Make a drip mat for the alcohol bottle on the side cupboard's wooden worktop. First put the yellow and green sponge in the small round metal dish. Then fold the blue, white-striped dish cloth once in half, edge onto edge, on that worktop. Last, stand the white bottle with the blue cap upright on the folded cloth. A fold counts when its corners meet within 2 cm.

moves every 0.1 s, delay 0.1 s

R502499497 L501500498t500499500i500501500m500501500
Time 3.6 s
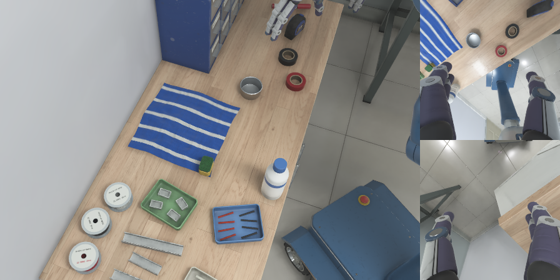C559 R636745534500600500415500448126t500425646i512574647m488574647e675644470 L554692452500600500585500552126t500575645i512426647m488426647e598609381

L498501494500502500500t500488500i500512500m500512500
R501499499 L492507488499504500500i500512500m500512500
L485512479499507500500t500489500i500511500m500511500
L479517473499509501500t500493499i500511499m500511499
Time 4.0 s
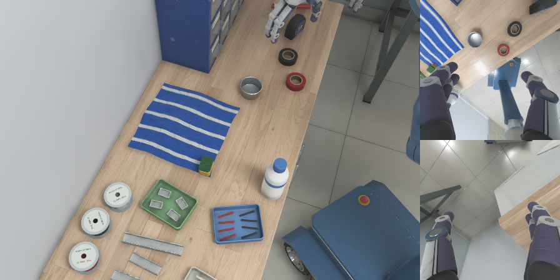C559 R635745535500600500415500448126t500425646i512574647m488574647e675644471 L551695448500600499588500547108t500563646i512438647m488438647e593609378

L476519468498511501500t500494500i500511500m500511500
L474521467498512501500t500494500i500511500m500511500
L474520467498511501500t500494500i500512500m500512500
L474520467497511501500t500493500i500512500m500512500
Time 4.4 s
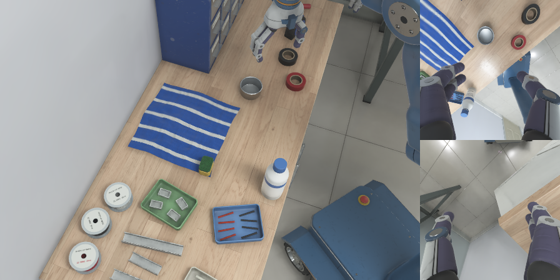C559 R635745535500600500415500448126t500425646i512574647m488574647e675644471 L540704435500600497595502532088t500556646i512451647m488451647e581611369

L474520466497511501500t500492500i500512500m500512500
L474521465497512501500t500491500i500512500m500512500
L474521465497512501500t500491500i500511500m500511500
L474521464497511500500t500491500i500505500m500505500
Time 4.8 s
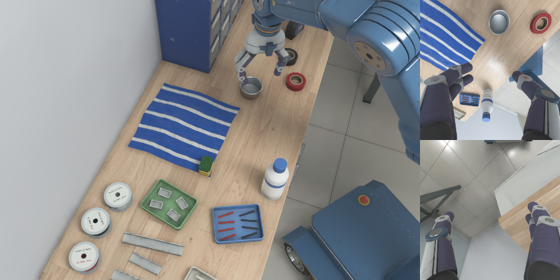C559 R635745535500600500415500448126t500425646i512574647m488574647e675644471 L529713423498600494599503515064t500546646i512465647m488465647e567618358

L474520464497511500500t500491500i500504500m500504500
L473520463497511500500t500489500
L474520462496511500500t500497499i500505499m500505499
L474521461496511500500t500488498i500512498m500512498
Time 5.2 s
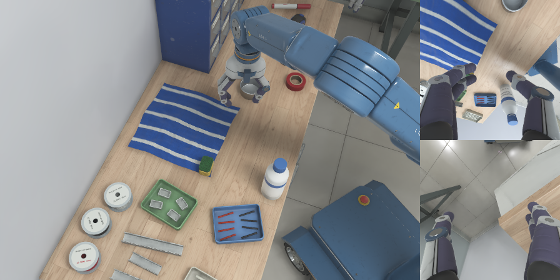C559 R635745535500600500415500448126t500425646i512574647m488574647e675644471 L517723409498600491600502498049t500536646i512469647m488469647e555629345

L475520461496511500500t500496499i500503499m500503499
L475519462496511500500t500486498i500507499m500507499
L476519462497511500500t500502501i500494501m500494501
L477519462497511499500t500503501
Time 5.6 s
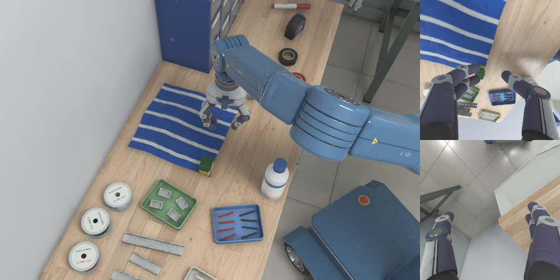C559 R635745535500600500415500448126t500425646i512574647m488574647e675644471 L506732397497599488598501481033t500526644i512476646m488476646e547643334

L480516464497510499500
L484512469497508499500
L491506478497504500500
L498501486
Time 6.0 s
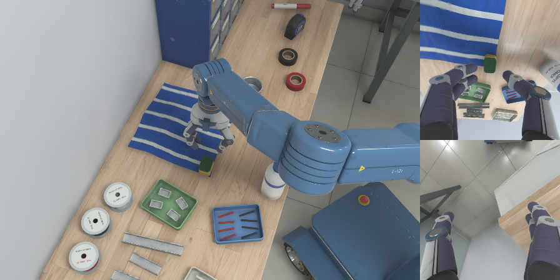C559 R635745535500600500415500448126t500425646i512574647m488574647e675644471 L498738387497599485595499470045t500532645i512470646m488470646e544652328

L503498491499500500500
hold
Lt500499500
L504505490
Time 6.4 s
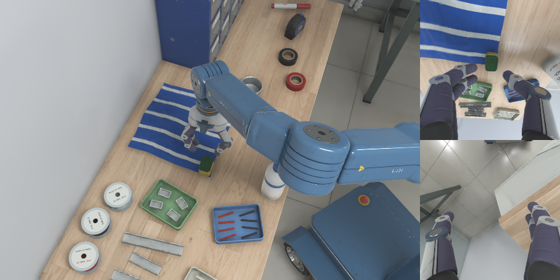C559 R635745535500600500415500448126t500425646i512574647m488574647e675644471 L498738387496599485595499470045t500532645i512470646m488470646e544652328

L505515488i500501500m500501500
L506523486t500498500i500502500m500502500
L506527485t500493498i500505499m500505499
L505524486t500497500i500502500m500502500
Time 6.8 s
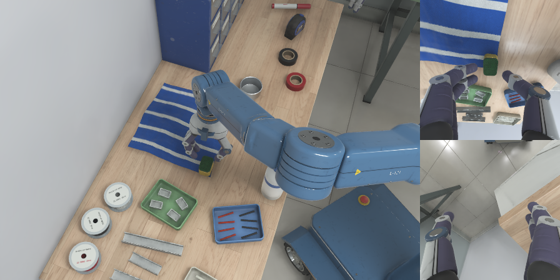C559 R635745535500600500415500448126t500425646i512574647m488574647e675644471 L499748385496599485595499470040t500529645i512471646m488471646e543656327

L504519487t500501500i500499500m500499500
L504511489i500498501m500498501
hold
hold
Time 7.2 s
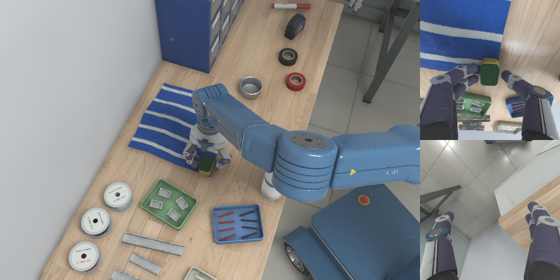C559 R635745535500600500415500448126t500425646i512574647m488574647e675644471 L499754384496599485595499470041t500530645i512471647m488471647e542658328

Lt500500501i500501500m500501500
Lt500489501i500512500m500512500
hold
L504497492t500498499i500502499m500502499
Lt500489496i500509497m500509497
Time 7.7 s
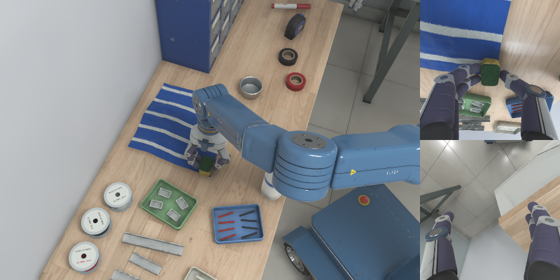C559 R635745535500600500415500448126t500425646i512574647m488574647e675644471 L499754384496599485595499470025t500522646i512479647m488479647e542658328

L504497491t500478491i500517494m500517494
Lt500470486i500524491m500524491
Lt500476488
Lt500484493i500515495m500514495
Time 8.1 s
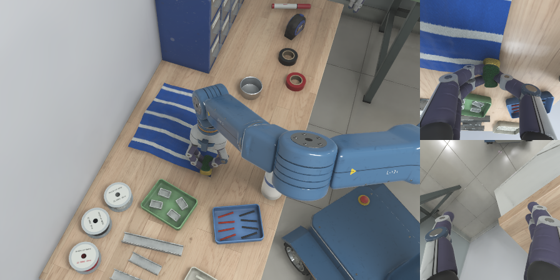C559 R635745535500600500415500448126t500425646i512574647m488574647e675644471 L499754384496599485595499470003t500509641i512488644m488489644e542658328

Lt500491496i500510497m500510497
Lt500495499i500507499m500506499
Lt500497499i500504499m500504499
Lt500499500i500503499m500503499
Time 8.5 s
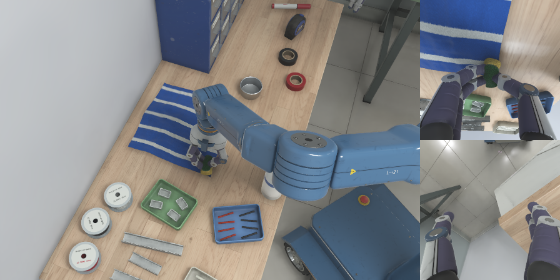C559 R635745535500600500415500448126t500425646i512574647m488574647e675644471 L499754384496599485595499470005t500510643i512488645m488488645e542658328

Lt500499501i500502500m500502500
Lt500499500i500501500m500501500
Lt500499500i500501500m500501500
Lm500501500
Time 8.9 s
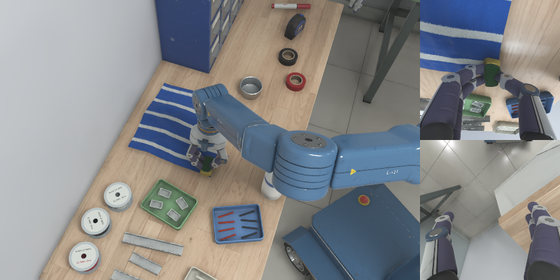C559 R635745535500600500415500448126t500425646i512574647m488574647e675644471 L499754384496599485595499470011t500515645i512486646m488487646e542658328

Lt500498500i500501500
L505496490t500499500m500501500
hold
hold
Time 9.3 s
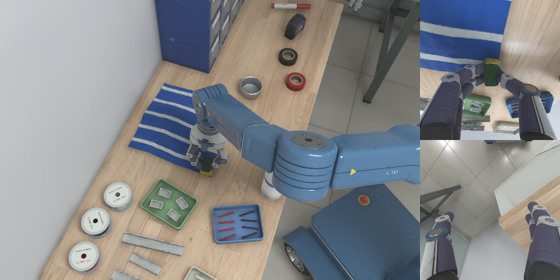C559 R635745535500600500415500448126t500425646i512574647m488574647e675644471 L499754384496599485595499470015t500517646i512485647m488485647e542659328

hold
L505485492
L507472496500499500500
L513465509500497500500
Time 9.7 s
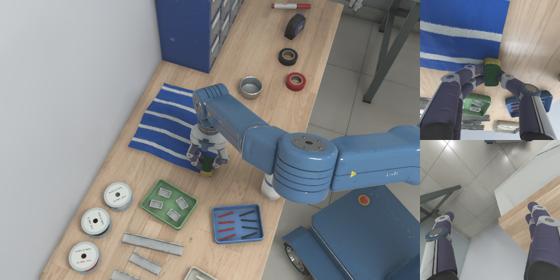C559 R635745535500600500415500448126t500425646i512574647m488574647e675644471 L499751384496599485595499470015t500517646i512485647m488485647e543658326

L519466521500495500500i500502499
L523474534500493500500
L525484542500492499500
L526492545500492499500
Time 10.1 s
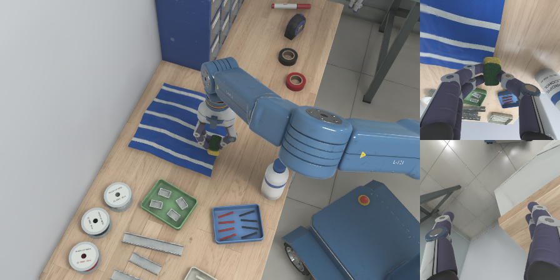C559 R635745535500600500415500448126t500425646i512574647m488574647e675644471 L506739397496599485597500477015t500517646i512484647m488485647e547640343

L526495547501492500500
L526498546501493500500
L527499548501492500500
L526500548502492500500
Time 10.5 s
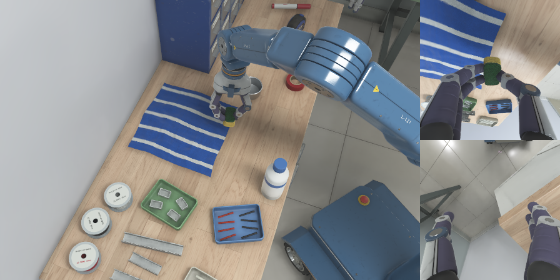C559 R635745535500600500415500448126t500425646i512574647m488574647e675644471 L516738418498599483599500488016t500517646i512484647m488485647e557631371

L526501548502492500500
L526503548501492499500
L525504546501493499500
L521506538501494500500
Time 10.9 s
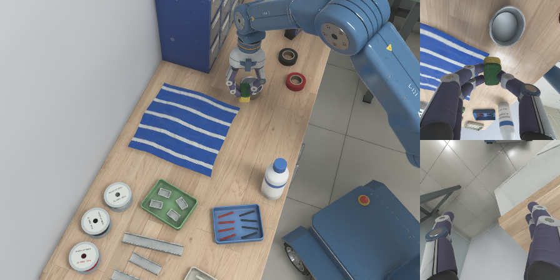C559 R635745535500600500415500448126t500425646i512574647m488574647e675644471 L527738438500599483600500499016t500517646i512484647m488485647e568632392

L516507528501495500500
L510505515
hold
hold
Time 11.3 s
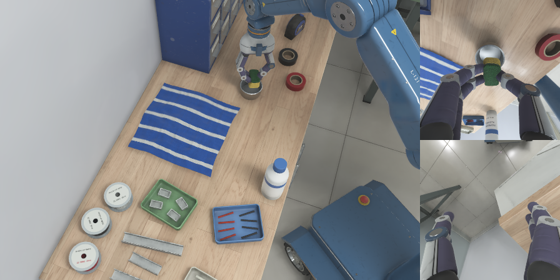C559 R635745535500600500415500448126t500425646i512574647m488574647e675644471 L533741449501599483600500505016t500517646i512484647m488485647e572635400

hold
hold
hold
L500499498
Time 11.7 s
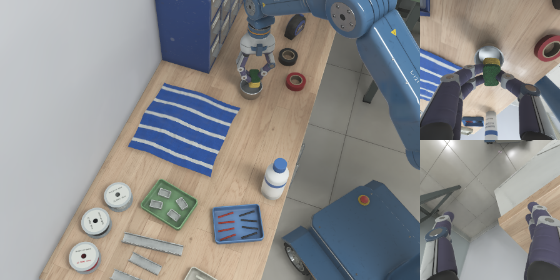C559 R635745535500600500415500448126t500425646i512574647m488574647e675644471 L533741449501599484600500505016t500517646i512484647m488485647e572635400

L499499498
hold
hold
hold
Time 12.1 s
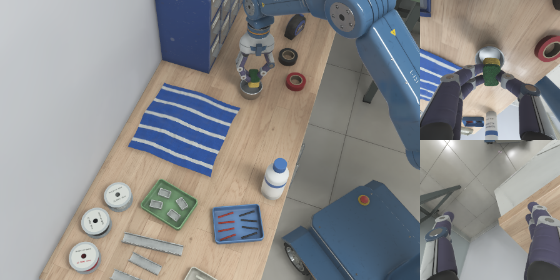C559 R635745535500600500415500448126t500425646i512574647m488574647e675644471 L532741449501599484600500505016t500517646i512484647m488485647e572635400

L501508499
L501518499
L500522499
L500519499t500498499i500502499m500501499
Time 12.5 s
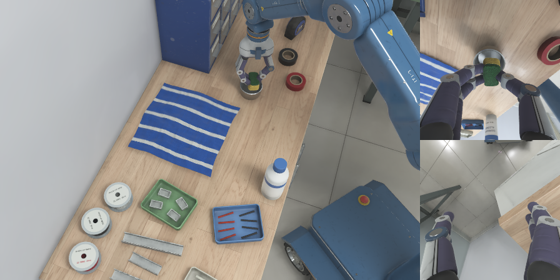C559 R635745535500600500415500448126t500425646i512574647m488574647e675644471 L532747450501599484600500505016t500517646i512484647m488485647e571639402

Lt500501500i500499500m500498500
Lt500506500i500494500m500493500
L501496497t500508500i500491500m500491500
L501496497t500507499i500491499m500491499
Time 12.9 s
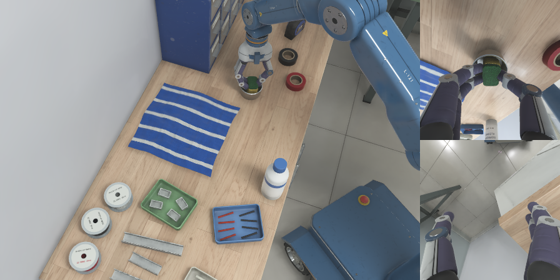C559 R635745535500600500415500448126t500425646i512574647m488574647e675644471 L532749450501599484600500505027t500523646i512479647m488479647e570640403

L501496497t500505499m500495500
L501496498t500502499i500497500
hold
hold
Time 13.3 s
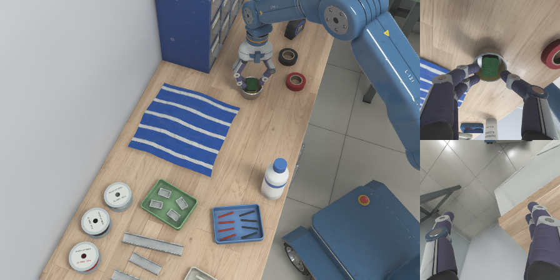C559 R635745535500600500415500448126t500425646i512574647m488574647e675644471 L532748450501599484600500505036t500527645i512473647m488474647e571639402

hold
L500489497t500496500i500505500m500505500
L497482494501500500500
L488486483504500500500t500496501i500505500
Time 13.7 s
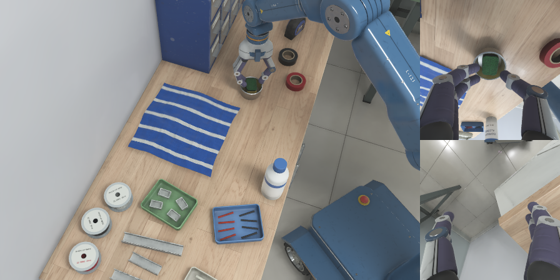C559 R635745535500600500415500448126t500425646i512574647m488574647e675644471 L532745449501599485600500505031t500524645i512476647m488477647e571637400

L479496472507499501500t500494498i500505498m500506498
L473504466508499501500t500499500i500501500m500501500
L472508465508500501500
L477507470506500501500
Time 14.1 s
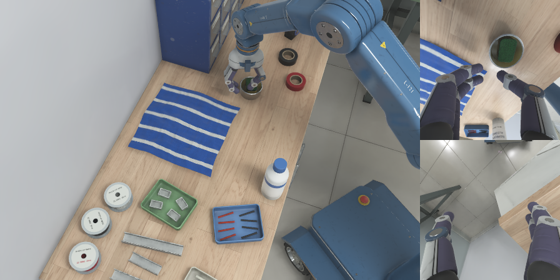C559 R635745535500600500415500448126t500425646i512574647m488574647e675644471 L522746438501600496600499505025t500521645i512479646m488480647e560635385

L485504478504499501500m500499500
R502499498 L492501487
L498500493500500501500
hold
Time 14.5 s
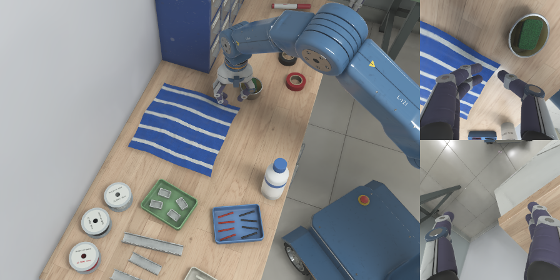C559 R635745535500600500415500448126t500425646i512574647m488574647e675644471 L517747433500600500600500505026t500522645i512479647m488479647e555636378

hold
L500509496500502500500
L501520496500505500500
L501522497
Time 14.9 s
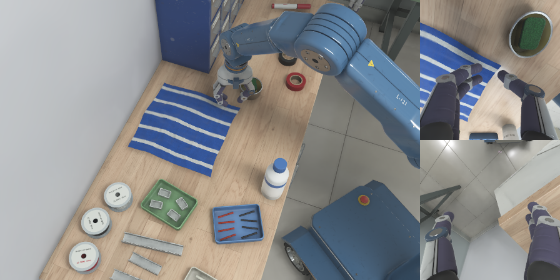C559 R635745535500600500415500448126t500425646i512574647m488574647e675644471 L517752433501600500600499501026t500522645i512479647m488479647e554638380

L501518497500502500500
L501514497
L501510496500501501500
hold
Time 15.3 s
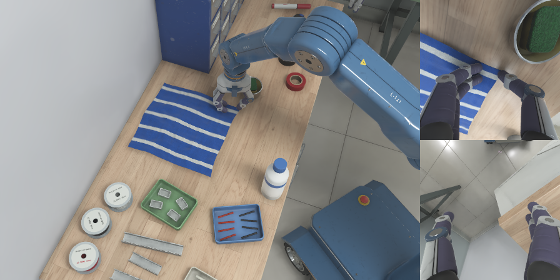C559 R635745535500600500415500448126t500425646i512574647m488574647e675644471 L517758434500600501600500498026t500522645i512479646m488479646e554642383

hold
L500502496
hold
Lt500496500i500504500m500504500
L499501496
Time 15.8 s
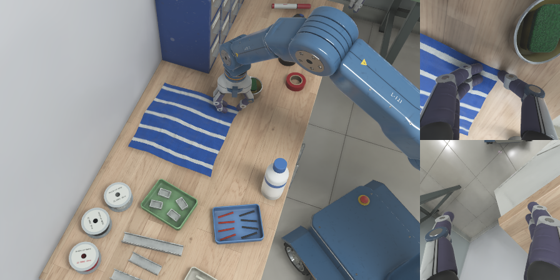C559 R635745535500600500415500448126t500425646i512574647m488574647e675644471 L517758434500600501600500498025t500522645i512479646m488480646e554642383

L498500496t500496500
L497500496t500496500i500504500m500504500
L497500496499499500500t500496501i500504501m500504501
L497500496
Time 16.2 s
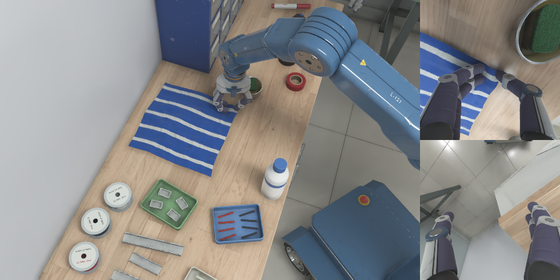C559 R635745535500600500415500448126t500425646i512574647m488574647e675644471 L516758434500600501600500498015t500517645i512484646m488485646e553642383

L498500496t500496501i500504501m500504501
L498500496t500495500i500505500m500505500
L497500496t500494500i500505500m500505500
L497500496t500494500i500505500m500506500
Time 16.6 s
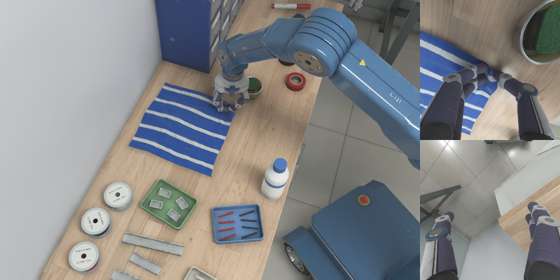C559 R635745535500600500415500448126t500425646i512574647m488574647e675644471 L515758434500600500600500499005t500512646i512489647m488490647e553643383

L497500496t500495500i500505500m500505500
L497500495t500495500i500505500m500505500
Lt500494500i500505500m500506500
L499501496t500499499i500506499m500507499
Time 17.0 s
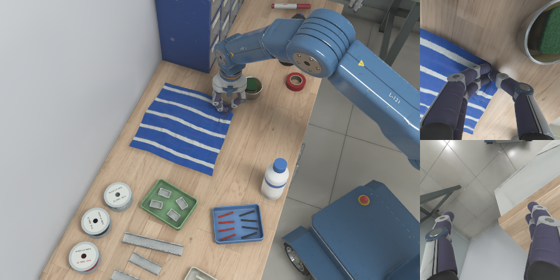C559 R635745535500600500415500448126t500425646i512574647m488574647e675644471 L514758434500600500600500498000t500508647i512493647m488494647e553643383

L499501496t500496498i500503499m500504499
Lt500491496i500506497m500506497
L501501495t500487495i500508496m500508496
L504497493t500486494i500509496m500509496
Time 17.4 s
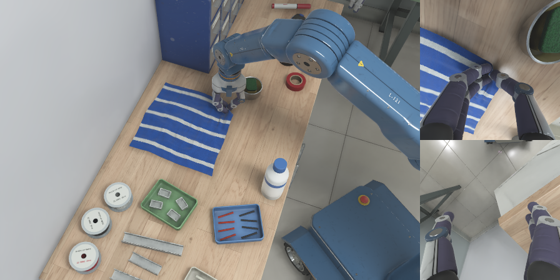C559 R635745535500600500415500448126t500425646i512574647m488574647e675644471 L514758434500600500600500498000t500508647i512495647m488495648e553643383

L507493491
L510491489
L513491487
L515493486
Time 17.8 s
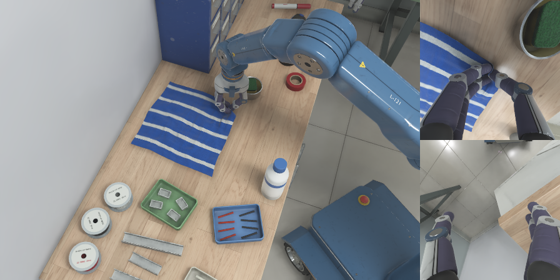C559 R635745535500600500415500448126t500425646i512574647m488574647e675644471 L517756431500600500600500498000t500507646i512495647m488495648e553639379

L514495486
L508497489
L503498493
hold
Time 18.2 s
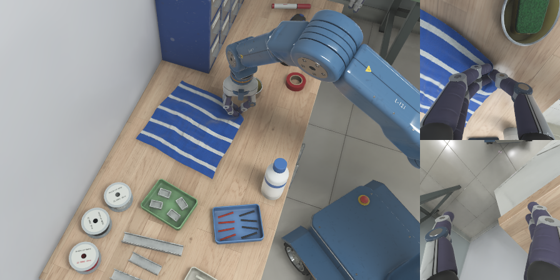C559 R635745535500600500415500448126t500425646i512574647m488574647e675644471 L521755428500600500600500499000t500507646i512495647m488495648e553637375

hold
L493490495500502500500
L485481495500504501500
L480473496501509502500
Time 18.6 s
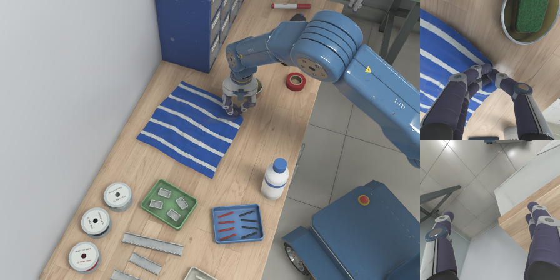C559 R635745535500600500415500448126t500425646i512574647m488574647e675644471 L519752428500600500600500496000t500507646i512495647m488495648e553637373

L481471496501513503500
L480471498501515503500
L480474501501516504500
L480478503500516504500
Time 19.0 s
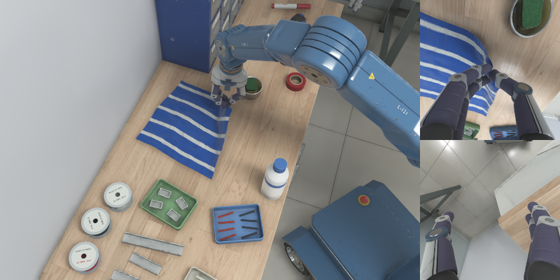C559 R635745535500600500415500448126t500425646i512574647m488574647e675644471 L510741429497600503597504478000t500507646i512495647m488495648e553634369

L479481504500517504500
L480487506500517504500
L481492507501517505500
L482497509500517505500
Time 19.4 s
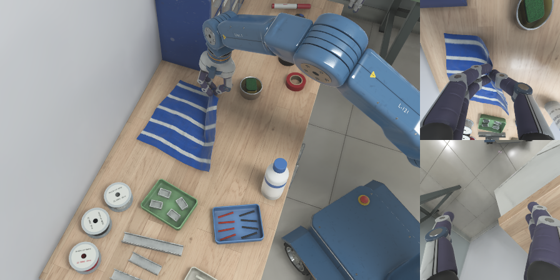C559 R635745535500600500415500448126t500425646i512574647m488574647e675644471 L501734433492600505588509454000t500507646i512495647m488495648e553635372

L482502510500517505500
L483508511500517505500
L484512512500516505500
L487515511500515505500
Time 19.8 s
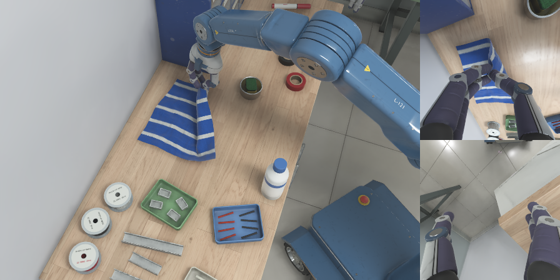C559 R635745535500600500415500448126t500425646i512574647m488574647e675644471 L493737439488599508573514433000t500507646i512495647m488495648e553641379

L490515510500514505500
L495509504500508503500
L500502499
L502499496500500501500
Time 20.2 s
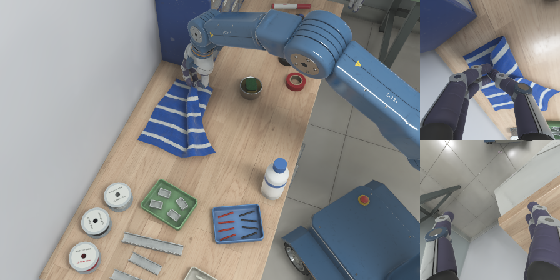C559 R635745535500600500415500448126t500425646i512574647m488574647e675644471 L489742444485598510561517422000t500507646i512495647m488495648e552645384

hold
hold
L496505501501499499500
L492511506502499497500
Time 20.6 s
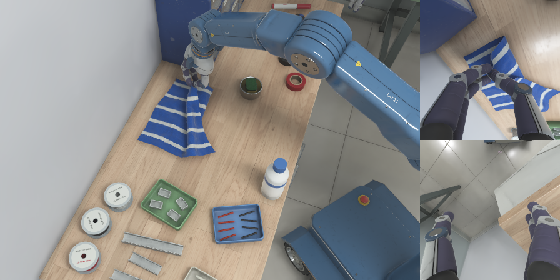C559 R635745535500600500415500448126t500425646i512574647m488574647e675644471 L489742444484598510560518422000t500507646i512495647m488495648e552646385

L491514509503499497500
L492514509504498497500
L495514506504498497500
L498515502503499497500
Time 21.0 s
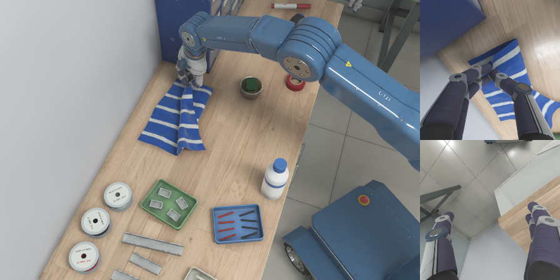C559 R635745535500600500415500448126t500425646i512574647m488574647e675644471 L485749450489598514563518424000t500507646i512495647m488495648e550657390

L500517500502499496500
L501515500502499496500
L504510498
hold
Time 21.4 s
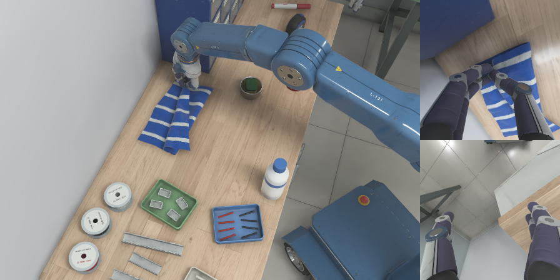C559 R635745535500600500415500448126t500425646i512574647m488574647e675644471 L483755453494598518564518425000t500507646i512495647m488495648e549667393

hold
hold
L509503490
hold
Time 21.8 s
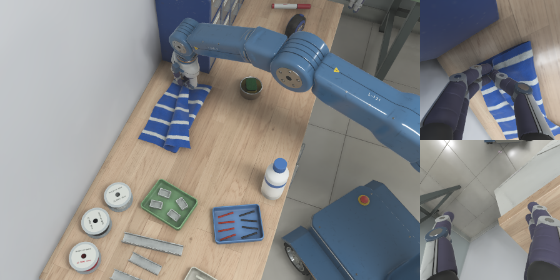C559 R635745535500600500415500448126t500425646i512574647m488574647e675644471 L482754453493598519564518425000t500507646i512495647m488495648e549667393

L508504493502499501500
L505502497508497504500
L504500498508496505500t500490495i500507497m500507496
Lt500497497i500500498m500500498
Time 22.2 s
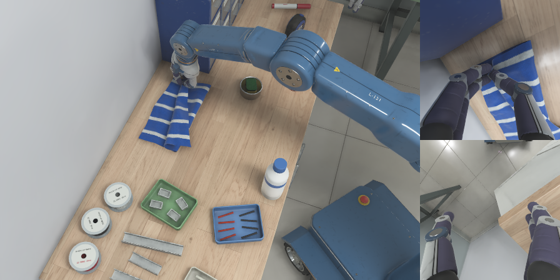C559 R635745535500600500415500448126t500425646i512574647m488574647e675644471 L481755455489596526565526429000t500507646i512495647m488495648e549662391

L503501496t500506499i500493499m500493499
Lt500509500i500490500m500490500
L504502496500500499500t500510500i500490500m500490500
Lt500505500i500494500m500494500
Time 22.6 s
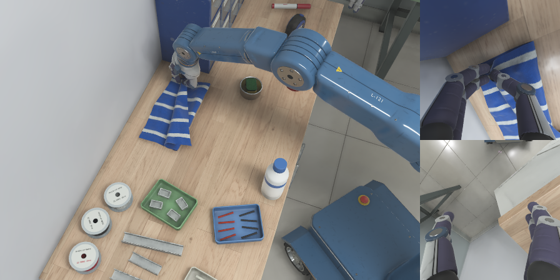C559 R635745535500600500415500448126t500425646i512574647m488574647e675644471 L481755456487595527565529430007t500513646i512488646m488488647e549663391

L503502495502500501500i500498500m500498500
L499502498506499503500
L496502501508499504500
L495501502508500504500
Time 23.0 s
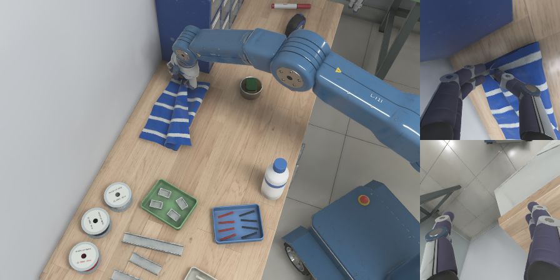C559 R635745535500600500415500448126t500425646i512574647m488574647e675644471 L479755457485593533564535432015t500516645i512485646m488485647e548663390

L496500502507500504500
L497500501506499503500
L497501500504499503500
L498502500504500502500
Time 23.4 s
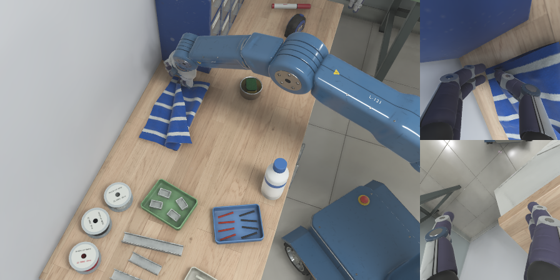C559 R635745535500600500415500448126t500425646i512574647m488574647e675644471 L476756461481589542563544435014t500516645i512485646m488485647e547665390

L500502499
hold
L505501495
hold
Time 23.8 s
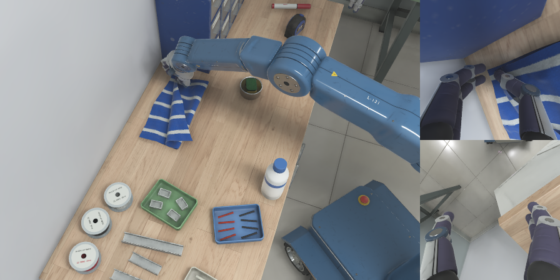C559 R635745535500600500415500448126t500425646i512574647m488574647e675644471 L474756462480587545561547437014t500516645i512485646m488485647e547667390

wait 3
Lt500501501
hold
hold
L508489491500499500500t500507500i500494500m500494500
L511478485499498499500t500508500
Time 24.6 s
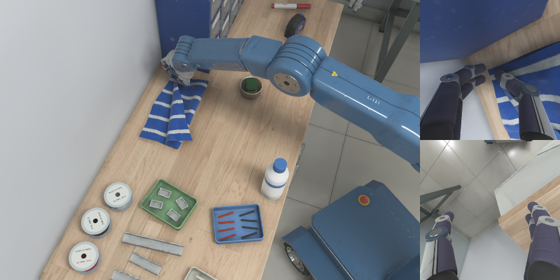C559 R635745535500600500415500448126t500425646i512574647m488574647e675644471 L475756462479587545561547437015t500516646i512485646m488485647e547665389

L513475470495496496500t500506500
L512480455490494493500t500502500
L508484445488493491500t500499500
L506488441486492490500
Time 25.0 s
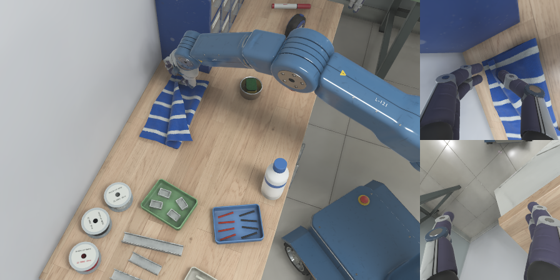C559 R635745535500600500415500448126t500425646i512574647m488574647e675644471 L479747450483591537568538437027t500523646i512479646m488479647e546652379

L506493441485491490500
L507497439485490491500
L508501439485490491500
L508504442485491492500
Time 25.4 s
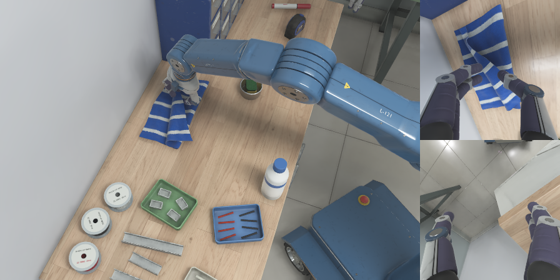C559 R635745535500600500415500448126t500425646i512574647m488574647e675644471 L482745427493598518578517440026t500522646i512479646m488479647e544649367

L507505449486492493500
L505504459489493495500
L504502474493496497500
L503499487
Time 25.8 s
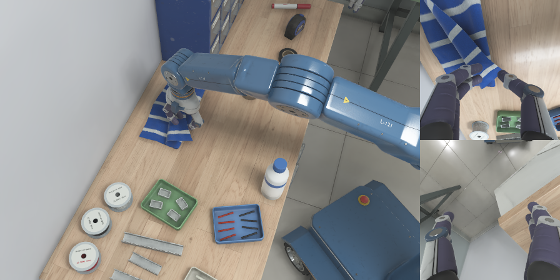C559 R635745535500600500415500448126t500425646i512574647m488574647e675644471 L483748410500600502585500447026t500522646i512479646m488479647e543650362

hold
hold
L502503493500493505500
L502507491502487510500
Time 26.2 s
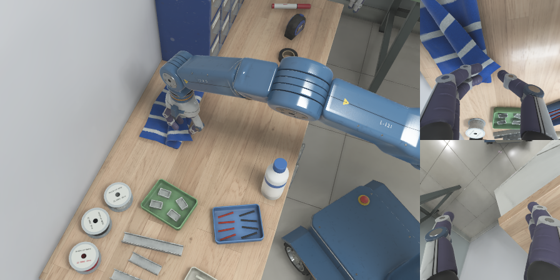C559 R635745535500600500415500448126t500425646i512574647m488574647e675644471 L483748409500600500585500448026t500522646i512479646m488479647e543650361

L503507490504484511500
L504507489504484511500
L504510490504485510500
L503512492504488508500
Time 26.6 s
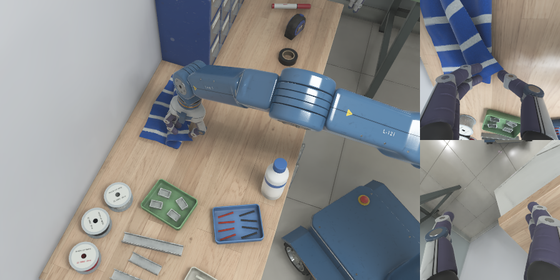C559 R635745535500600500415500448126t500425646i512574647m488574647e675644471 L483752407484599504593516467026t500522646i512479646m488479647e542649352

L503512493503492505500
L504509493
L509505494500497500500
L514501495499496499500t500501500
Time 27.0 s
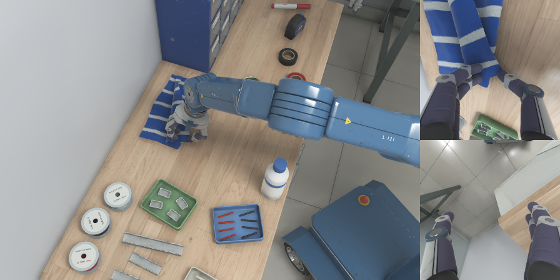C559 R635745535500600500415500448126t500425646i512574647m488574647e675644471 L483757407478597506595523477024t500520645i512479646m488479647e542650351

L515500495499495498500
L515500494499495497500t500504501
L514501494498495493500t500505501
L511501494498495489500
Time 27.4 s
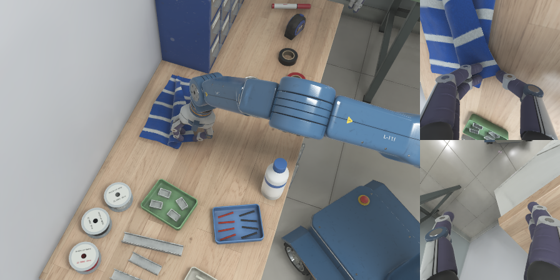C559 R635745535500600500415500448126t500425646i512574647m488574647e675644471 L488758407480598504596520483023t500519644i512479646m488479647e542649352

L508502495498496486500t500506502
L506502497498497485500t500506502
L505501497499498490500t500506502
Lt500507502
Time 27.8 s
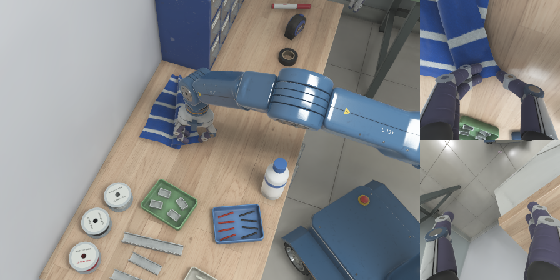C559 R635745535500600500415500448126t500425646i512574647m488574647e675644471 L490758407499600500599501488024t500521645i512479646m488479646e542651359

L503500496500500499500
hold
hold
L502500495t500498501i500504501m500504501
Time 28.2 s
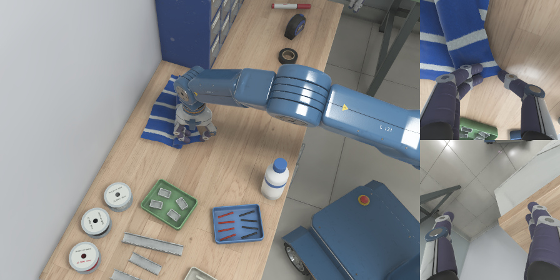C559 R635745535500600500415500448126t500425646i512574647m488574647e675644471 L490758407500600500599500488025t500523645i512480646m488480646e542651359

L501500495t500496501
L500500496t500495500i500504500m500504500
L499500496t500494500i500505500m500505500
L499500496t500494500i500505500m500505500
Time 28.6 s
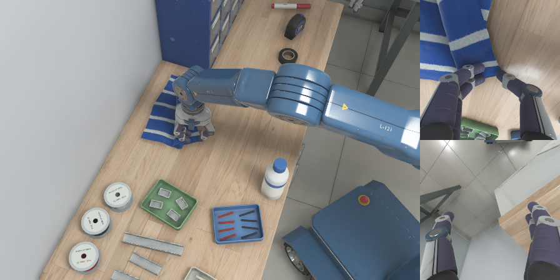C559 R635745535500600500415500448126t500425646i512574647m488574647e675644471 L489758407500600500599500488016t500518646i512484646m488485646e542652360

L499500496t500494500i500505500m500505500
L500500496t500494500i500505500m500505500
L500500496t500494500i500505500m500505500
L499500495t500495500i500505500m500505500
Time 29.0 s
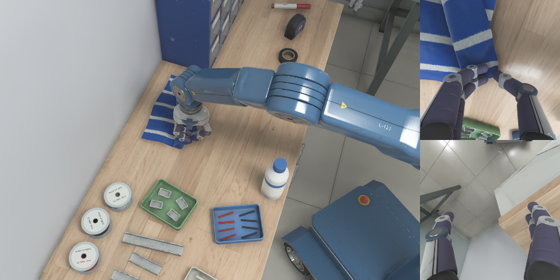C559 R635745535500600500415500448126t500425646i512574647m488574647e675644471 L488758407500600500599500488003t500511646i512490646m488491646e542652361

L499500495t500495500i500505500m500505500
L499500496t500494500i500505500m500505500
L499500496t500494500i500505500m500505500
Lt500494500i500505500m500505500
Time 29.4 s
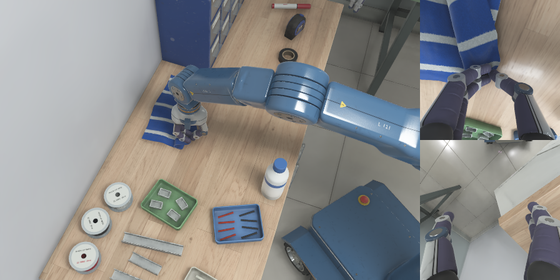C559 R635745535500600500415500448126t500425646i512574647m488574647e675644471 L487758408500600500599500488000t500506646i512495647m488496647e541653362

Lt500498499i500501500m500501500
Lt500494497i500504498m500504498
Lt500491496i500508497m500507497
L502496495t500489495i500509496m500508496
L502491495
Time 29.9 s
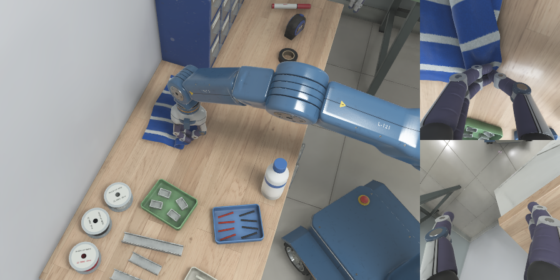C559 R635745535500600500415500448126t500425646i512574647m488574647e675644471 L487758408500600500599500488000t500503645i512498646m488498646e541653362

L502487495m500507497
L503486495
L503490495
hold
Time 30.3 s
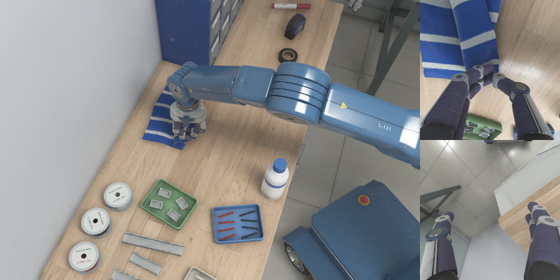C559 R635745535500600500415500448126t500425646i512574647m488574647e675644471 L487754408500600500599500488000t500502645i512498646m488498646e542651360

L502497495
hold
Lt500492496i500505497
L502495496500501502500t500499498i500500499m500500499
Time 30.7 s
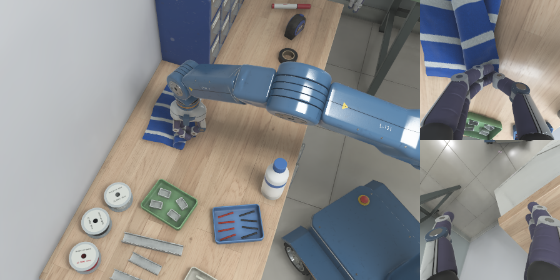C559 R635745535500600500415500448126t500425646i512574647m488574647e675644471 L487754408500600500599500488000t500502645i512498646m488498646e542651360

L501493498500504504500t500511500i500489500m500489500
L500492499501505505500t500517500i500485500m500482500
L500493498501505504500t500519501i500483501m500484500
L500493498500505504500t500512501i500488501m500488501
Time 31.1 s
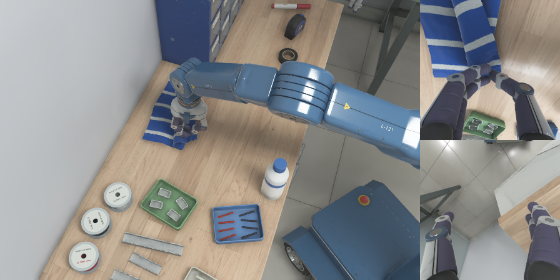C559 R635745535500600500415500448126t500425646i512574647m488574647e675644471 L486752409495600502598505482008t500513645i512488646m488487646e543649358

L501492498500505505500
L501492498500505505500m500497500
L500493498501504505500m500499500
L501495497
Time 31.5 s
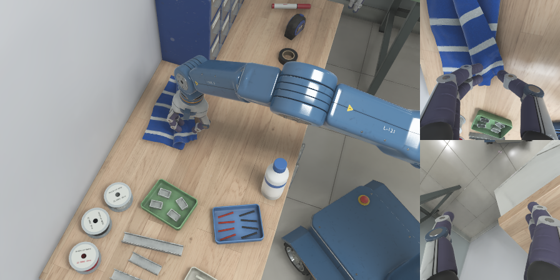C559 R635745535500600500415500448126t500425646i512574647m488574647e675644471 L485750411489599503596512474025t500522646i512480647m488479647e543647357

hold
hold
L503498494499500500500
hold
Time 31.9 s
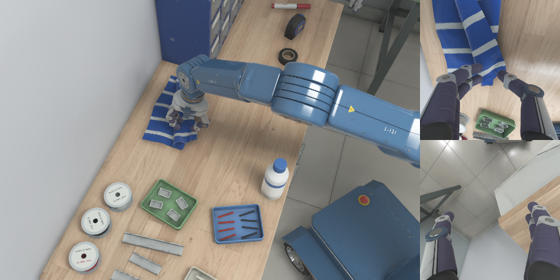C559 R635745535500600500415500448126t500425646i512574647m488574647e675644471 L485749411487599504595513473025t500522646i512479647m488479647e543647356

L503499493500500501500
L505506490501501505500
L507512487502502509500
L507514487502502508500
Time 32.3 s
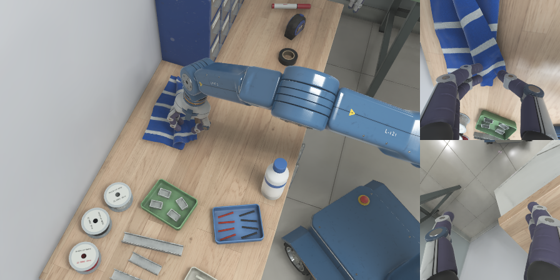C559 R635745535500600500415500448126t500425646i512574647m488574647e675644471 L486752410480598506593520471025t500522646i512479647m488479647e543647352

L506511490501501505500
L505510493
L505508494
L509504494500499499500
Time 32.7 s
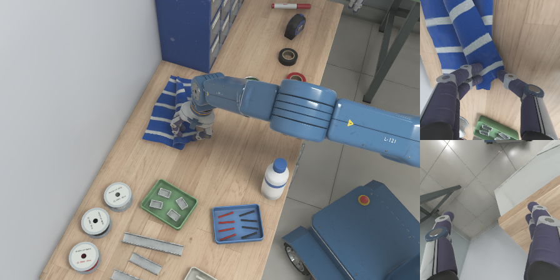C559 R635745535500600500415500448126t500425646i512574647m488574647e675644471 L486757409476597507592525470024t500521645i512479647m488479647e542649350

L515501494500497497500
L518500493499497497500t500503501
L518500493498497496500t500504501
L516501494498497493500t500505501
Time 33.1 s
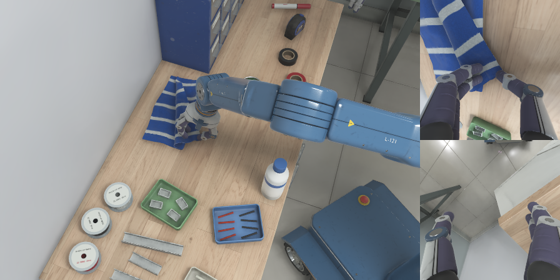C559 R635745535500600500415500448126t500425646i512574647m488574647e675644471 L491757408479598506594521473022t500519645i512479647m488479647e542649349

L514501494497497490500t500506502
L511502494496497486500t500506502
L508502496496498485500t500506502
L506502497498499489500t500506502
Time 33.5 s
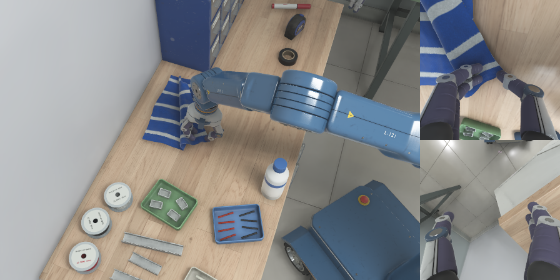C559 R635745535500600500415500448126t500425646i512574647m488574647e675644471 L495758408497600500597503476024t500520645i512479647m488479647e542649356

Lt500506502
hold
Lt500505501
Lt500497501i500505500m500505500
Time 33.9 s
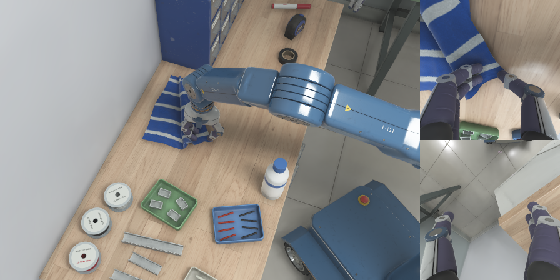C559 R635745535500600500415500448126t500425646i512574647m488574647e675644471 L496758408500600500597500476026t500523646i512480647m488479647e542649358

L501501496t500495500
L500500496i500505500m500505500
L499501496t500494500i500505500m500505500
L499500496t500495500i500505500m500505500
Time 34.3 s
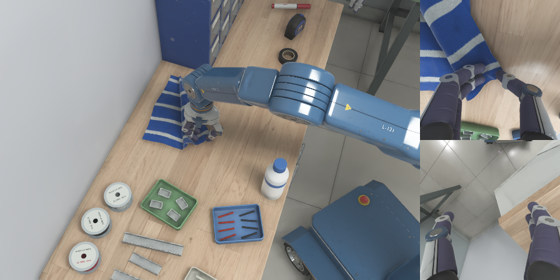C559 R635745535500600500415500448126t500425646i512574647m488574647e675644471 L495758409501600500597499476016t500518646i512485646m488485646e542650359

L499500496t500495500i500505500m500505500
L498500496t500495500i500505500m500505500
L499500496t500495500i500505500m500505500
L499500496t500495500i500505500m500505500
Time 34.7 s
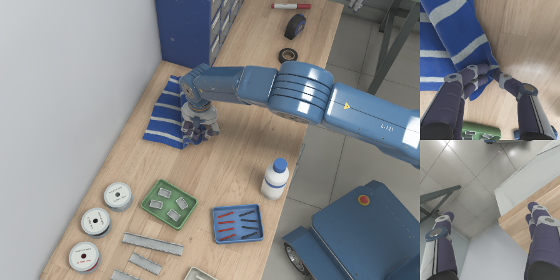C559 R635745535500600500415500448126t500425646i512574647m488574647e675644471 L494758409501600500597499476004t500511645i512491647m488491646e542650360

L499500496t500496500i500505500m500505500
L499500496t500496500i500505500m500505500
L499500496t500496500i500505500m500505500
L499500496t500496500i500505500m500505500
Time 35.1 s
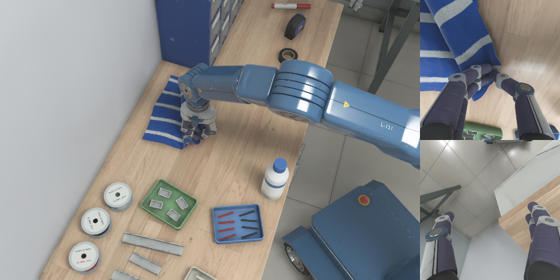C559 R635745535500600500415500448126t500425646i512574647m488574647e675644471 L493758409501600500597499476000t500508646i512496647m488495647e542650361

Lt500498499i500502499m500502499
Lt500494497i500504498m500505498
L501501495t500490496i500506497m500508497
L501500495t500489495i500507497m500509496
L501496495t500490496
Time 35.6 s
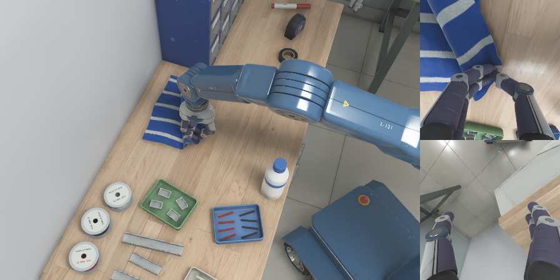C559 R635745535500600500415500448126t500425646i512574647m488574647e675644471 L493758409501600500597499476000t500507646i512499646m488496647e542651361

L501491495
L500486496
L500484496
L501489495
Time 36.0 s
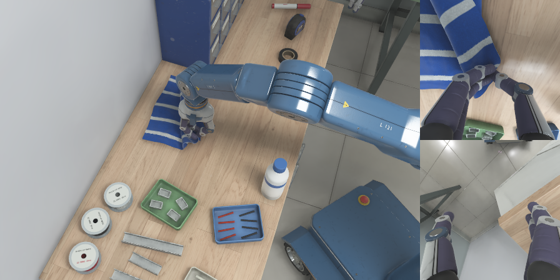C559 R635745535500600500415500448126t500425646i512574647m488574647e675644471 L492755410501600500597499476000t500507646i512501645m488495647e543649360

L502494495
hold
hold
hold
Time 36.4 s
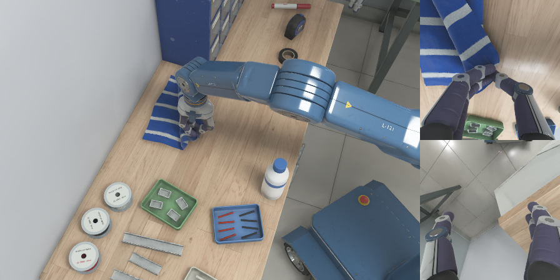C559 R635745535500600500415500448126t500425646i512574647m488574647e675644471 L492753410501600500597499476000t500507646i512501645m488495647e543649360

hold
hold
L497491491500497501500
L491483488500495502500
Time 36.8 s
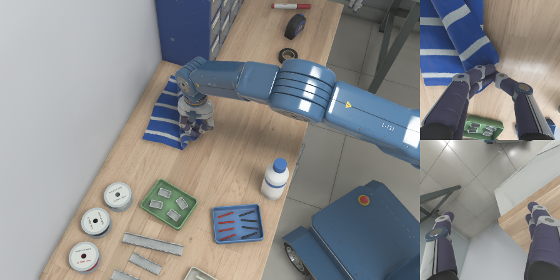C559 R635745535500600500415500448126t500425646i512574647m488574647e675644471 L491752409500600500597500477000t500507646i512501645m488495647e543648359

L487479486501493503500
L485479487501492504500
L481483488501491504500
L477487490501490505500
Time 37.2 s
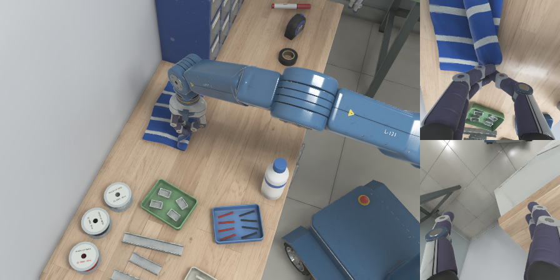C559 R635745535500600500415500448126t500425646i512574647m488574647e675644471 L483745406495600502599505487000t500507646i512501645m488495647e543648354

L476494492502489505500
L477499493502490506500
L479505495502491506500
L483507496502492505500
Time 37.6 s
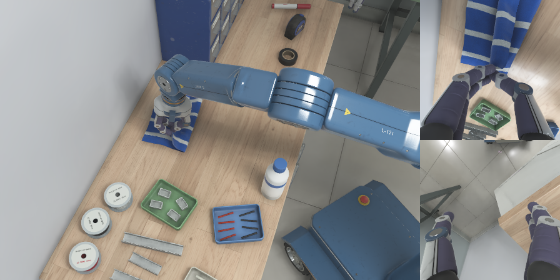C559 R635745535500600500415500448126t500425646i512574647m488574647e675644471 L472745406488599504599512502000t500507646i512502645m488495647e542651357

L491505496502494504500
hold
hold
hold
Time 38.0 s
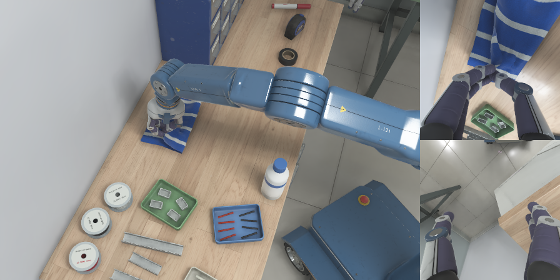C559 R635745535500600500415500448126t500425646i512574647m488574647e675644471 L469747406484599506599516507000t500507646i512501645m488495647e541652358

hold
hold
hold
L496503493
L490508491500498500500
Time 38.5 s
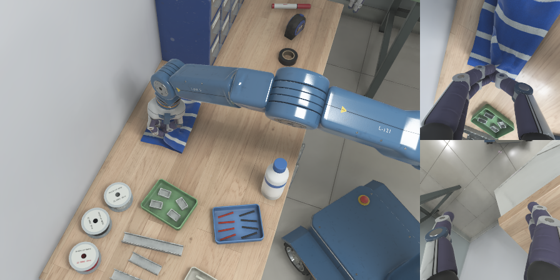C559 R635745535500600500415500448126t500425646i512574647m488574647e675644471 L469747406484599506599516507000t500507646i512501645m488495647e541653359

L489511491
L490510492500498500500
L491510493500498500500
L494509493500498501500
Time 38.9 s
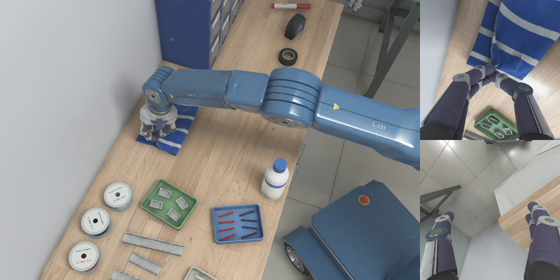C559 R635745535500600500415500448126t500425646i512574647m488574647e675644471 L462752404485599506599515509000t500507646i512501645m488495647e539661365

L499505493
hold
hold
hold
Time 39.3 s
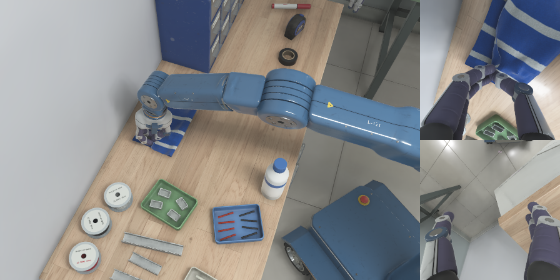C559 R635745535500600500415500448126t500425646i512574647m488574647e675644471 L460755404484599506598515510000t500507646i512501645m488495647e539663366

hold
L503497495i500503499
L501498495t500495497i500498500m500504498
L501498495t500503499i500490501m500496499
L502497495t500509500i500485502m500490500
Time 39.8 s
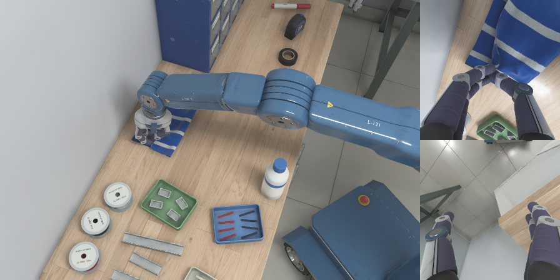C559 R635745535500600500415500448126t500425646i512574647m488574647e675644471 L459755404484599506598515510000t500507645i512500645m488495647e539664367

L502497494t500510501i500486502m500489500
L501496494500499500500t500508501
L500492495t500503500m500496500
L499487495499499500500m500499500
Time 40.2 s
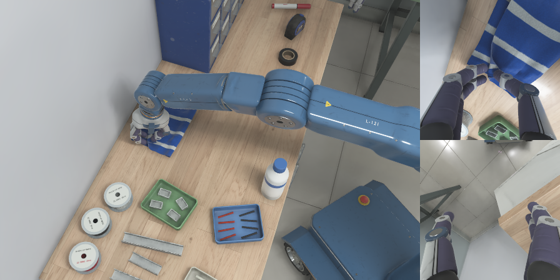C559 R635745535500600500415500448126t500425646i512574647m488574647e675644471 L458755404484599506598515510013t500516646i512486647m488485647e539666368

L502482495
L506482494
L508486493
L507493493
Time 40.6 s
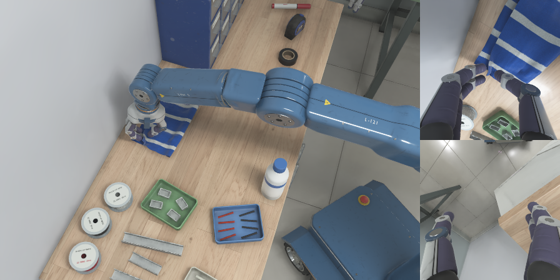C559 R635745535500600500415500448126t500425646i512574647m488574647e675644471 L457749405485599506598515510014t500516645i512485647m488485647e539664368

hold
hold
L504503493499505501500
L502507492498511502500
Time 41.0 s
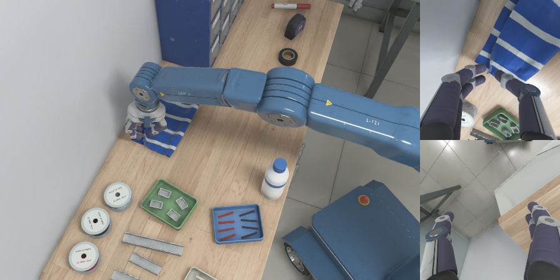C559 R635745535500600500415500448126t500425646i512574647m488574647e675644471 L457749405485599505598515509014t500516645i512485647m488485647e539665368

L502510492498511502500
L504510493499507502500
L506509494500503501500
L507507494
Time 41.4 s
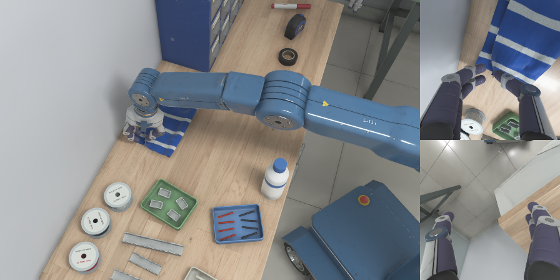C559 R635745535500600500415500448126t500425646i512574647m488574647e675644471 L455754404483598506598517495014t500516645i512485647m488485647e539669369

L507503494
hold
L507497494
Lt500495500i500506500m500505500
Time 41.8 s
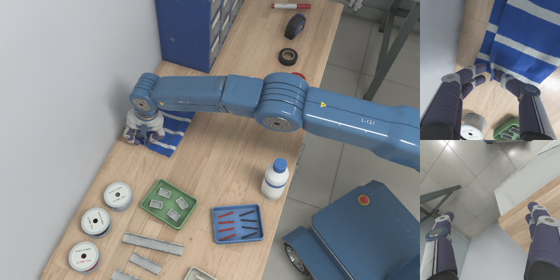C559 R635745535500600500415500448126t500425646i512574647m488574647e675644471 L455756404484598506598517495014t500516645i512485647m488485647e538671370

hold
Lt500495500i500506500m500505500
Lt500495500i500506499m500506500
Lt500495500i500506500m500505500
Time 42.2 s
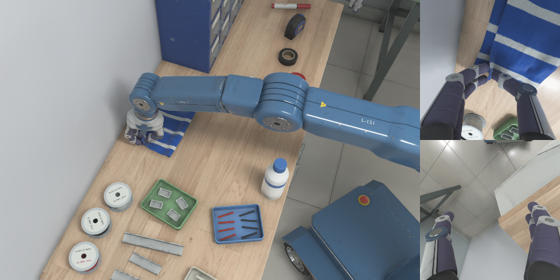C559 R635745535500600500415500448126t500425646i512574647m488574647e675644471 L455756404484598506598517495003t500511646i512492647m488490647e538671370

Lt500495500i500506500m500506500
Lt500495500i500505500m500506500
Lt500494500i500505500m500506500
Lt500493499m500505499
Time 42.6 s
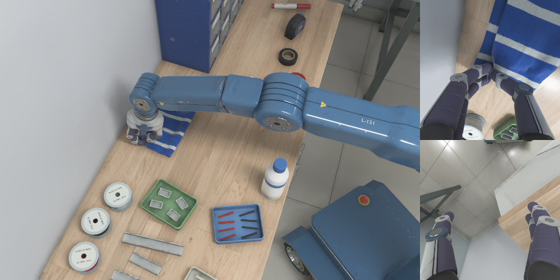C559 R635745535500600500415500448126t500425646i512574647m488574647e675644471 L455756404484598506598517495000t500508647i512495648m488495648e538671370

Lt500494497i500507497
Lt500490495i500510495m500508496
Lt500487493i500512494m500510495
Lt500487494
Lm500509496
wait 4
L508496494
L509489496499500500500
L510481497
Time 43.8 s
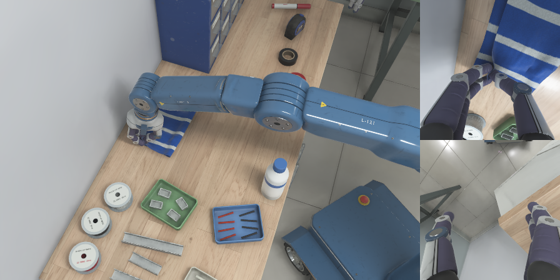C559 R635745535500600500415500448126t500425646i512574647m488574647e675644471 L455756404484598506598517495000t500507647i512496648m488497647e539670370

L511476498499501500500
L512475498499501499500
L513476499499501498500
L513478499499501498500
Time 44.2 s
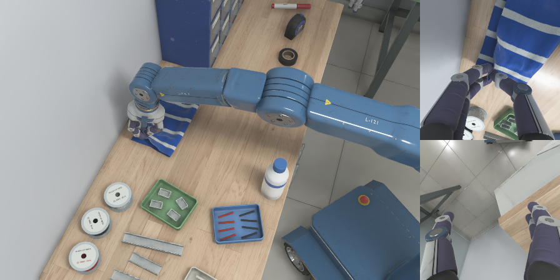C559 R635745535500600500415500448126t500425646i512574647m488574647e675644471 L457747406485599506598515492000t500507647i512496648m488497647e540664369

L514479499498501498500
L514480499498501499500
L511487497499501499500
L508494494
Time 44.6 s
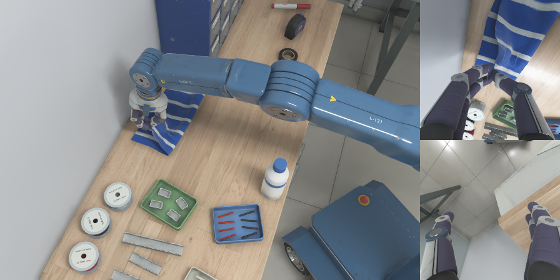C559 R635745535500600500415500448126t500425646i512574647m488574647e675644471 L460739408487599504599513489000t500507647i512496648m488497647e541659368

hold
hold
hold
L506498494
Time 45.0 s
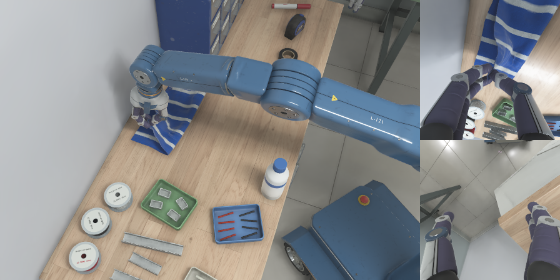C559 R635745535500600500415500448126t500425646i512574647m488574647e675644471 L460739408488599504599512489000t500507647i512496648m488497647e541659368

L503498495500499502500
L496498495501499503500
L491501495502499505500
L491507496502499507500
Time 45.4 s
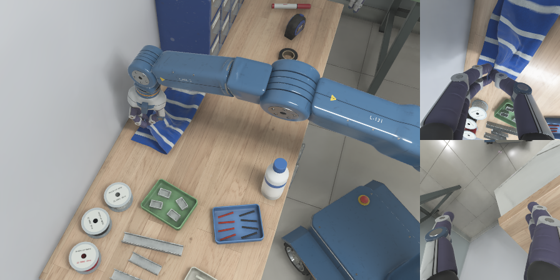C559 R635745535500600500415500448126t500425646i512574647m488574647e675644471 L456739408485599506598516489000t500507647i512496648m488497647e540662370

L492511495503499509500
L494513494503499511500
L495514493503500512500
L496516492504500512500
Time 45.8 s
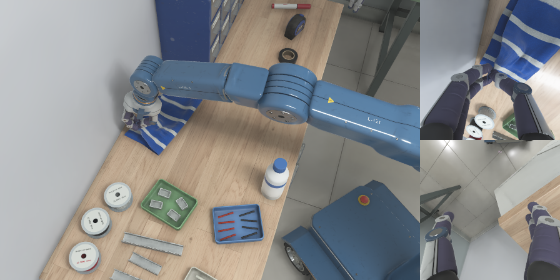C559 R635745535500600500415500448126t500425646i512574647m488574647e675644471 L451746409471595510595530490000t500507647i512496648m488497647e540662367

L498512493503499510500
L501505494502499506500
hold
L505497494
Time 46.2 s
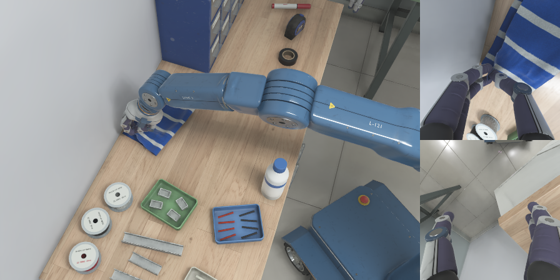C559 R635745535500600500415500448126t500425646i512574647m488574647e675644471 L449750409462592514592539492000t500507647i512496648m488498647e539661364

hold
L505498494
L504502495
L504505495
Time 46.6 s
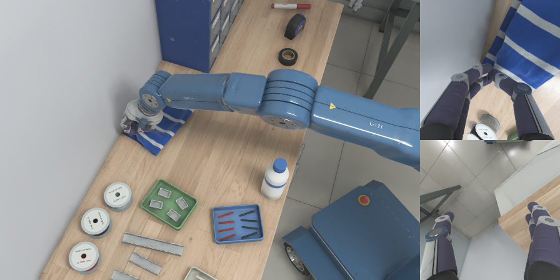C559 R635745535500600500415500448126t500425646i512574647m488574647e675644471 L449750408463592514592539492000t500507647i512496648m488498647e539661365

L504507495
L504506495i500511495
L505503494t500493496i500506496m500503497
L506498494t500502498i500497498m500494499
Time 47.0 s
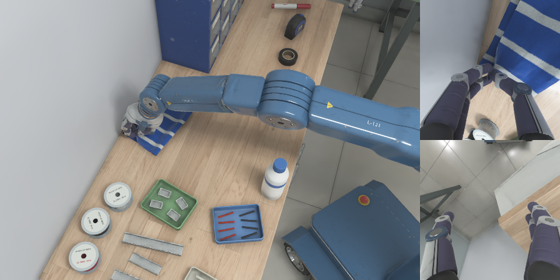C559 R635745535500600500415500448126t500425646i512574647m488574647e675644471 L449754409463592514592539491000t500507646i512495648m488497647e539664366

Lt500509499i500490499m500488500
L506495494t500510500i500489499m500487501
Lt500509501
L506494493t500504500i500496500m500496500
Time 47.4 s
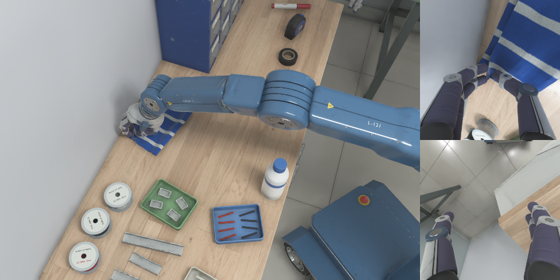C559 R635745535500600500415500448126t500425646i512574647m488574647e675644471 L449753409462592514592539492013t500515646i512486646m488486647e539663365

L508487493t500501500
L510480493499500500500
L516479497496504497500
L523483502493508494500
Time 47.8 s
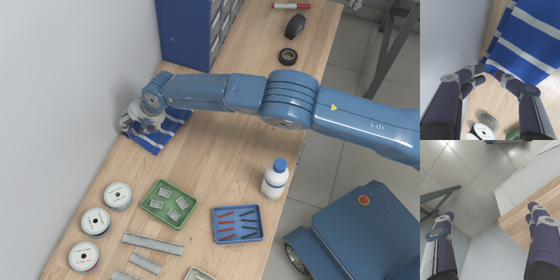C559 R635745535500600500415500448126t500425646i512574647m488574647e675644471 L452748409464592513592537488015t500517646i512485647m488485647e540658362

L526490507492510492500
L526496509492512492500
L525499510493513491500
L525500509493512491500
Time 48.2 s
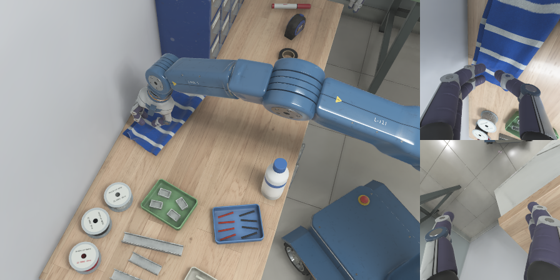C559 R635745535500600500415500448126t500425646i512574647m488574647e675644471 L462746414477597508592524469015t500517646i512485647m488485647e542656368

L526501508494513490500
L525504507494513490500
L522508505495512490500
L521510504496510491500
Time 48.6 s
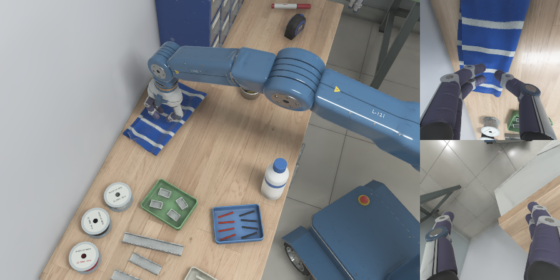C559 R635745535500600500415500448126t500425646i512574647m488574647e675644471 L471749419493600503586508449015t500517646i512485647m488485647e543659376

L514507500497506495500
hold
L505498493500500500500
hold
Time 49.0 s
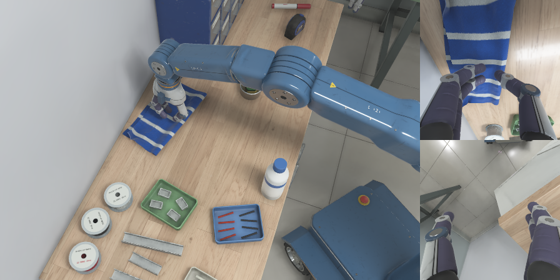C559 R635745535500600500415500448126t500425646i512574647m488574647e675644471 L474751421498600501583502444015t500517646i512485647m488485647e543662379

hold
hold
hold
L503506493499499499500
L503515493499499498500
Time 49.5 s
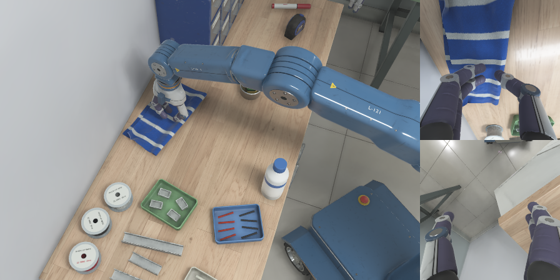C559 R635745535500600500415500448126t500425646i512574647m488574647e675644471 L473751421498600501583502444015t500517646i512485647m488485647e543664379

L504516494499499498500
L506512493
L511505490500497501500
L518499486500494501500
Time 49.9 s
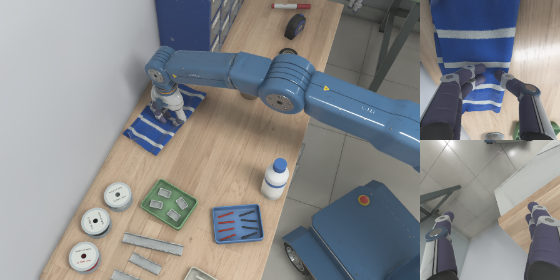C559 R635745535500600500415500448126t500425646i512574647m488574647e675644471 L473758421501600500583499444014t500516645i512485646m488485646e542669381

L521499484500493501500
L520499484500493500500
L519499485499493500500m500501500
L519499486499493500500i500501500
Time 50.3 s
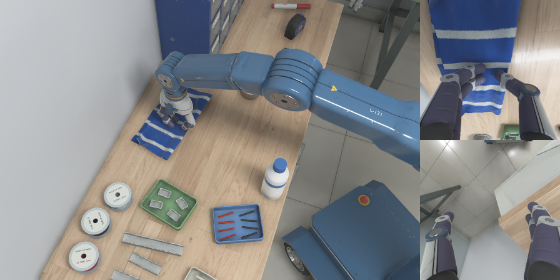C559 R635745535500600500415500448126t500425646i512574647m488574647e675644471 L480758417500600501588500452014t500516645i512485647m488485646e542658374

L519498485499493500500
L519498484499493499500
L519499485499493499500
L518499486499493500500
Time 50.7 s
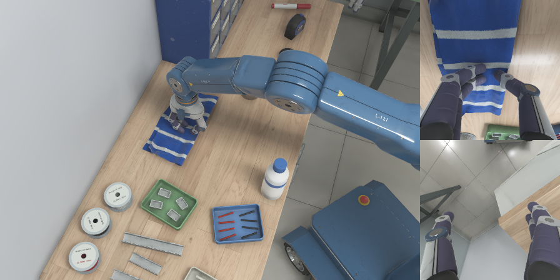C559 R635745535500600500415500448126t500425646i512574647m488574647e675644471 L487758413500600500592500460013t500516645i512485646m488485646e542653366

L512498489
L506498492
hold
hold
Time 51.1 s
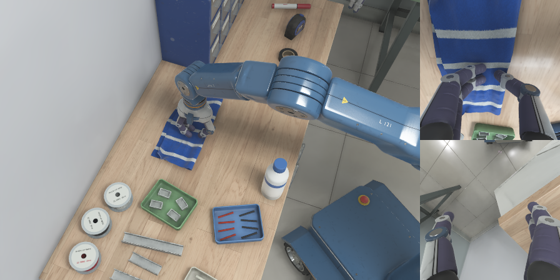C559 R635745535500600500415500448126t500425646i512574647m488574647e675644471 L491758411500600500593500464013t500516645i512485646m488485646e542651363

L501488494i500499500m500499500
L498479490500499500500
L489481478500498501500
L480490467500498502500
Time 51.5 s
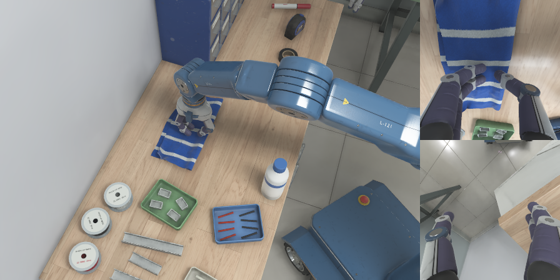C559 R635745535500600500415500448126t500425646i512574647m488574647e675644471 L490753409500600500594500465014t500516646i512485646m488485646e542650359

L474496461500498503500
L474498461500498503500
L481503468500498502500
L489508477500498502500
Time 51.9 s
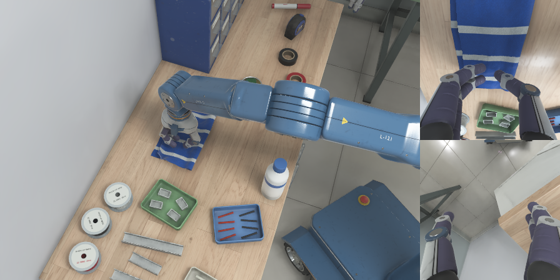C559 R635745535500600500415500448126t500425646i512574647m488574647e675644471 L478753396497600502594504467014t500516646i512485647m488485646e540655350

L496511486
L501510492t500503500i500498500m500498500
L502506495
L502500497499500499500t500505500i500496500m500496500
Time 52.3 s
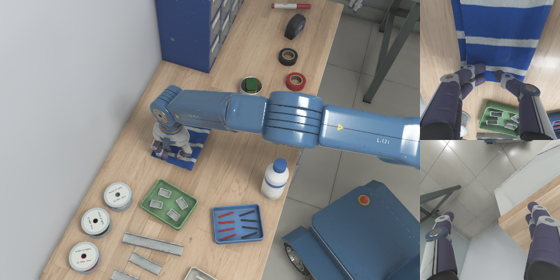C559 R635745535500600500415500448126t500425646i512574647m488574647e675644471 L475758393496600502595505468016t500517645i512484647m488484646e539657351

L501499497
L500499497t500507500i500495500m500494500
L500498496t500506500i500496500
L501499496t500508500i500494500m500494500
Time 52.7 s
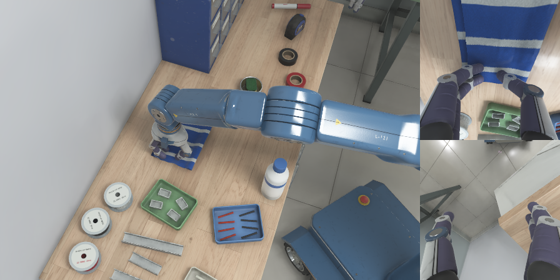C559 R635745535500600500415500448126t500425646i512574647m488574647e675644471 L474758393497600501594503467025t500522645i512480647m488480646e539658354

L501499496500499499500t500507500
L501498496t500509501i500495500m500494500
L501498496t500509501i500496500m500494501
L501498496t500510501i500495500m500492501
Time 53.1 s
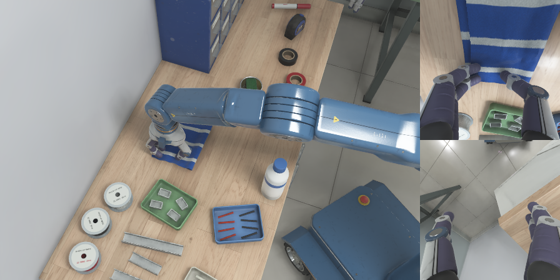C559 R635745535500600500415500448126t500425646i512574647m488574647e675644471 L473758394498600501595502468037t500529645i512474646m488474646e539659356

L500498495499500500500i500496500m500493500
L501498495t500509500i500494500m500491500
L501499496t500507500m500492500
L501499496i500497500m500495500
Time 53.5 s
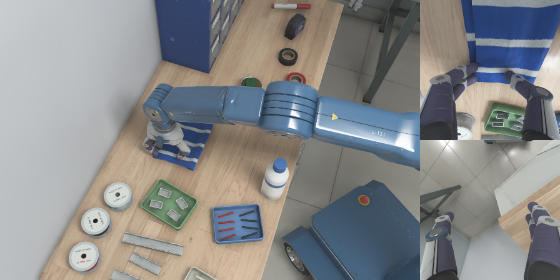C559 R635745535500600500415500448126t500425646i512574647m488574647e675644471 L472758394498600501594502467052t500537645i512469646m488466647e539660358

L502498496499499499500i500501500m500501500
L503498495499499498500t500496500i500504500m500505500
Lt500491499i500507499m500508499
L504497495t500489499i500507499m500508499
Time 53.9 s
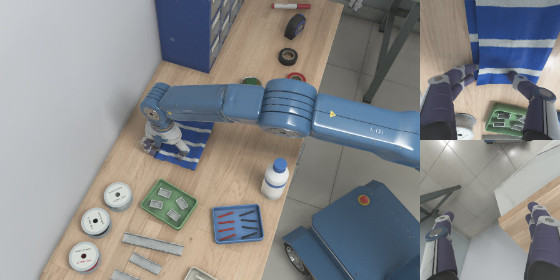C559 R635745535500600500415500448126t500425646i512574647m488574647e675644471 L471758394500600500595500468053t500538645i512469646m488466647e538662360

L504488495t500491499i500507499m500507499
L503478494
L503472494i500503500m500503500
L504473494t500506501i500491501m500494501
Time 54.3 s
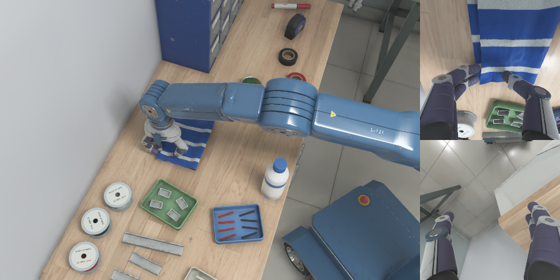C559 R635745535500600500415500448126t500425646i512574647m488574647e675644471 L471753394500600500595500467036t500528644i512476645m488474646e539658358

L504482494
hold
hold
L504498495
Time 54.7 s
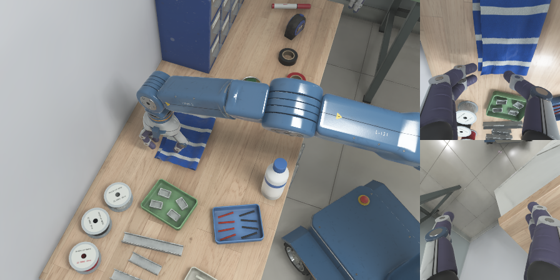C559 R635745535500600500415500448126t500425646i512574647m488574647e675644471 L471748394500600500595500468049t500534645i512468646m488468647e539657356

L505498497t500495500i500506500m500506500
L510498504t500489500i500512500m500512500
L515499514500499501500t500489500m500512500
L519499523t500489500i500512500m500512500
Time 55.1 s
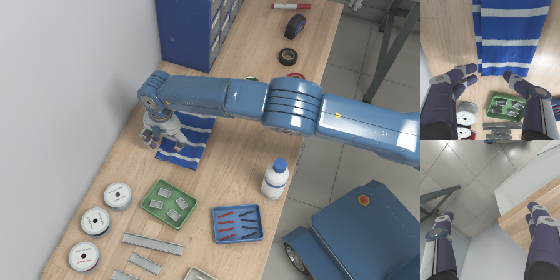C559 R635745535500600500415500448126t500425646i512574647m488574647e675644471 L472748397500600500595500468036t500528645i512475646m488475647e540655358

L522500530500499501500t500499500i500501500m500501500
L524501533500499501500t500496499i500503499m500503499
L524501534500499501500t500496500i500504500m500504500
L523501533501499501500t500496500i500504500
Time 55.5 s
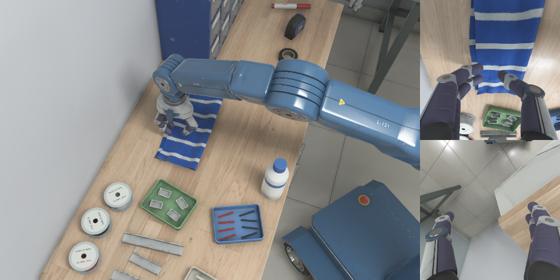C559 R635745535500600500415500448126t500425646i512574647m488574647e675644471 L480749411498600500595502468023t500521645i512481646m488481646e543652367

L524501534501499502500t500497501i500504501
L523501534t500499500i500501500
L523501534500499501500t500495499i500504499m500504499
L521503531501499501500t500499500i500501500m500501500
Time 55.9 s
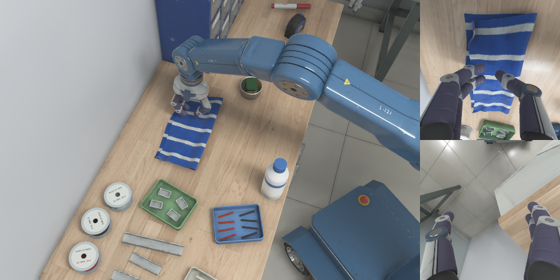C559 R635745535500600500415500448126t500425646i512574647m488574647e675644471 L489750428496600501595504469016t500518645i512485647m488485647e548649379

L518506526t500496499i500503499m500503499
L512509515t500501501i500499501m500498501
L506512505m500498500
L502513499
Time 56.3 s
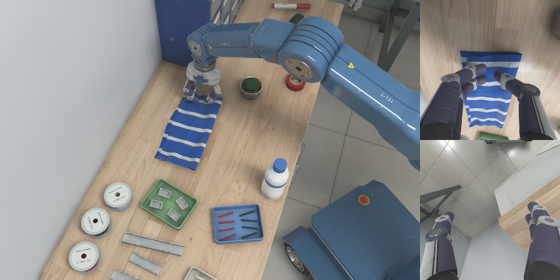C559 R635745535500600500415500448126t500425646i512574647m488574647e675644471 L496754438496600501595504469012t500515645i512486646m488486646e551652387

L501511496t500503500i500497500m500497500
L500507496
L499501496500499499500t500505500i500495500m500495500
L498500496499499499500t500505501i500495500
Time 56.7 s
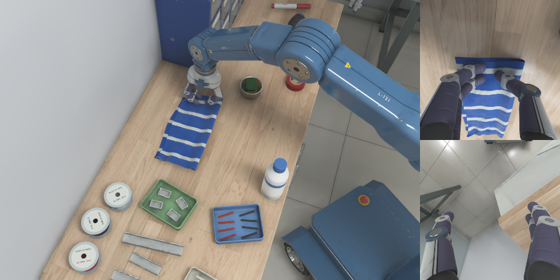C559 R635745535500600500415500448126t500425646i512574647m488574647e675644471 L496758439496600502595504469016t500517645i512484646m488483647e550654388

L497500496t500508501i500493500m500495500
L498500496t500508501i500494500
L498500496500500500500t500510500i500492500m500495500
L499500496t500509501i500495500
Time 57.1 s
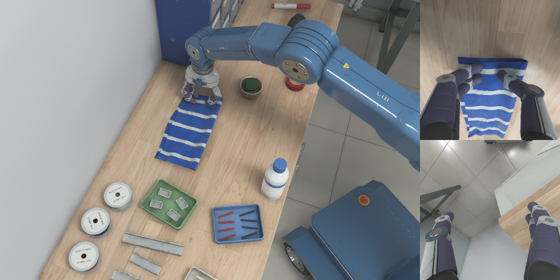C559 R635745535500600500415500448126t500425646i512574647m488574647e675644471 L494758439497600501595503469027t500522645i512478646m488478647e550656389

L498500496t500511501i500494500m500495500
L498500496499499500500t500509501i500495500m500496500
L499500496t500510500i500494500m500495500
L499500496t500508500i500497500m500496500
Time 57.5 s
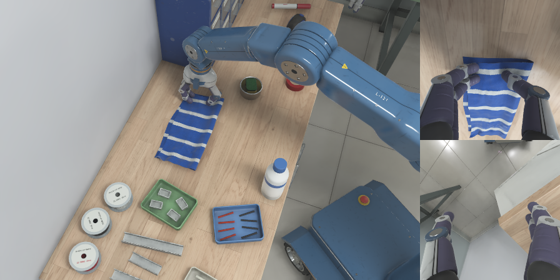C559 R635745535500600500415500448126t500425646i512574647m488574647e675644471 L493758440498600501595502469041t500531645i512472646m488474646e550658390

L499500496t500509500i500495500m500495500
L499500495m500495500
L499500495t500509500i500492500m500492500
L498500495t500505501i500492501
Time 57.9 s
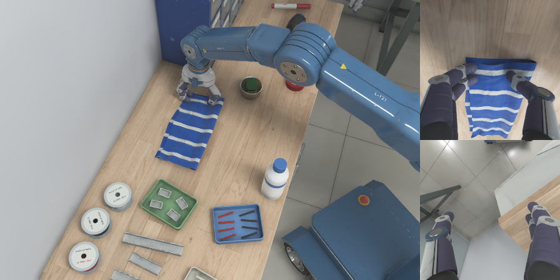C559 R635745535500600500415500448126t500425646i512574647m488574647e675644471 L492758440498600501595502469051t500538645i512469646m488470646e550659390

L498500496t500507501i500490501m500489501
L499500496499500499500t500505501i500491501m500490501
L500500495m500491500
L501501494499499499500i500498500m500497500
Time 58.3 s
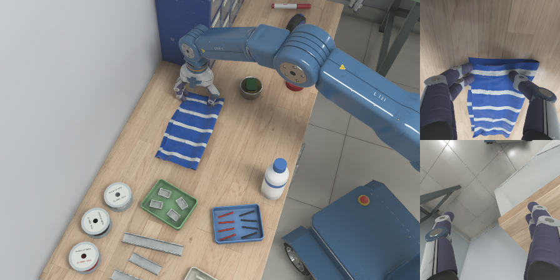C559 R635745535500600500415500448126t500425646i512574647m488574647e675644471 L491758441499600500595501469064t500543646i512460647m488462647e550661391

L503502493499499498500t500495500i500506500m500504500
Lt500491499i500510499m500508500
L504500493t500489499i500510499m500509500
L504492493t500491499i500508499m500509500
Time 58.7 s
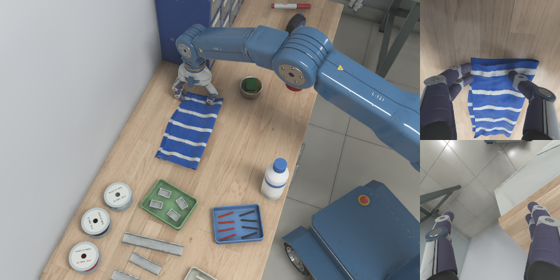C559 R635745535500600500415500448126t500425646i512574647m488574647e675644471 L490758441500600500595500469055t500537645i512465647m488465646e549662392

L504483493i500506499m500507499
L505477493t500506501i500494501m500493501
L506477493t500507501m500491501
L505485493i500493501
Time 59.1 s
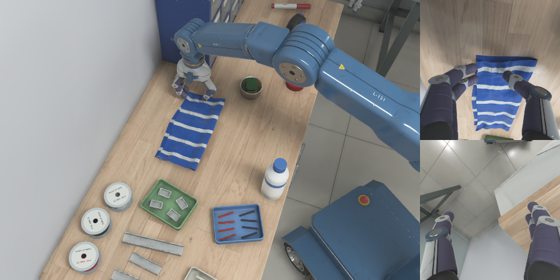C559 R635745535500600500415500448126t500425646i512574647m488574647e675644471 L490751441500600500595500469049t500534645i512467646m488469647e550657390

Lm500496500
L504501494
hold
hold
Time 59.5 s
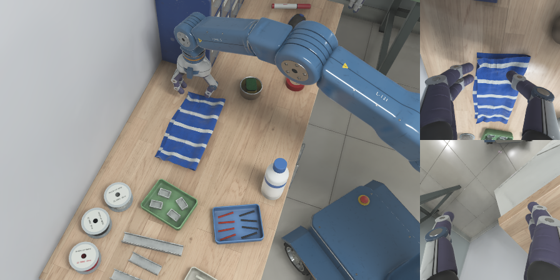C559 R635745535500600500415500448126t500425646i512574647m488574647e675644471 L490749441501600500595499469058t500538646i512463647m488463647e550657390

hold
hold
L504499494500499501500
hold
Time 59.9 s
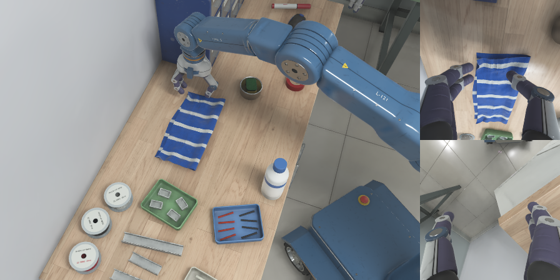C559 R635745535500600500415500448126t500425646i512574647m488574647e675644471 L490749441500600500595500469058t500538646i512463647m488462647e550656389

hold
hold
L505505491500506500500t500495500i500505500m500505500
L507511488499512500500
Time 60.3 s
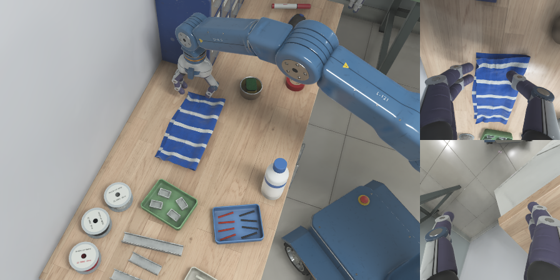C559 R635745535500600500415500448126t500425646i512574647m488574647e675644471 L491749440500600500595500469058t500538646i512463647m488462647e550656389

L507513487499513500500t500495500i500505500m500505500
L505513488500511499500t500495500i500505500m500505500
L503511492500507500500t500499500i500501500m500501500
L500508495500503500500t500495499i500504499m500504499
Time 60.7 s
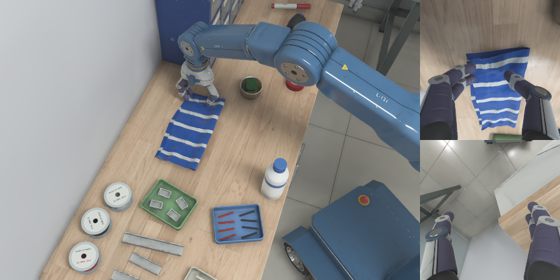C559 R635745535500600500415500448126t500425646i512574647m488574647e675644471 L493755437501600500588499452046t500532646i512469647m488468647e549657388

L499507497t500497500i500503500
L499506497t500496499i500503499
Lt500499500i500500501m500500501
L502501495i500500501m500501501
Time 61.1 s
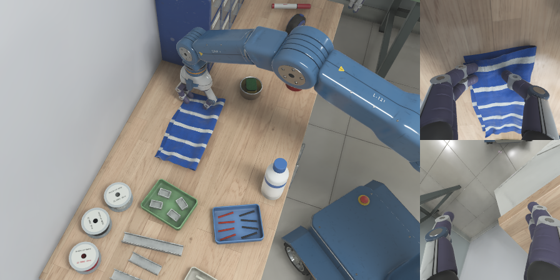C559 R635745535500600500415500448126t500425646i512574647m488574647e675644471 L491758438501600500587499450039t500529645i512473646m488472646e549660389

Lm500500501
L502501495499500500500
Li500499500
Li500498500
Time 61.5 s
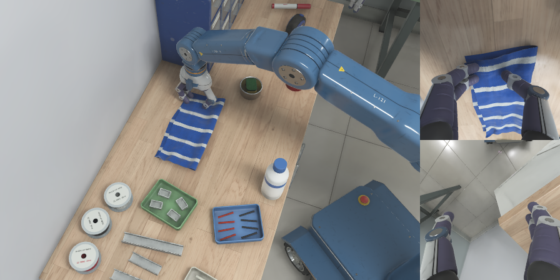C559 R635745535500600500415500448126t500425646i512574647m488574647e675644471 L491758438501600500587499450038t500529645i512473647m488473646e549660389

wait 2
L502501495t500503500i500495500m500495500
L501501495t500505500i500492500m500492500
L501501495t500505500i500491500m500491500
L502501495m500492500
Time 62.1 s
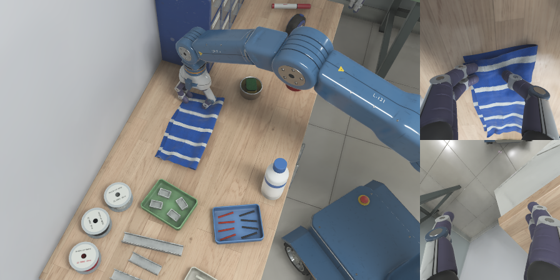C559 R635745535500600500415500448126t500425646i512574647m488574647e675644471 L490758438501600500587499450046t500532645i512469646m488469646e549661390

L503501495i500495501m500494501
hold
Lt500499500
Lt500496500i500503500m500503500
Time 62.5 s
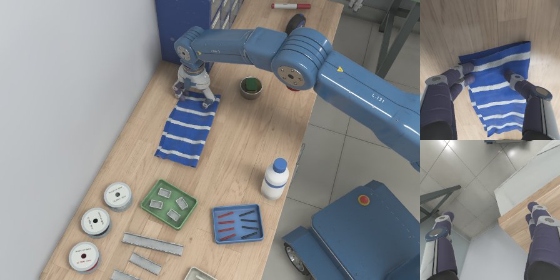C559 R635745535500600500415500448126t500425646i512574647m488574647e675644471 L490758439501600500586500450053t500534645i512463647m488464647e549661390

Lt500492499i500507499m500507499
L504500494t500491499i500508499m500508499
L504492494i500507499m500507499
L504483494
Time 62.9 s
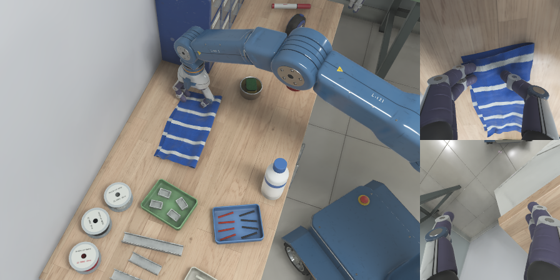C559 R635745535500600500415500448126t500425646i512574647m488574647e675644471 L490757439501600500586499450037t500525644i512470646m488471646e549661390

L504477494t500509501i500497501m500496501
L505478493
L504485494
L504495494i500498500
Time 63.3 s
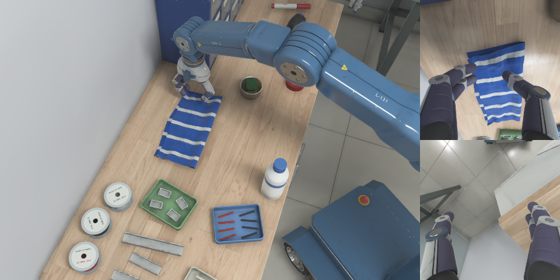C559 R635745535500600500415500448126t500425646i512574647m488574647e675644471 L490749438501600500587499450048t500533645i512468647m488468647e549656388

hold
hold
hold
hold
L501497495
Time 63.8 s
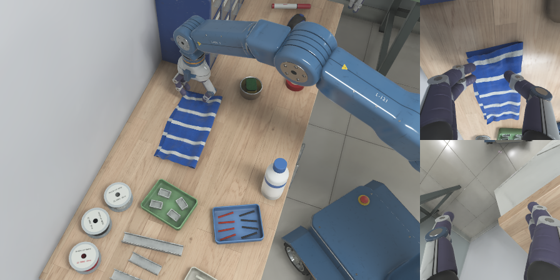C559 R635745535500600500415500448126t500425646i512574647m488574647e675644471 L490749438501600500587499450049t500534645i512467647m488467647e549656388

hold
hold
hold
L502501496500496501500t500488500i500512500m500512500
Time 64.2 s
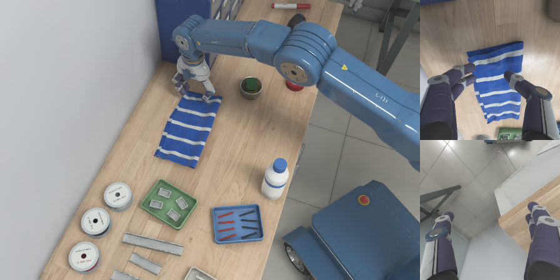C559 R635745535500600500415500448126t500425646i512574647m488574647e675644471 L490749438501600500587499450049t500534645i512467647m488467647e549656388

L501503498500494502500
L500505499500493502500t500488500i500512500m500513500
L500505499500493501500t500488500i500512500m500513500
L500505498500493501500t500496500i500503500m500503500
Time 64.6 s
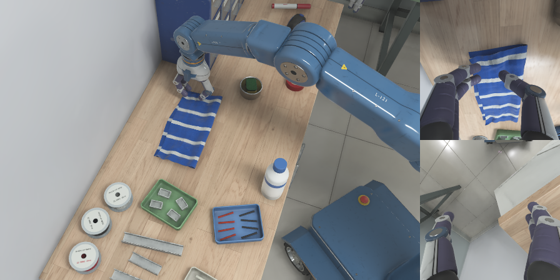C559 R635745535500600500415500448126t500425646i512574647m488574647e675644471 L489751440500600500590500456025t500522646i512479647m488479647e549658390

L501505498500493501500t500495499i500504499m500504499
L502506497500494502500t500495500i500505500m500505500
L503506497500494501500
L503506496500495501500
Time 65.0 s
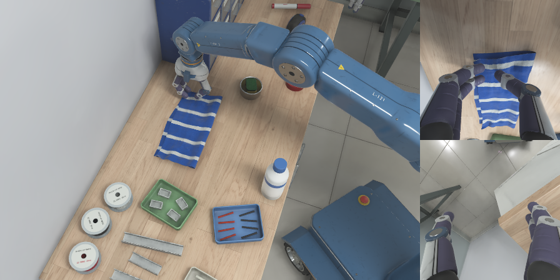C559 R635745535500600500415500448126t500425646i512574647m488574647e675644471 L488753441498600500593502465012t500514645i512485647m488486647e550661391

L503506495500496500500t500498499i500502499m500503499
L504507494t500499500i500502500
L505507493499499500500m500501500
L506507493499499500500
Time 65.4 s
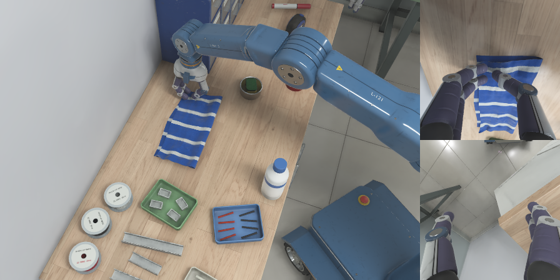C559 R635745535500600500415500448126t500425646i512574647m488574647e675644471 L487756442498600501595503469006t500512645i512488647m488489646e549664392

L506507493
L507507492
L507507492
L508506492
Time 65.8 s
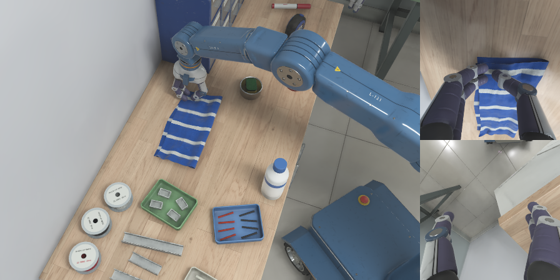C559 R635745535500600500415500448126t500425646i512574647m488574647e675644471 L486758443497600501595503469005t500512645i512489647m488489647e549666393

L509505491t500503500i500498500m500498500
L508505491498500498500i500497500m500497500
Lt500506501i500495500m500495500
L508505491t500506501i500495500m500494500
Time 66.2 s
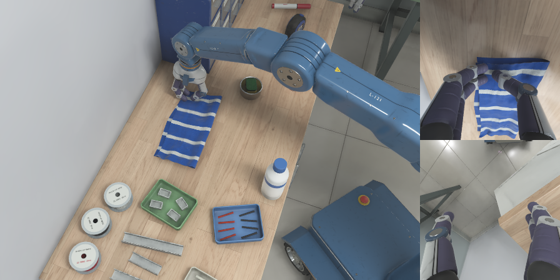C559 R635745535500600500415500448126t500425646i512574647m488574647e675644471 L485758443497600501595503469008t500513645i512488646m488488646e549668394

L509505490499499498500i500495500
L508504491498499497500t500505501m500496500
L508502491498500497500t500505501
L511502491
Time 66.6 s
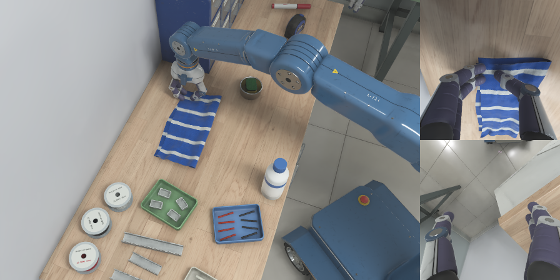C559 R635745535500600500415500448126t500425646i512574647m488574647e675644471 L484758443499600500595501469015t500517645i512484646m488484646e549673395

Lt500498499i500499500m500501500
L512502490499499499500t500494498i500503499m500503499
Lt500490497i500506499m500506499
hold
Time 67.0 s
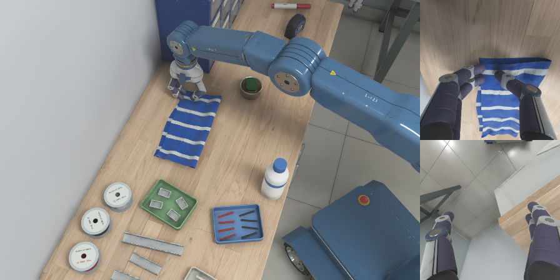C559 R635745535500600500415500448126t500425646i512574647m488574647e675644471 L485758443500600499595500469012t500514644i512485645m488485645e549673395

Li500504499m500504499
Lt500498500i500502500m500502500
Lt500501501i500500501m500500501
Lt500503502i500499501m500499501
L511502490t500499500i500502500m500502500
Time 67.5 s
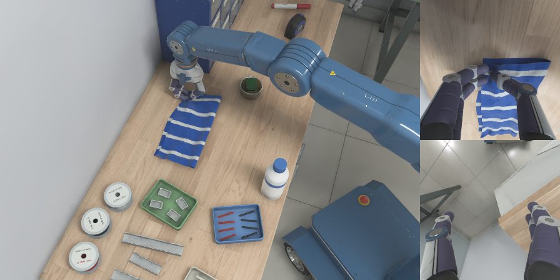C559 R635745535500600500415500448126t500425646i512574647m488574647e675644471 L485758443500600499595500469003t500509643i512489645m488489645e549673395

L512503489t500496499i500503499m500504499
L513504489t500495498i500504499
L513504489m500503499
Lt500497499
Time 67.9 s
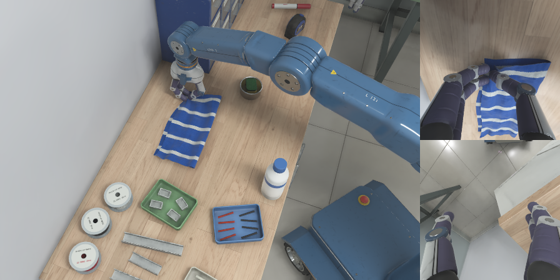C559 R635745535500600500415500448126t500425646i512574647m488574647e675644471 L485758443500600500595500469000t500506643i512492644m488492645e549671394

Li500502500m500502500
Lm500502500
L512503489t500498500m500502500
hold
Lt500499500
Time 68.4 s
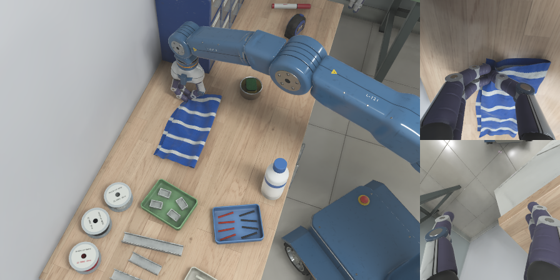C559 R635745535500600500415500448126t500425646i512574647m488574647e675644471 L485758443499600500595501469000t500504643i512493645m488493645e549670394

Lt500501501i500500501m500500501
Lt500502501i500499501
Lt500502501m500499501
L511504490t500504502i500497501m500497501
Lt500507502i500494501m500494501
Lt500509501i500492501m500492501
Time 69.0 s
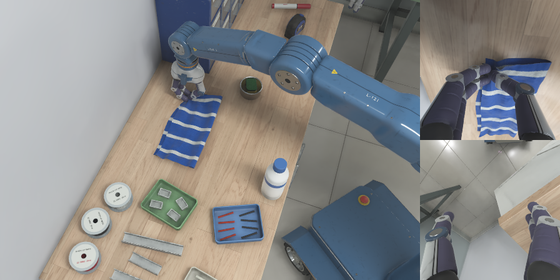C559 R635745535500600500415500448126t500425646i512574647m488574647e675644471 L485758443500600500595500469000t500507644i512493645m488493645e549671394

Lt500508501i500493501
Lt500508501i500494501m500493501
Li500495502
L510504490t500505502i500495502m500495502
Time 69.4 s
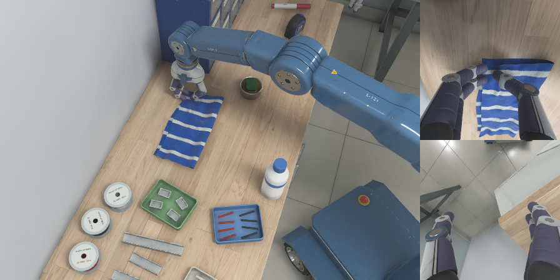C559 R635745535500600500415500448126t500425646i512574647m488574647e675644471 L485758443500600500595500469010t500514645i512487646m488487646e549671394

Lm500495502
L510504490t500502501i500498501m500498501
L510502490t500496498i500503499m500502499
L511498490t500493497i500505498m500505498
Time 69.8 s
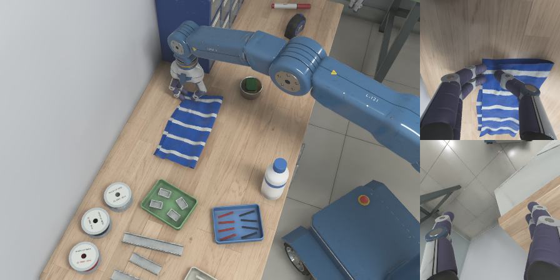C559 R635745535500600500415500448126t500425646i512574647m488574647e675644471 L485758443500600500595500469013t500516645i512486646m488485646e549672395

L512493490t500494498i500504499m500504499
L514487489t500502501i500497501m500499501
L516485488t500505502
L516485489499500499500i500496501
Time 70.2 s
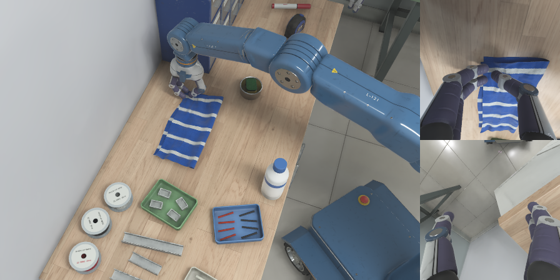C559 R635745535500600500415500448126t500425646i512574647m488574647e675644471 L485753443499600500595501469007t500512644i512488646m488488646e549665393

L515489489499500499500
L513495490
hold
hold
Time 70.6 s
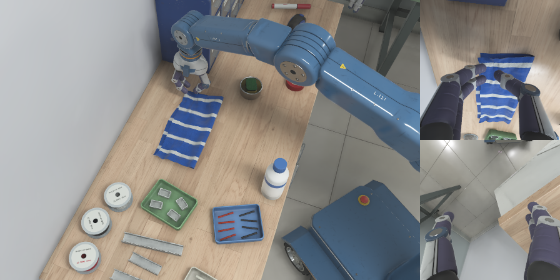C559 R635745535500600500415500448126t500425646i512574647m488574647e675644471 L487748442499600501595501469012t500515645i512485646m488486646e550659391

hold
hold
L508501491t500502500i500498500m500498500
L511494486497499501500t500514500i500487500m500486500
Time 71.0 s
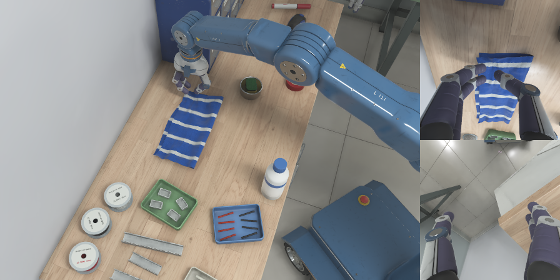C559 R635745535500600500415500448126t500425646i512574647m488574647e675644471 L488749442499600500595501469013t500516645i512485646m488486646e550659391

L519488478494498502500t500525500i500475500m500474500
L529482468490498503500t500530500i500471500m500471500
L535479462488499503500i500477500m500477500
L536476460488499503500
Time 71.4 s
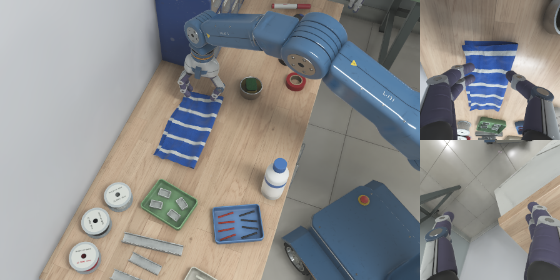C559 R635745535500600500415500448126t500425646i512574647m488574647e675644471 L498743432495599489595501470069t500545646i512458647m488458647e553643383

L535478461487498503500
L534480461487498503500
L534481461487498503500
L535483461487498503500
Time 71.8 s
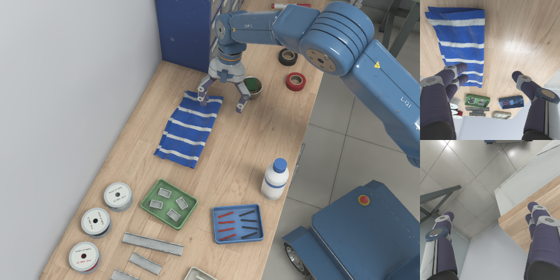C559 R635745535500600500415500448126t500425646i512574647m488574647e675644471 L513734416491596473596501471079t500548645i512452647m488453647e558630373

L534485462487498503500
L534487462487498503500
L534488463487498503500
L533490463488498502500
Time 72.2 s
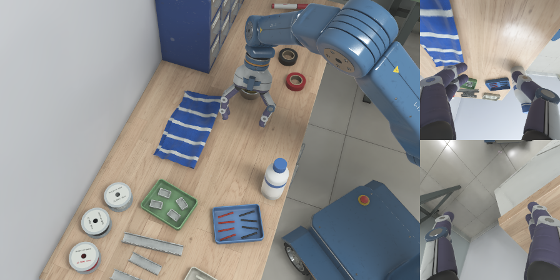C559 R635745535500600500415500448126t500425646i512574647m488574647e675644471 L526729402486589457596501472079t500549645i512452647m488452647e562623367

L533492464488498502500
L532493465488498503500
L531493465488499503500
L528494468490499502500
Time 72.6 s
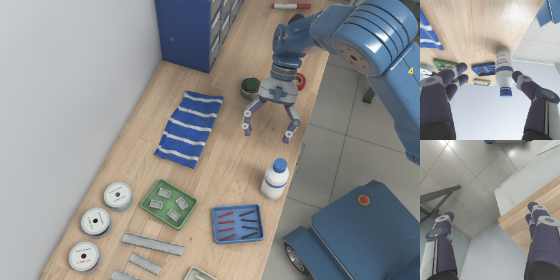C559 R635745535500600500415500448126t500425646i512574647m488574647e675644471 L540726388483581443596502473079t500549645i512452647m488452647e567619364

L523494473492499502500
L513496483495499501500
hold
hold
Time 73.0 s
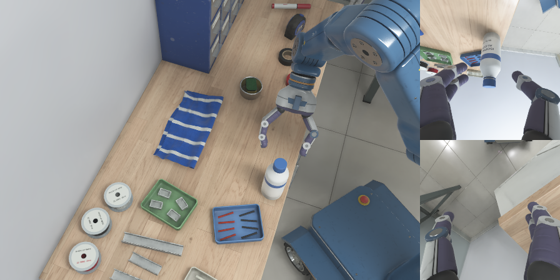C559 R635745535500600500415500448126t500425646i512574647m488574647e675644471 L546725381481576437596502473079t500549645i512452647m488452647e570617364

L500499497
L500501495t500498500
L499509488499499500500t500494500i500504500m500503500
L496518479t500495500m500504500
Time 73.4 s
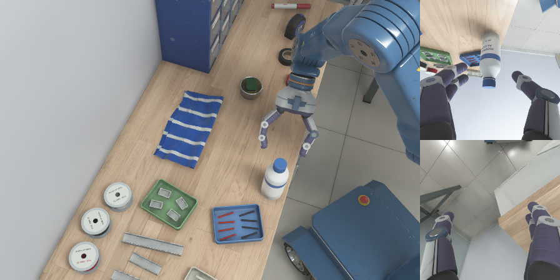C559 R635745535500600500415500448126t500425646i512574647m488574647e675644471 L546727380482575437597501474077t500547645i512453647m488453647e567618363

L494524473498499499500i500505500m500505500
L494526470t500498500i500502500m500502500
L495523472t500491500i500506500m500506500
L496518477499500500500t500497500i500503500m500503500
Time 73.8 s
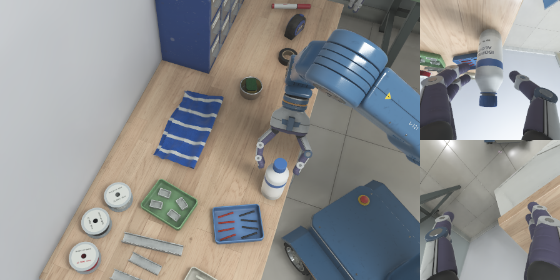C559 R635745535500600500415500448126t500425646i512574647m488574647e675644471 L543737371483575436597500475067t500542645i512457647m488457647e552632351

L498509484t500501500i500501500m500501500
hold
hold
Lt500494500i500506500m500506500
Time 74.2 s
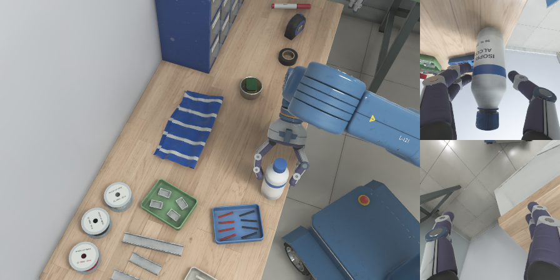C559 R635745535500600500415500448126t500425646i512574647m488574647e675644471 L542740368483574435597500474066t500542645i512459647m488459647e549637347

Lt500498500i500501500m500501500
Lt500493499i500505499m500505499
Lt500495500i500505500m500505500
hold
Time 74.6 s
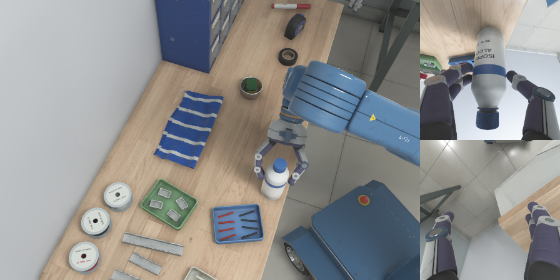C559 R635745535500600500415500448126t500425646i512574647m488574647e675644471 L542740368483574435597500474055t500536645i512463646m488463646e549636347

Lt500496500i500505500m500505500
Lt500500501i500499500m500505500
Lt500494499i500504499m500504499
Lt500487497i500509498m500508498
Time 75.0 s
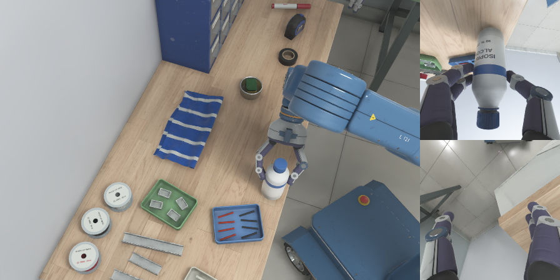C559 R635745535500600500415500448126t500425646i512574647m488574647e675644471 L542740368483574435597500474051t500534646i512465647m488467647e549636347

Lt500482496i500513498m500511498
Lt500484496m500511498
Lt500483496i500514498m500513498
hold
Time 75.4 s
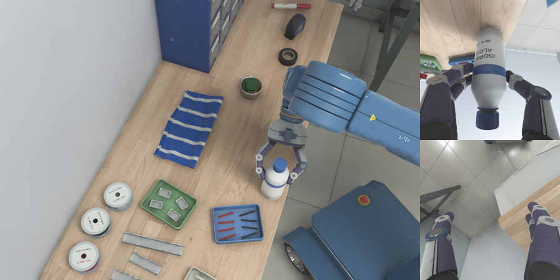C559 R635745535500600500415500448126t500425646i512574647m488574647e675644471 L542740368483574435597500474048t500532645i512466646m488467646e549636347

hold
hold
hold
L500487494
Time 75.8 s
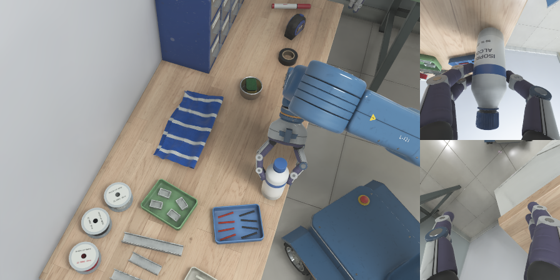C559 R635745535500600500415500448126t500425646i512574647m488574647e675644471 L542740368483574435597500474048t500532645i512466646m488468646e549636347

L498477496
L489476505500503499500
L478481515500506500500
L469488524500509500500
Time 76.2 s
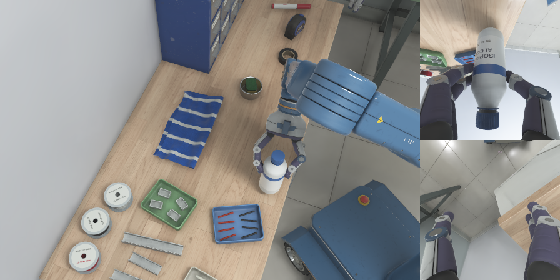C559 R635745534500600500415500448126t500425646i512574647m488574647e675644471 L538732372480575437595500470048t500532645i512466646m488468646e553631348

L465494530500510500500
L464498530500511500500
L463498530500511501500
L464497528500511501500
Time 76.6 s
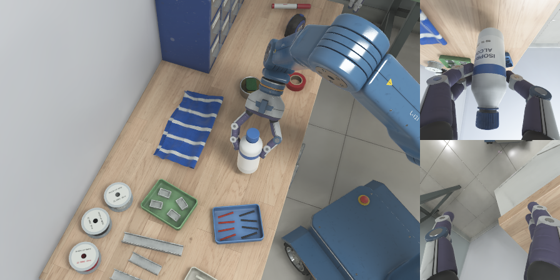C559 R635745535500600500415500448126t500425646i512574647m488574647e675644471 L522731386471574440590499456048t500532645i512466646m488468647e558627365

L464497529501511500500
L464497530501511500500
L464498529501511500500
L464498528500511501500
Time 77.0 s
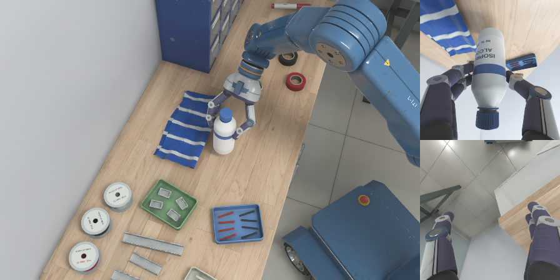C559 R635745535500600500415500448126t500425646i512574647m488574647e675644471 L507731400463575445582499443048t500532645i512466646m488468647e560630377

L464497528500511501500
L465497528500511501500
L467499526501510501500
L475507518501508501500
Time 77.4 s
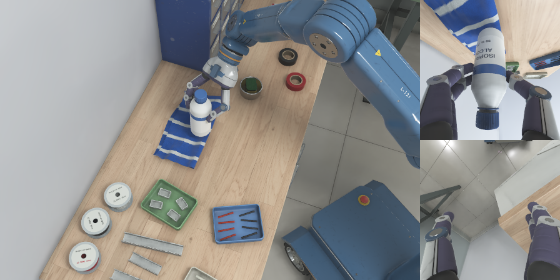C559 R635745535500600500415500448126t500425646i512574647m488574647e675644471 L491731414454575452572499431048t500532645i512466646m488468647e559636386

L485515509500505500500
L494516502
L499512498
L502509496
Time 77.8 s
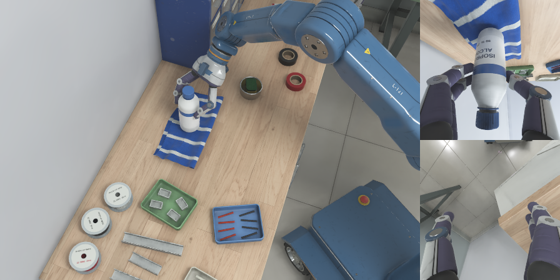C559 R635745535500600500415500448126t500425646i512574647m488574647e675644471 L487737418452575454569499427048t500532645i512466646m488468647e558643391

L502507495
L502503495500500501500
hold
hold
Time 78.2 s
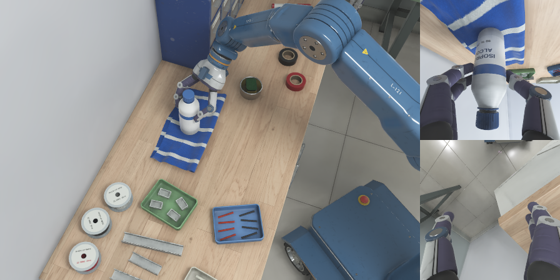C559 R635745535500600500415500448126t500425646i512574647m488574647e675644471 L487740417452575454569499427048t500532645i512466646m488468647e558644391

hold
Lt500491498i500507499m500506499
Lt500499500i500501500m500501500
Lt500502500i500498500m500498500
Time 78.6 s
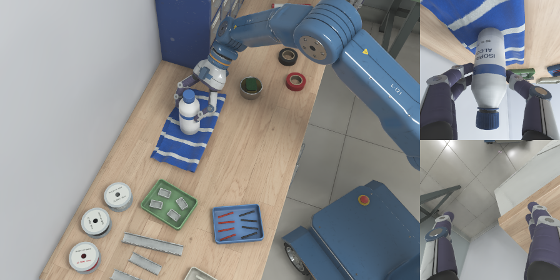C559 R635745535500600500415500448126t500425646i512574647m488574647e675644471 L487740417452575454569500427049t500533645i512466647m488467647e558644391

Lt500504500i500496500m500496500
Lt500511500i500490500m500489500
Lt500515500i500486500m500486500
Lt500511500i500491500m500489500
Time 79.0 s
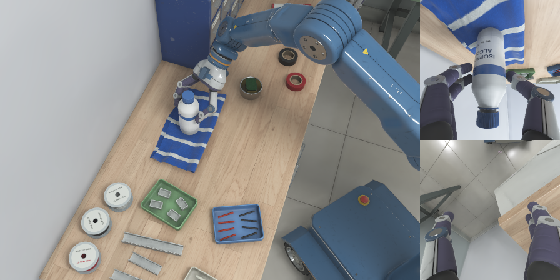C559 R635745535500600500415500448126t500425646i512574647m488574647e675644471 L487740417452575454569499427068t500543646i512457647m488458647e558644391

Lm500495500
hold
hold
hold
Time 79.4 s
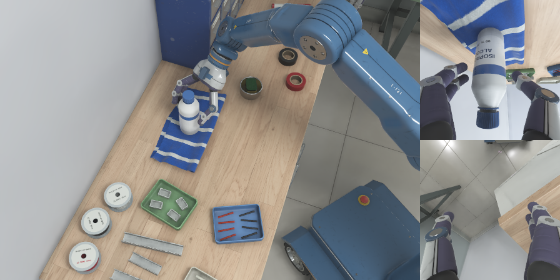C559 R635745535500600500415500448126t500425646i512574647m488574647e675644471 L487740417452575454569499427078t500548645i512453647m488453647e558644391

hold
hold
hold
hold
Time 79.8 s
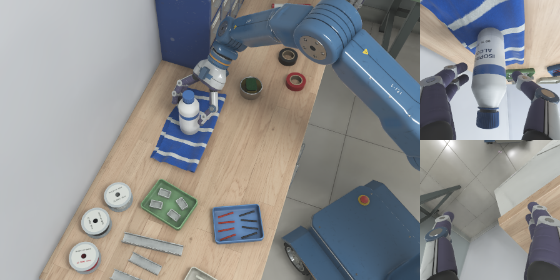C559 R635745535500600500415500448126t500425646i512574647m488574647e675644471 L487740417452575454569499427078t500548645i512453647m488453647e558644391

hold
L503494499
L508486504
L514479509
L517475512500500500500
L519474511
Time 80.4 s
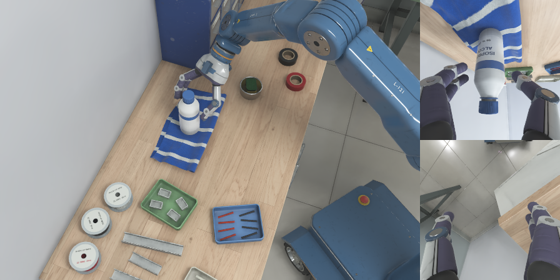C559 R635745535500600500415500448126t500425646i512574647m488574647e675644471 L491734421452574454568500427078t500548645i512453647m488453647e562639393

L523473510
L529475507
L537476502
L538480498
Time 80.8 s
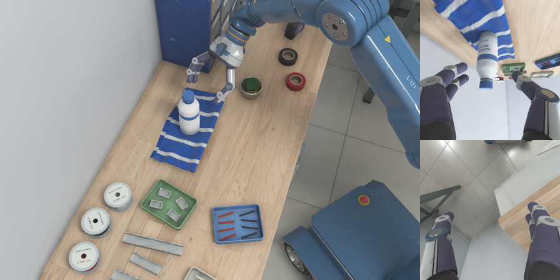C559 R635745535500600500415500448126t500425646i512574647m488574647e675644471 L501724426451575454568500427078t500548645i512453647m488453647e571630393

L535483497
L524489497
L511495498
L502499498
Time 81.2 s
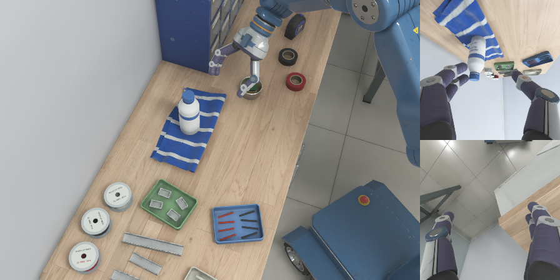C559 R635745535500600500415500448126t500425646i512574647m488574647e675644471 L514718425451574454568500427078t500548645i512453647m488453647e579624393

hold
hold
hold
hold
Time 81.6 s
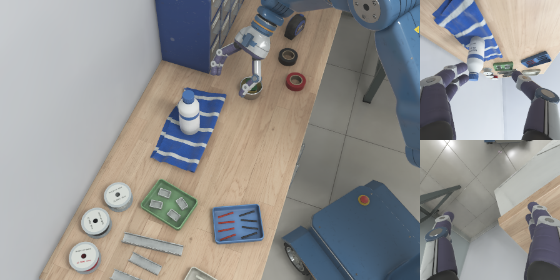C559 R635745535500600500415500448126t500425646i512574647m488574647e675644471 L513718425452575454569499427078t500548645i512453647m488453647e579624393

hold
hold
hold
hold
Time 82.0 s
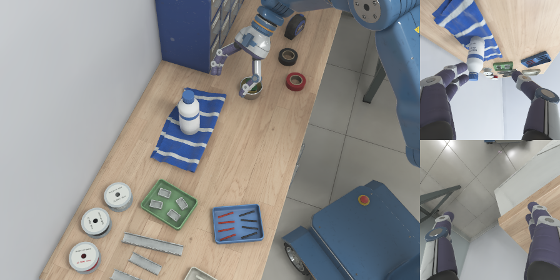C559 R635745535500600500415500448126t500425646i512574647m488574647e675644471 L513718425452575454569499427078t500548645i512453647m488453647e578624393

hold
hold
hold
hold
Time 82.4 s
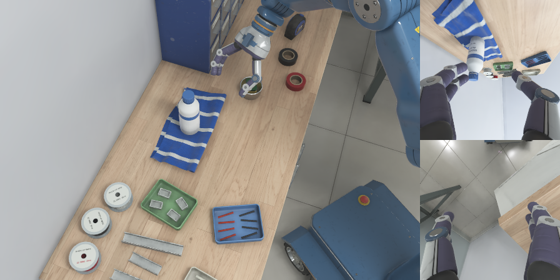C559 R635745535500600500415500448126t500425646i512574647m488574647e675644471 L513718425452575454569499427078t500548645i512453647m488453647e578624393

hold
hold
hold
hold
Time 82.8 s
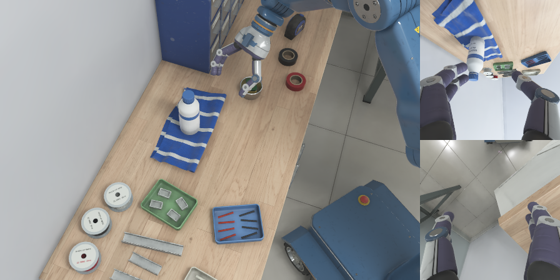C559 R635745535500600500415500448126t500425646i512574647m488574647e675644471 L513718425452575454569499427078t500548645i512453647m488453647e578624393

done
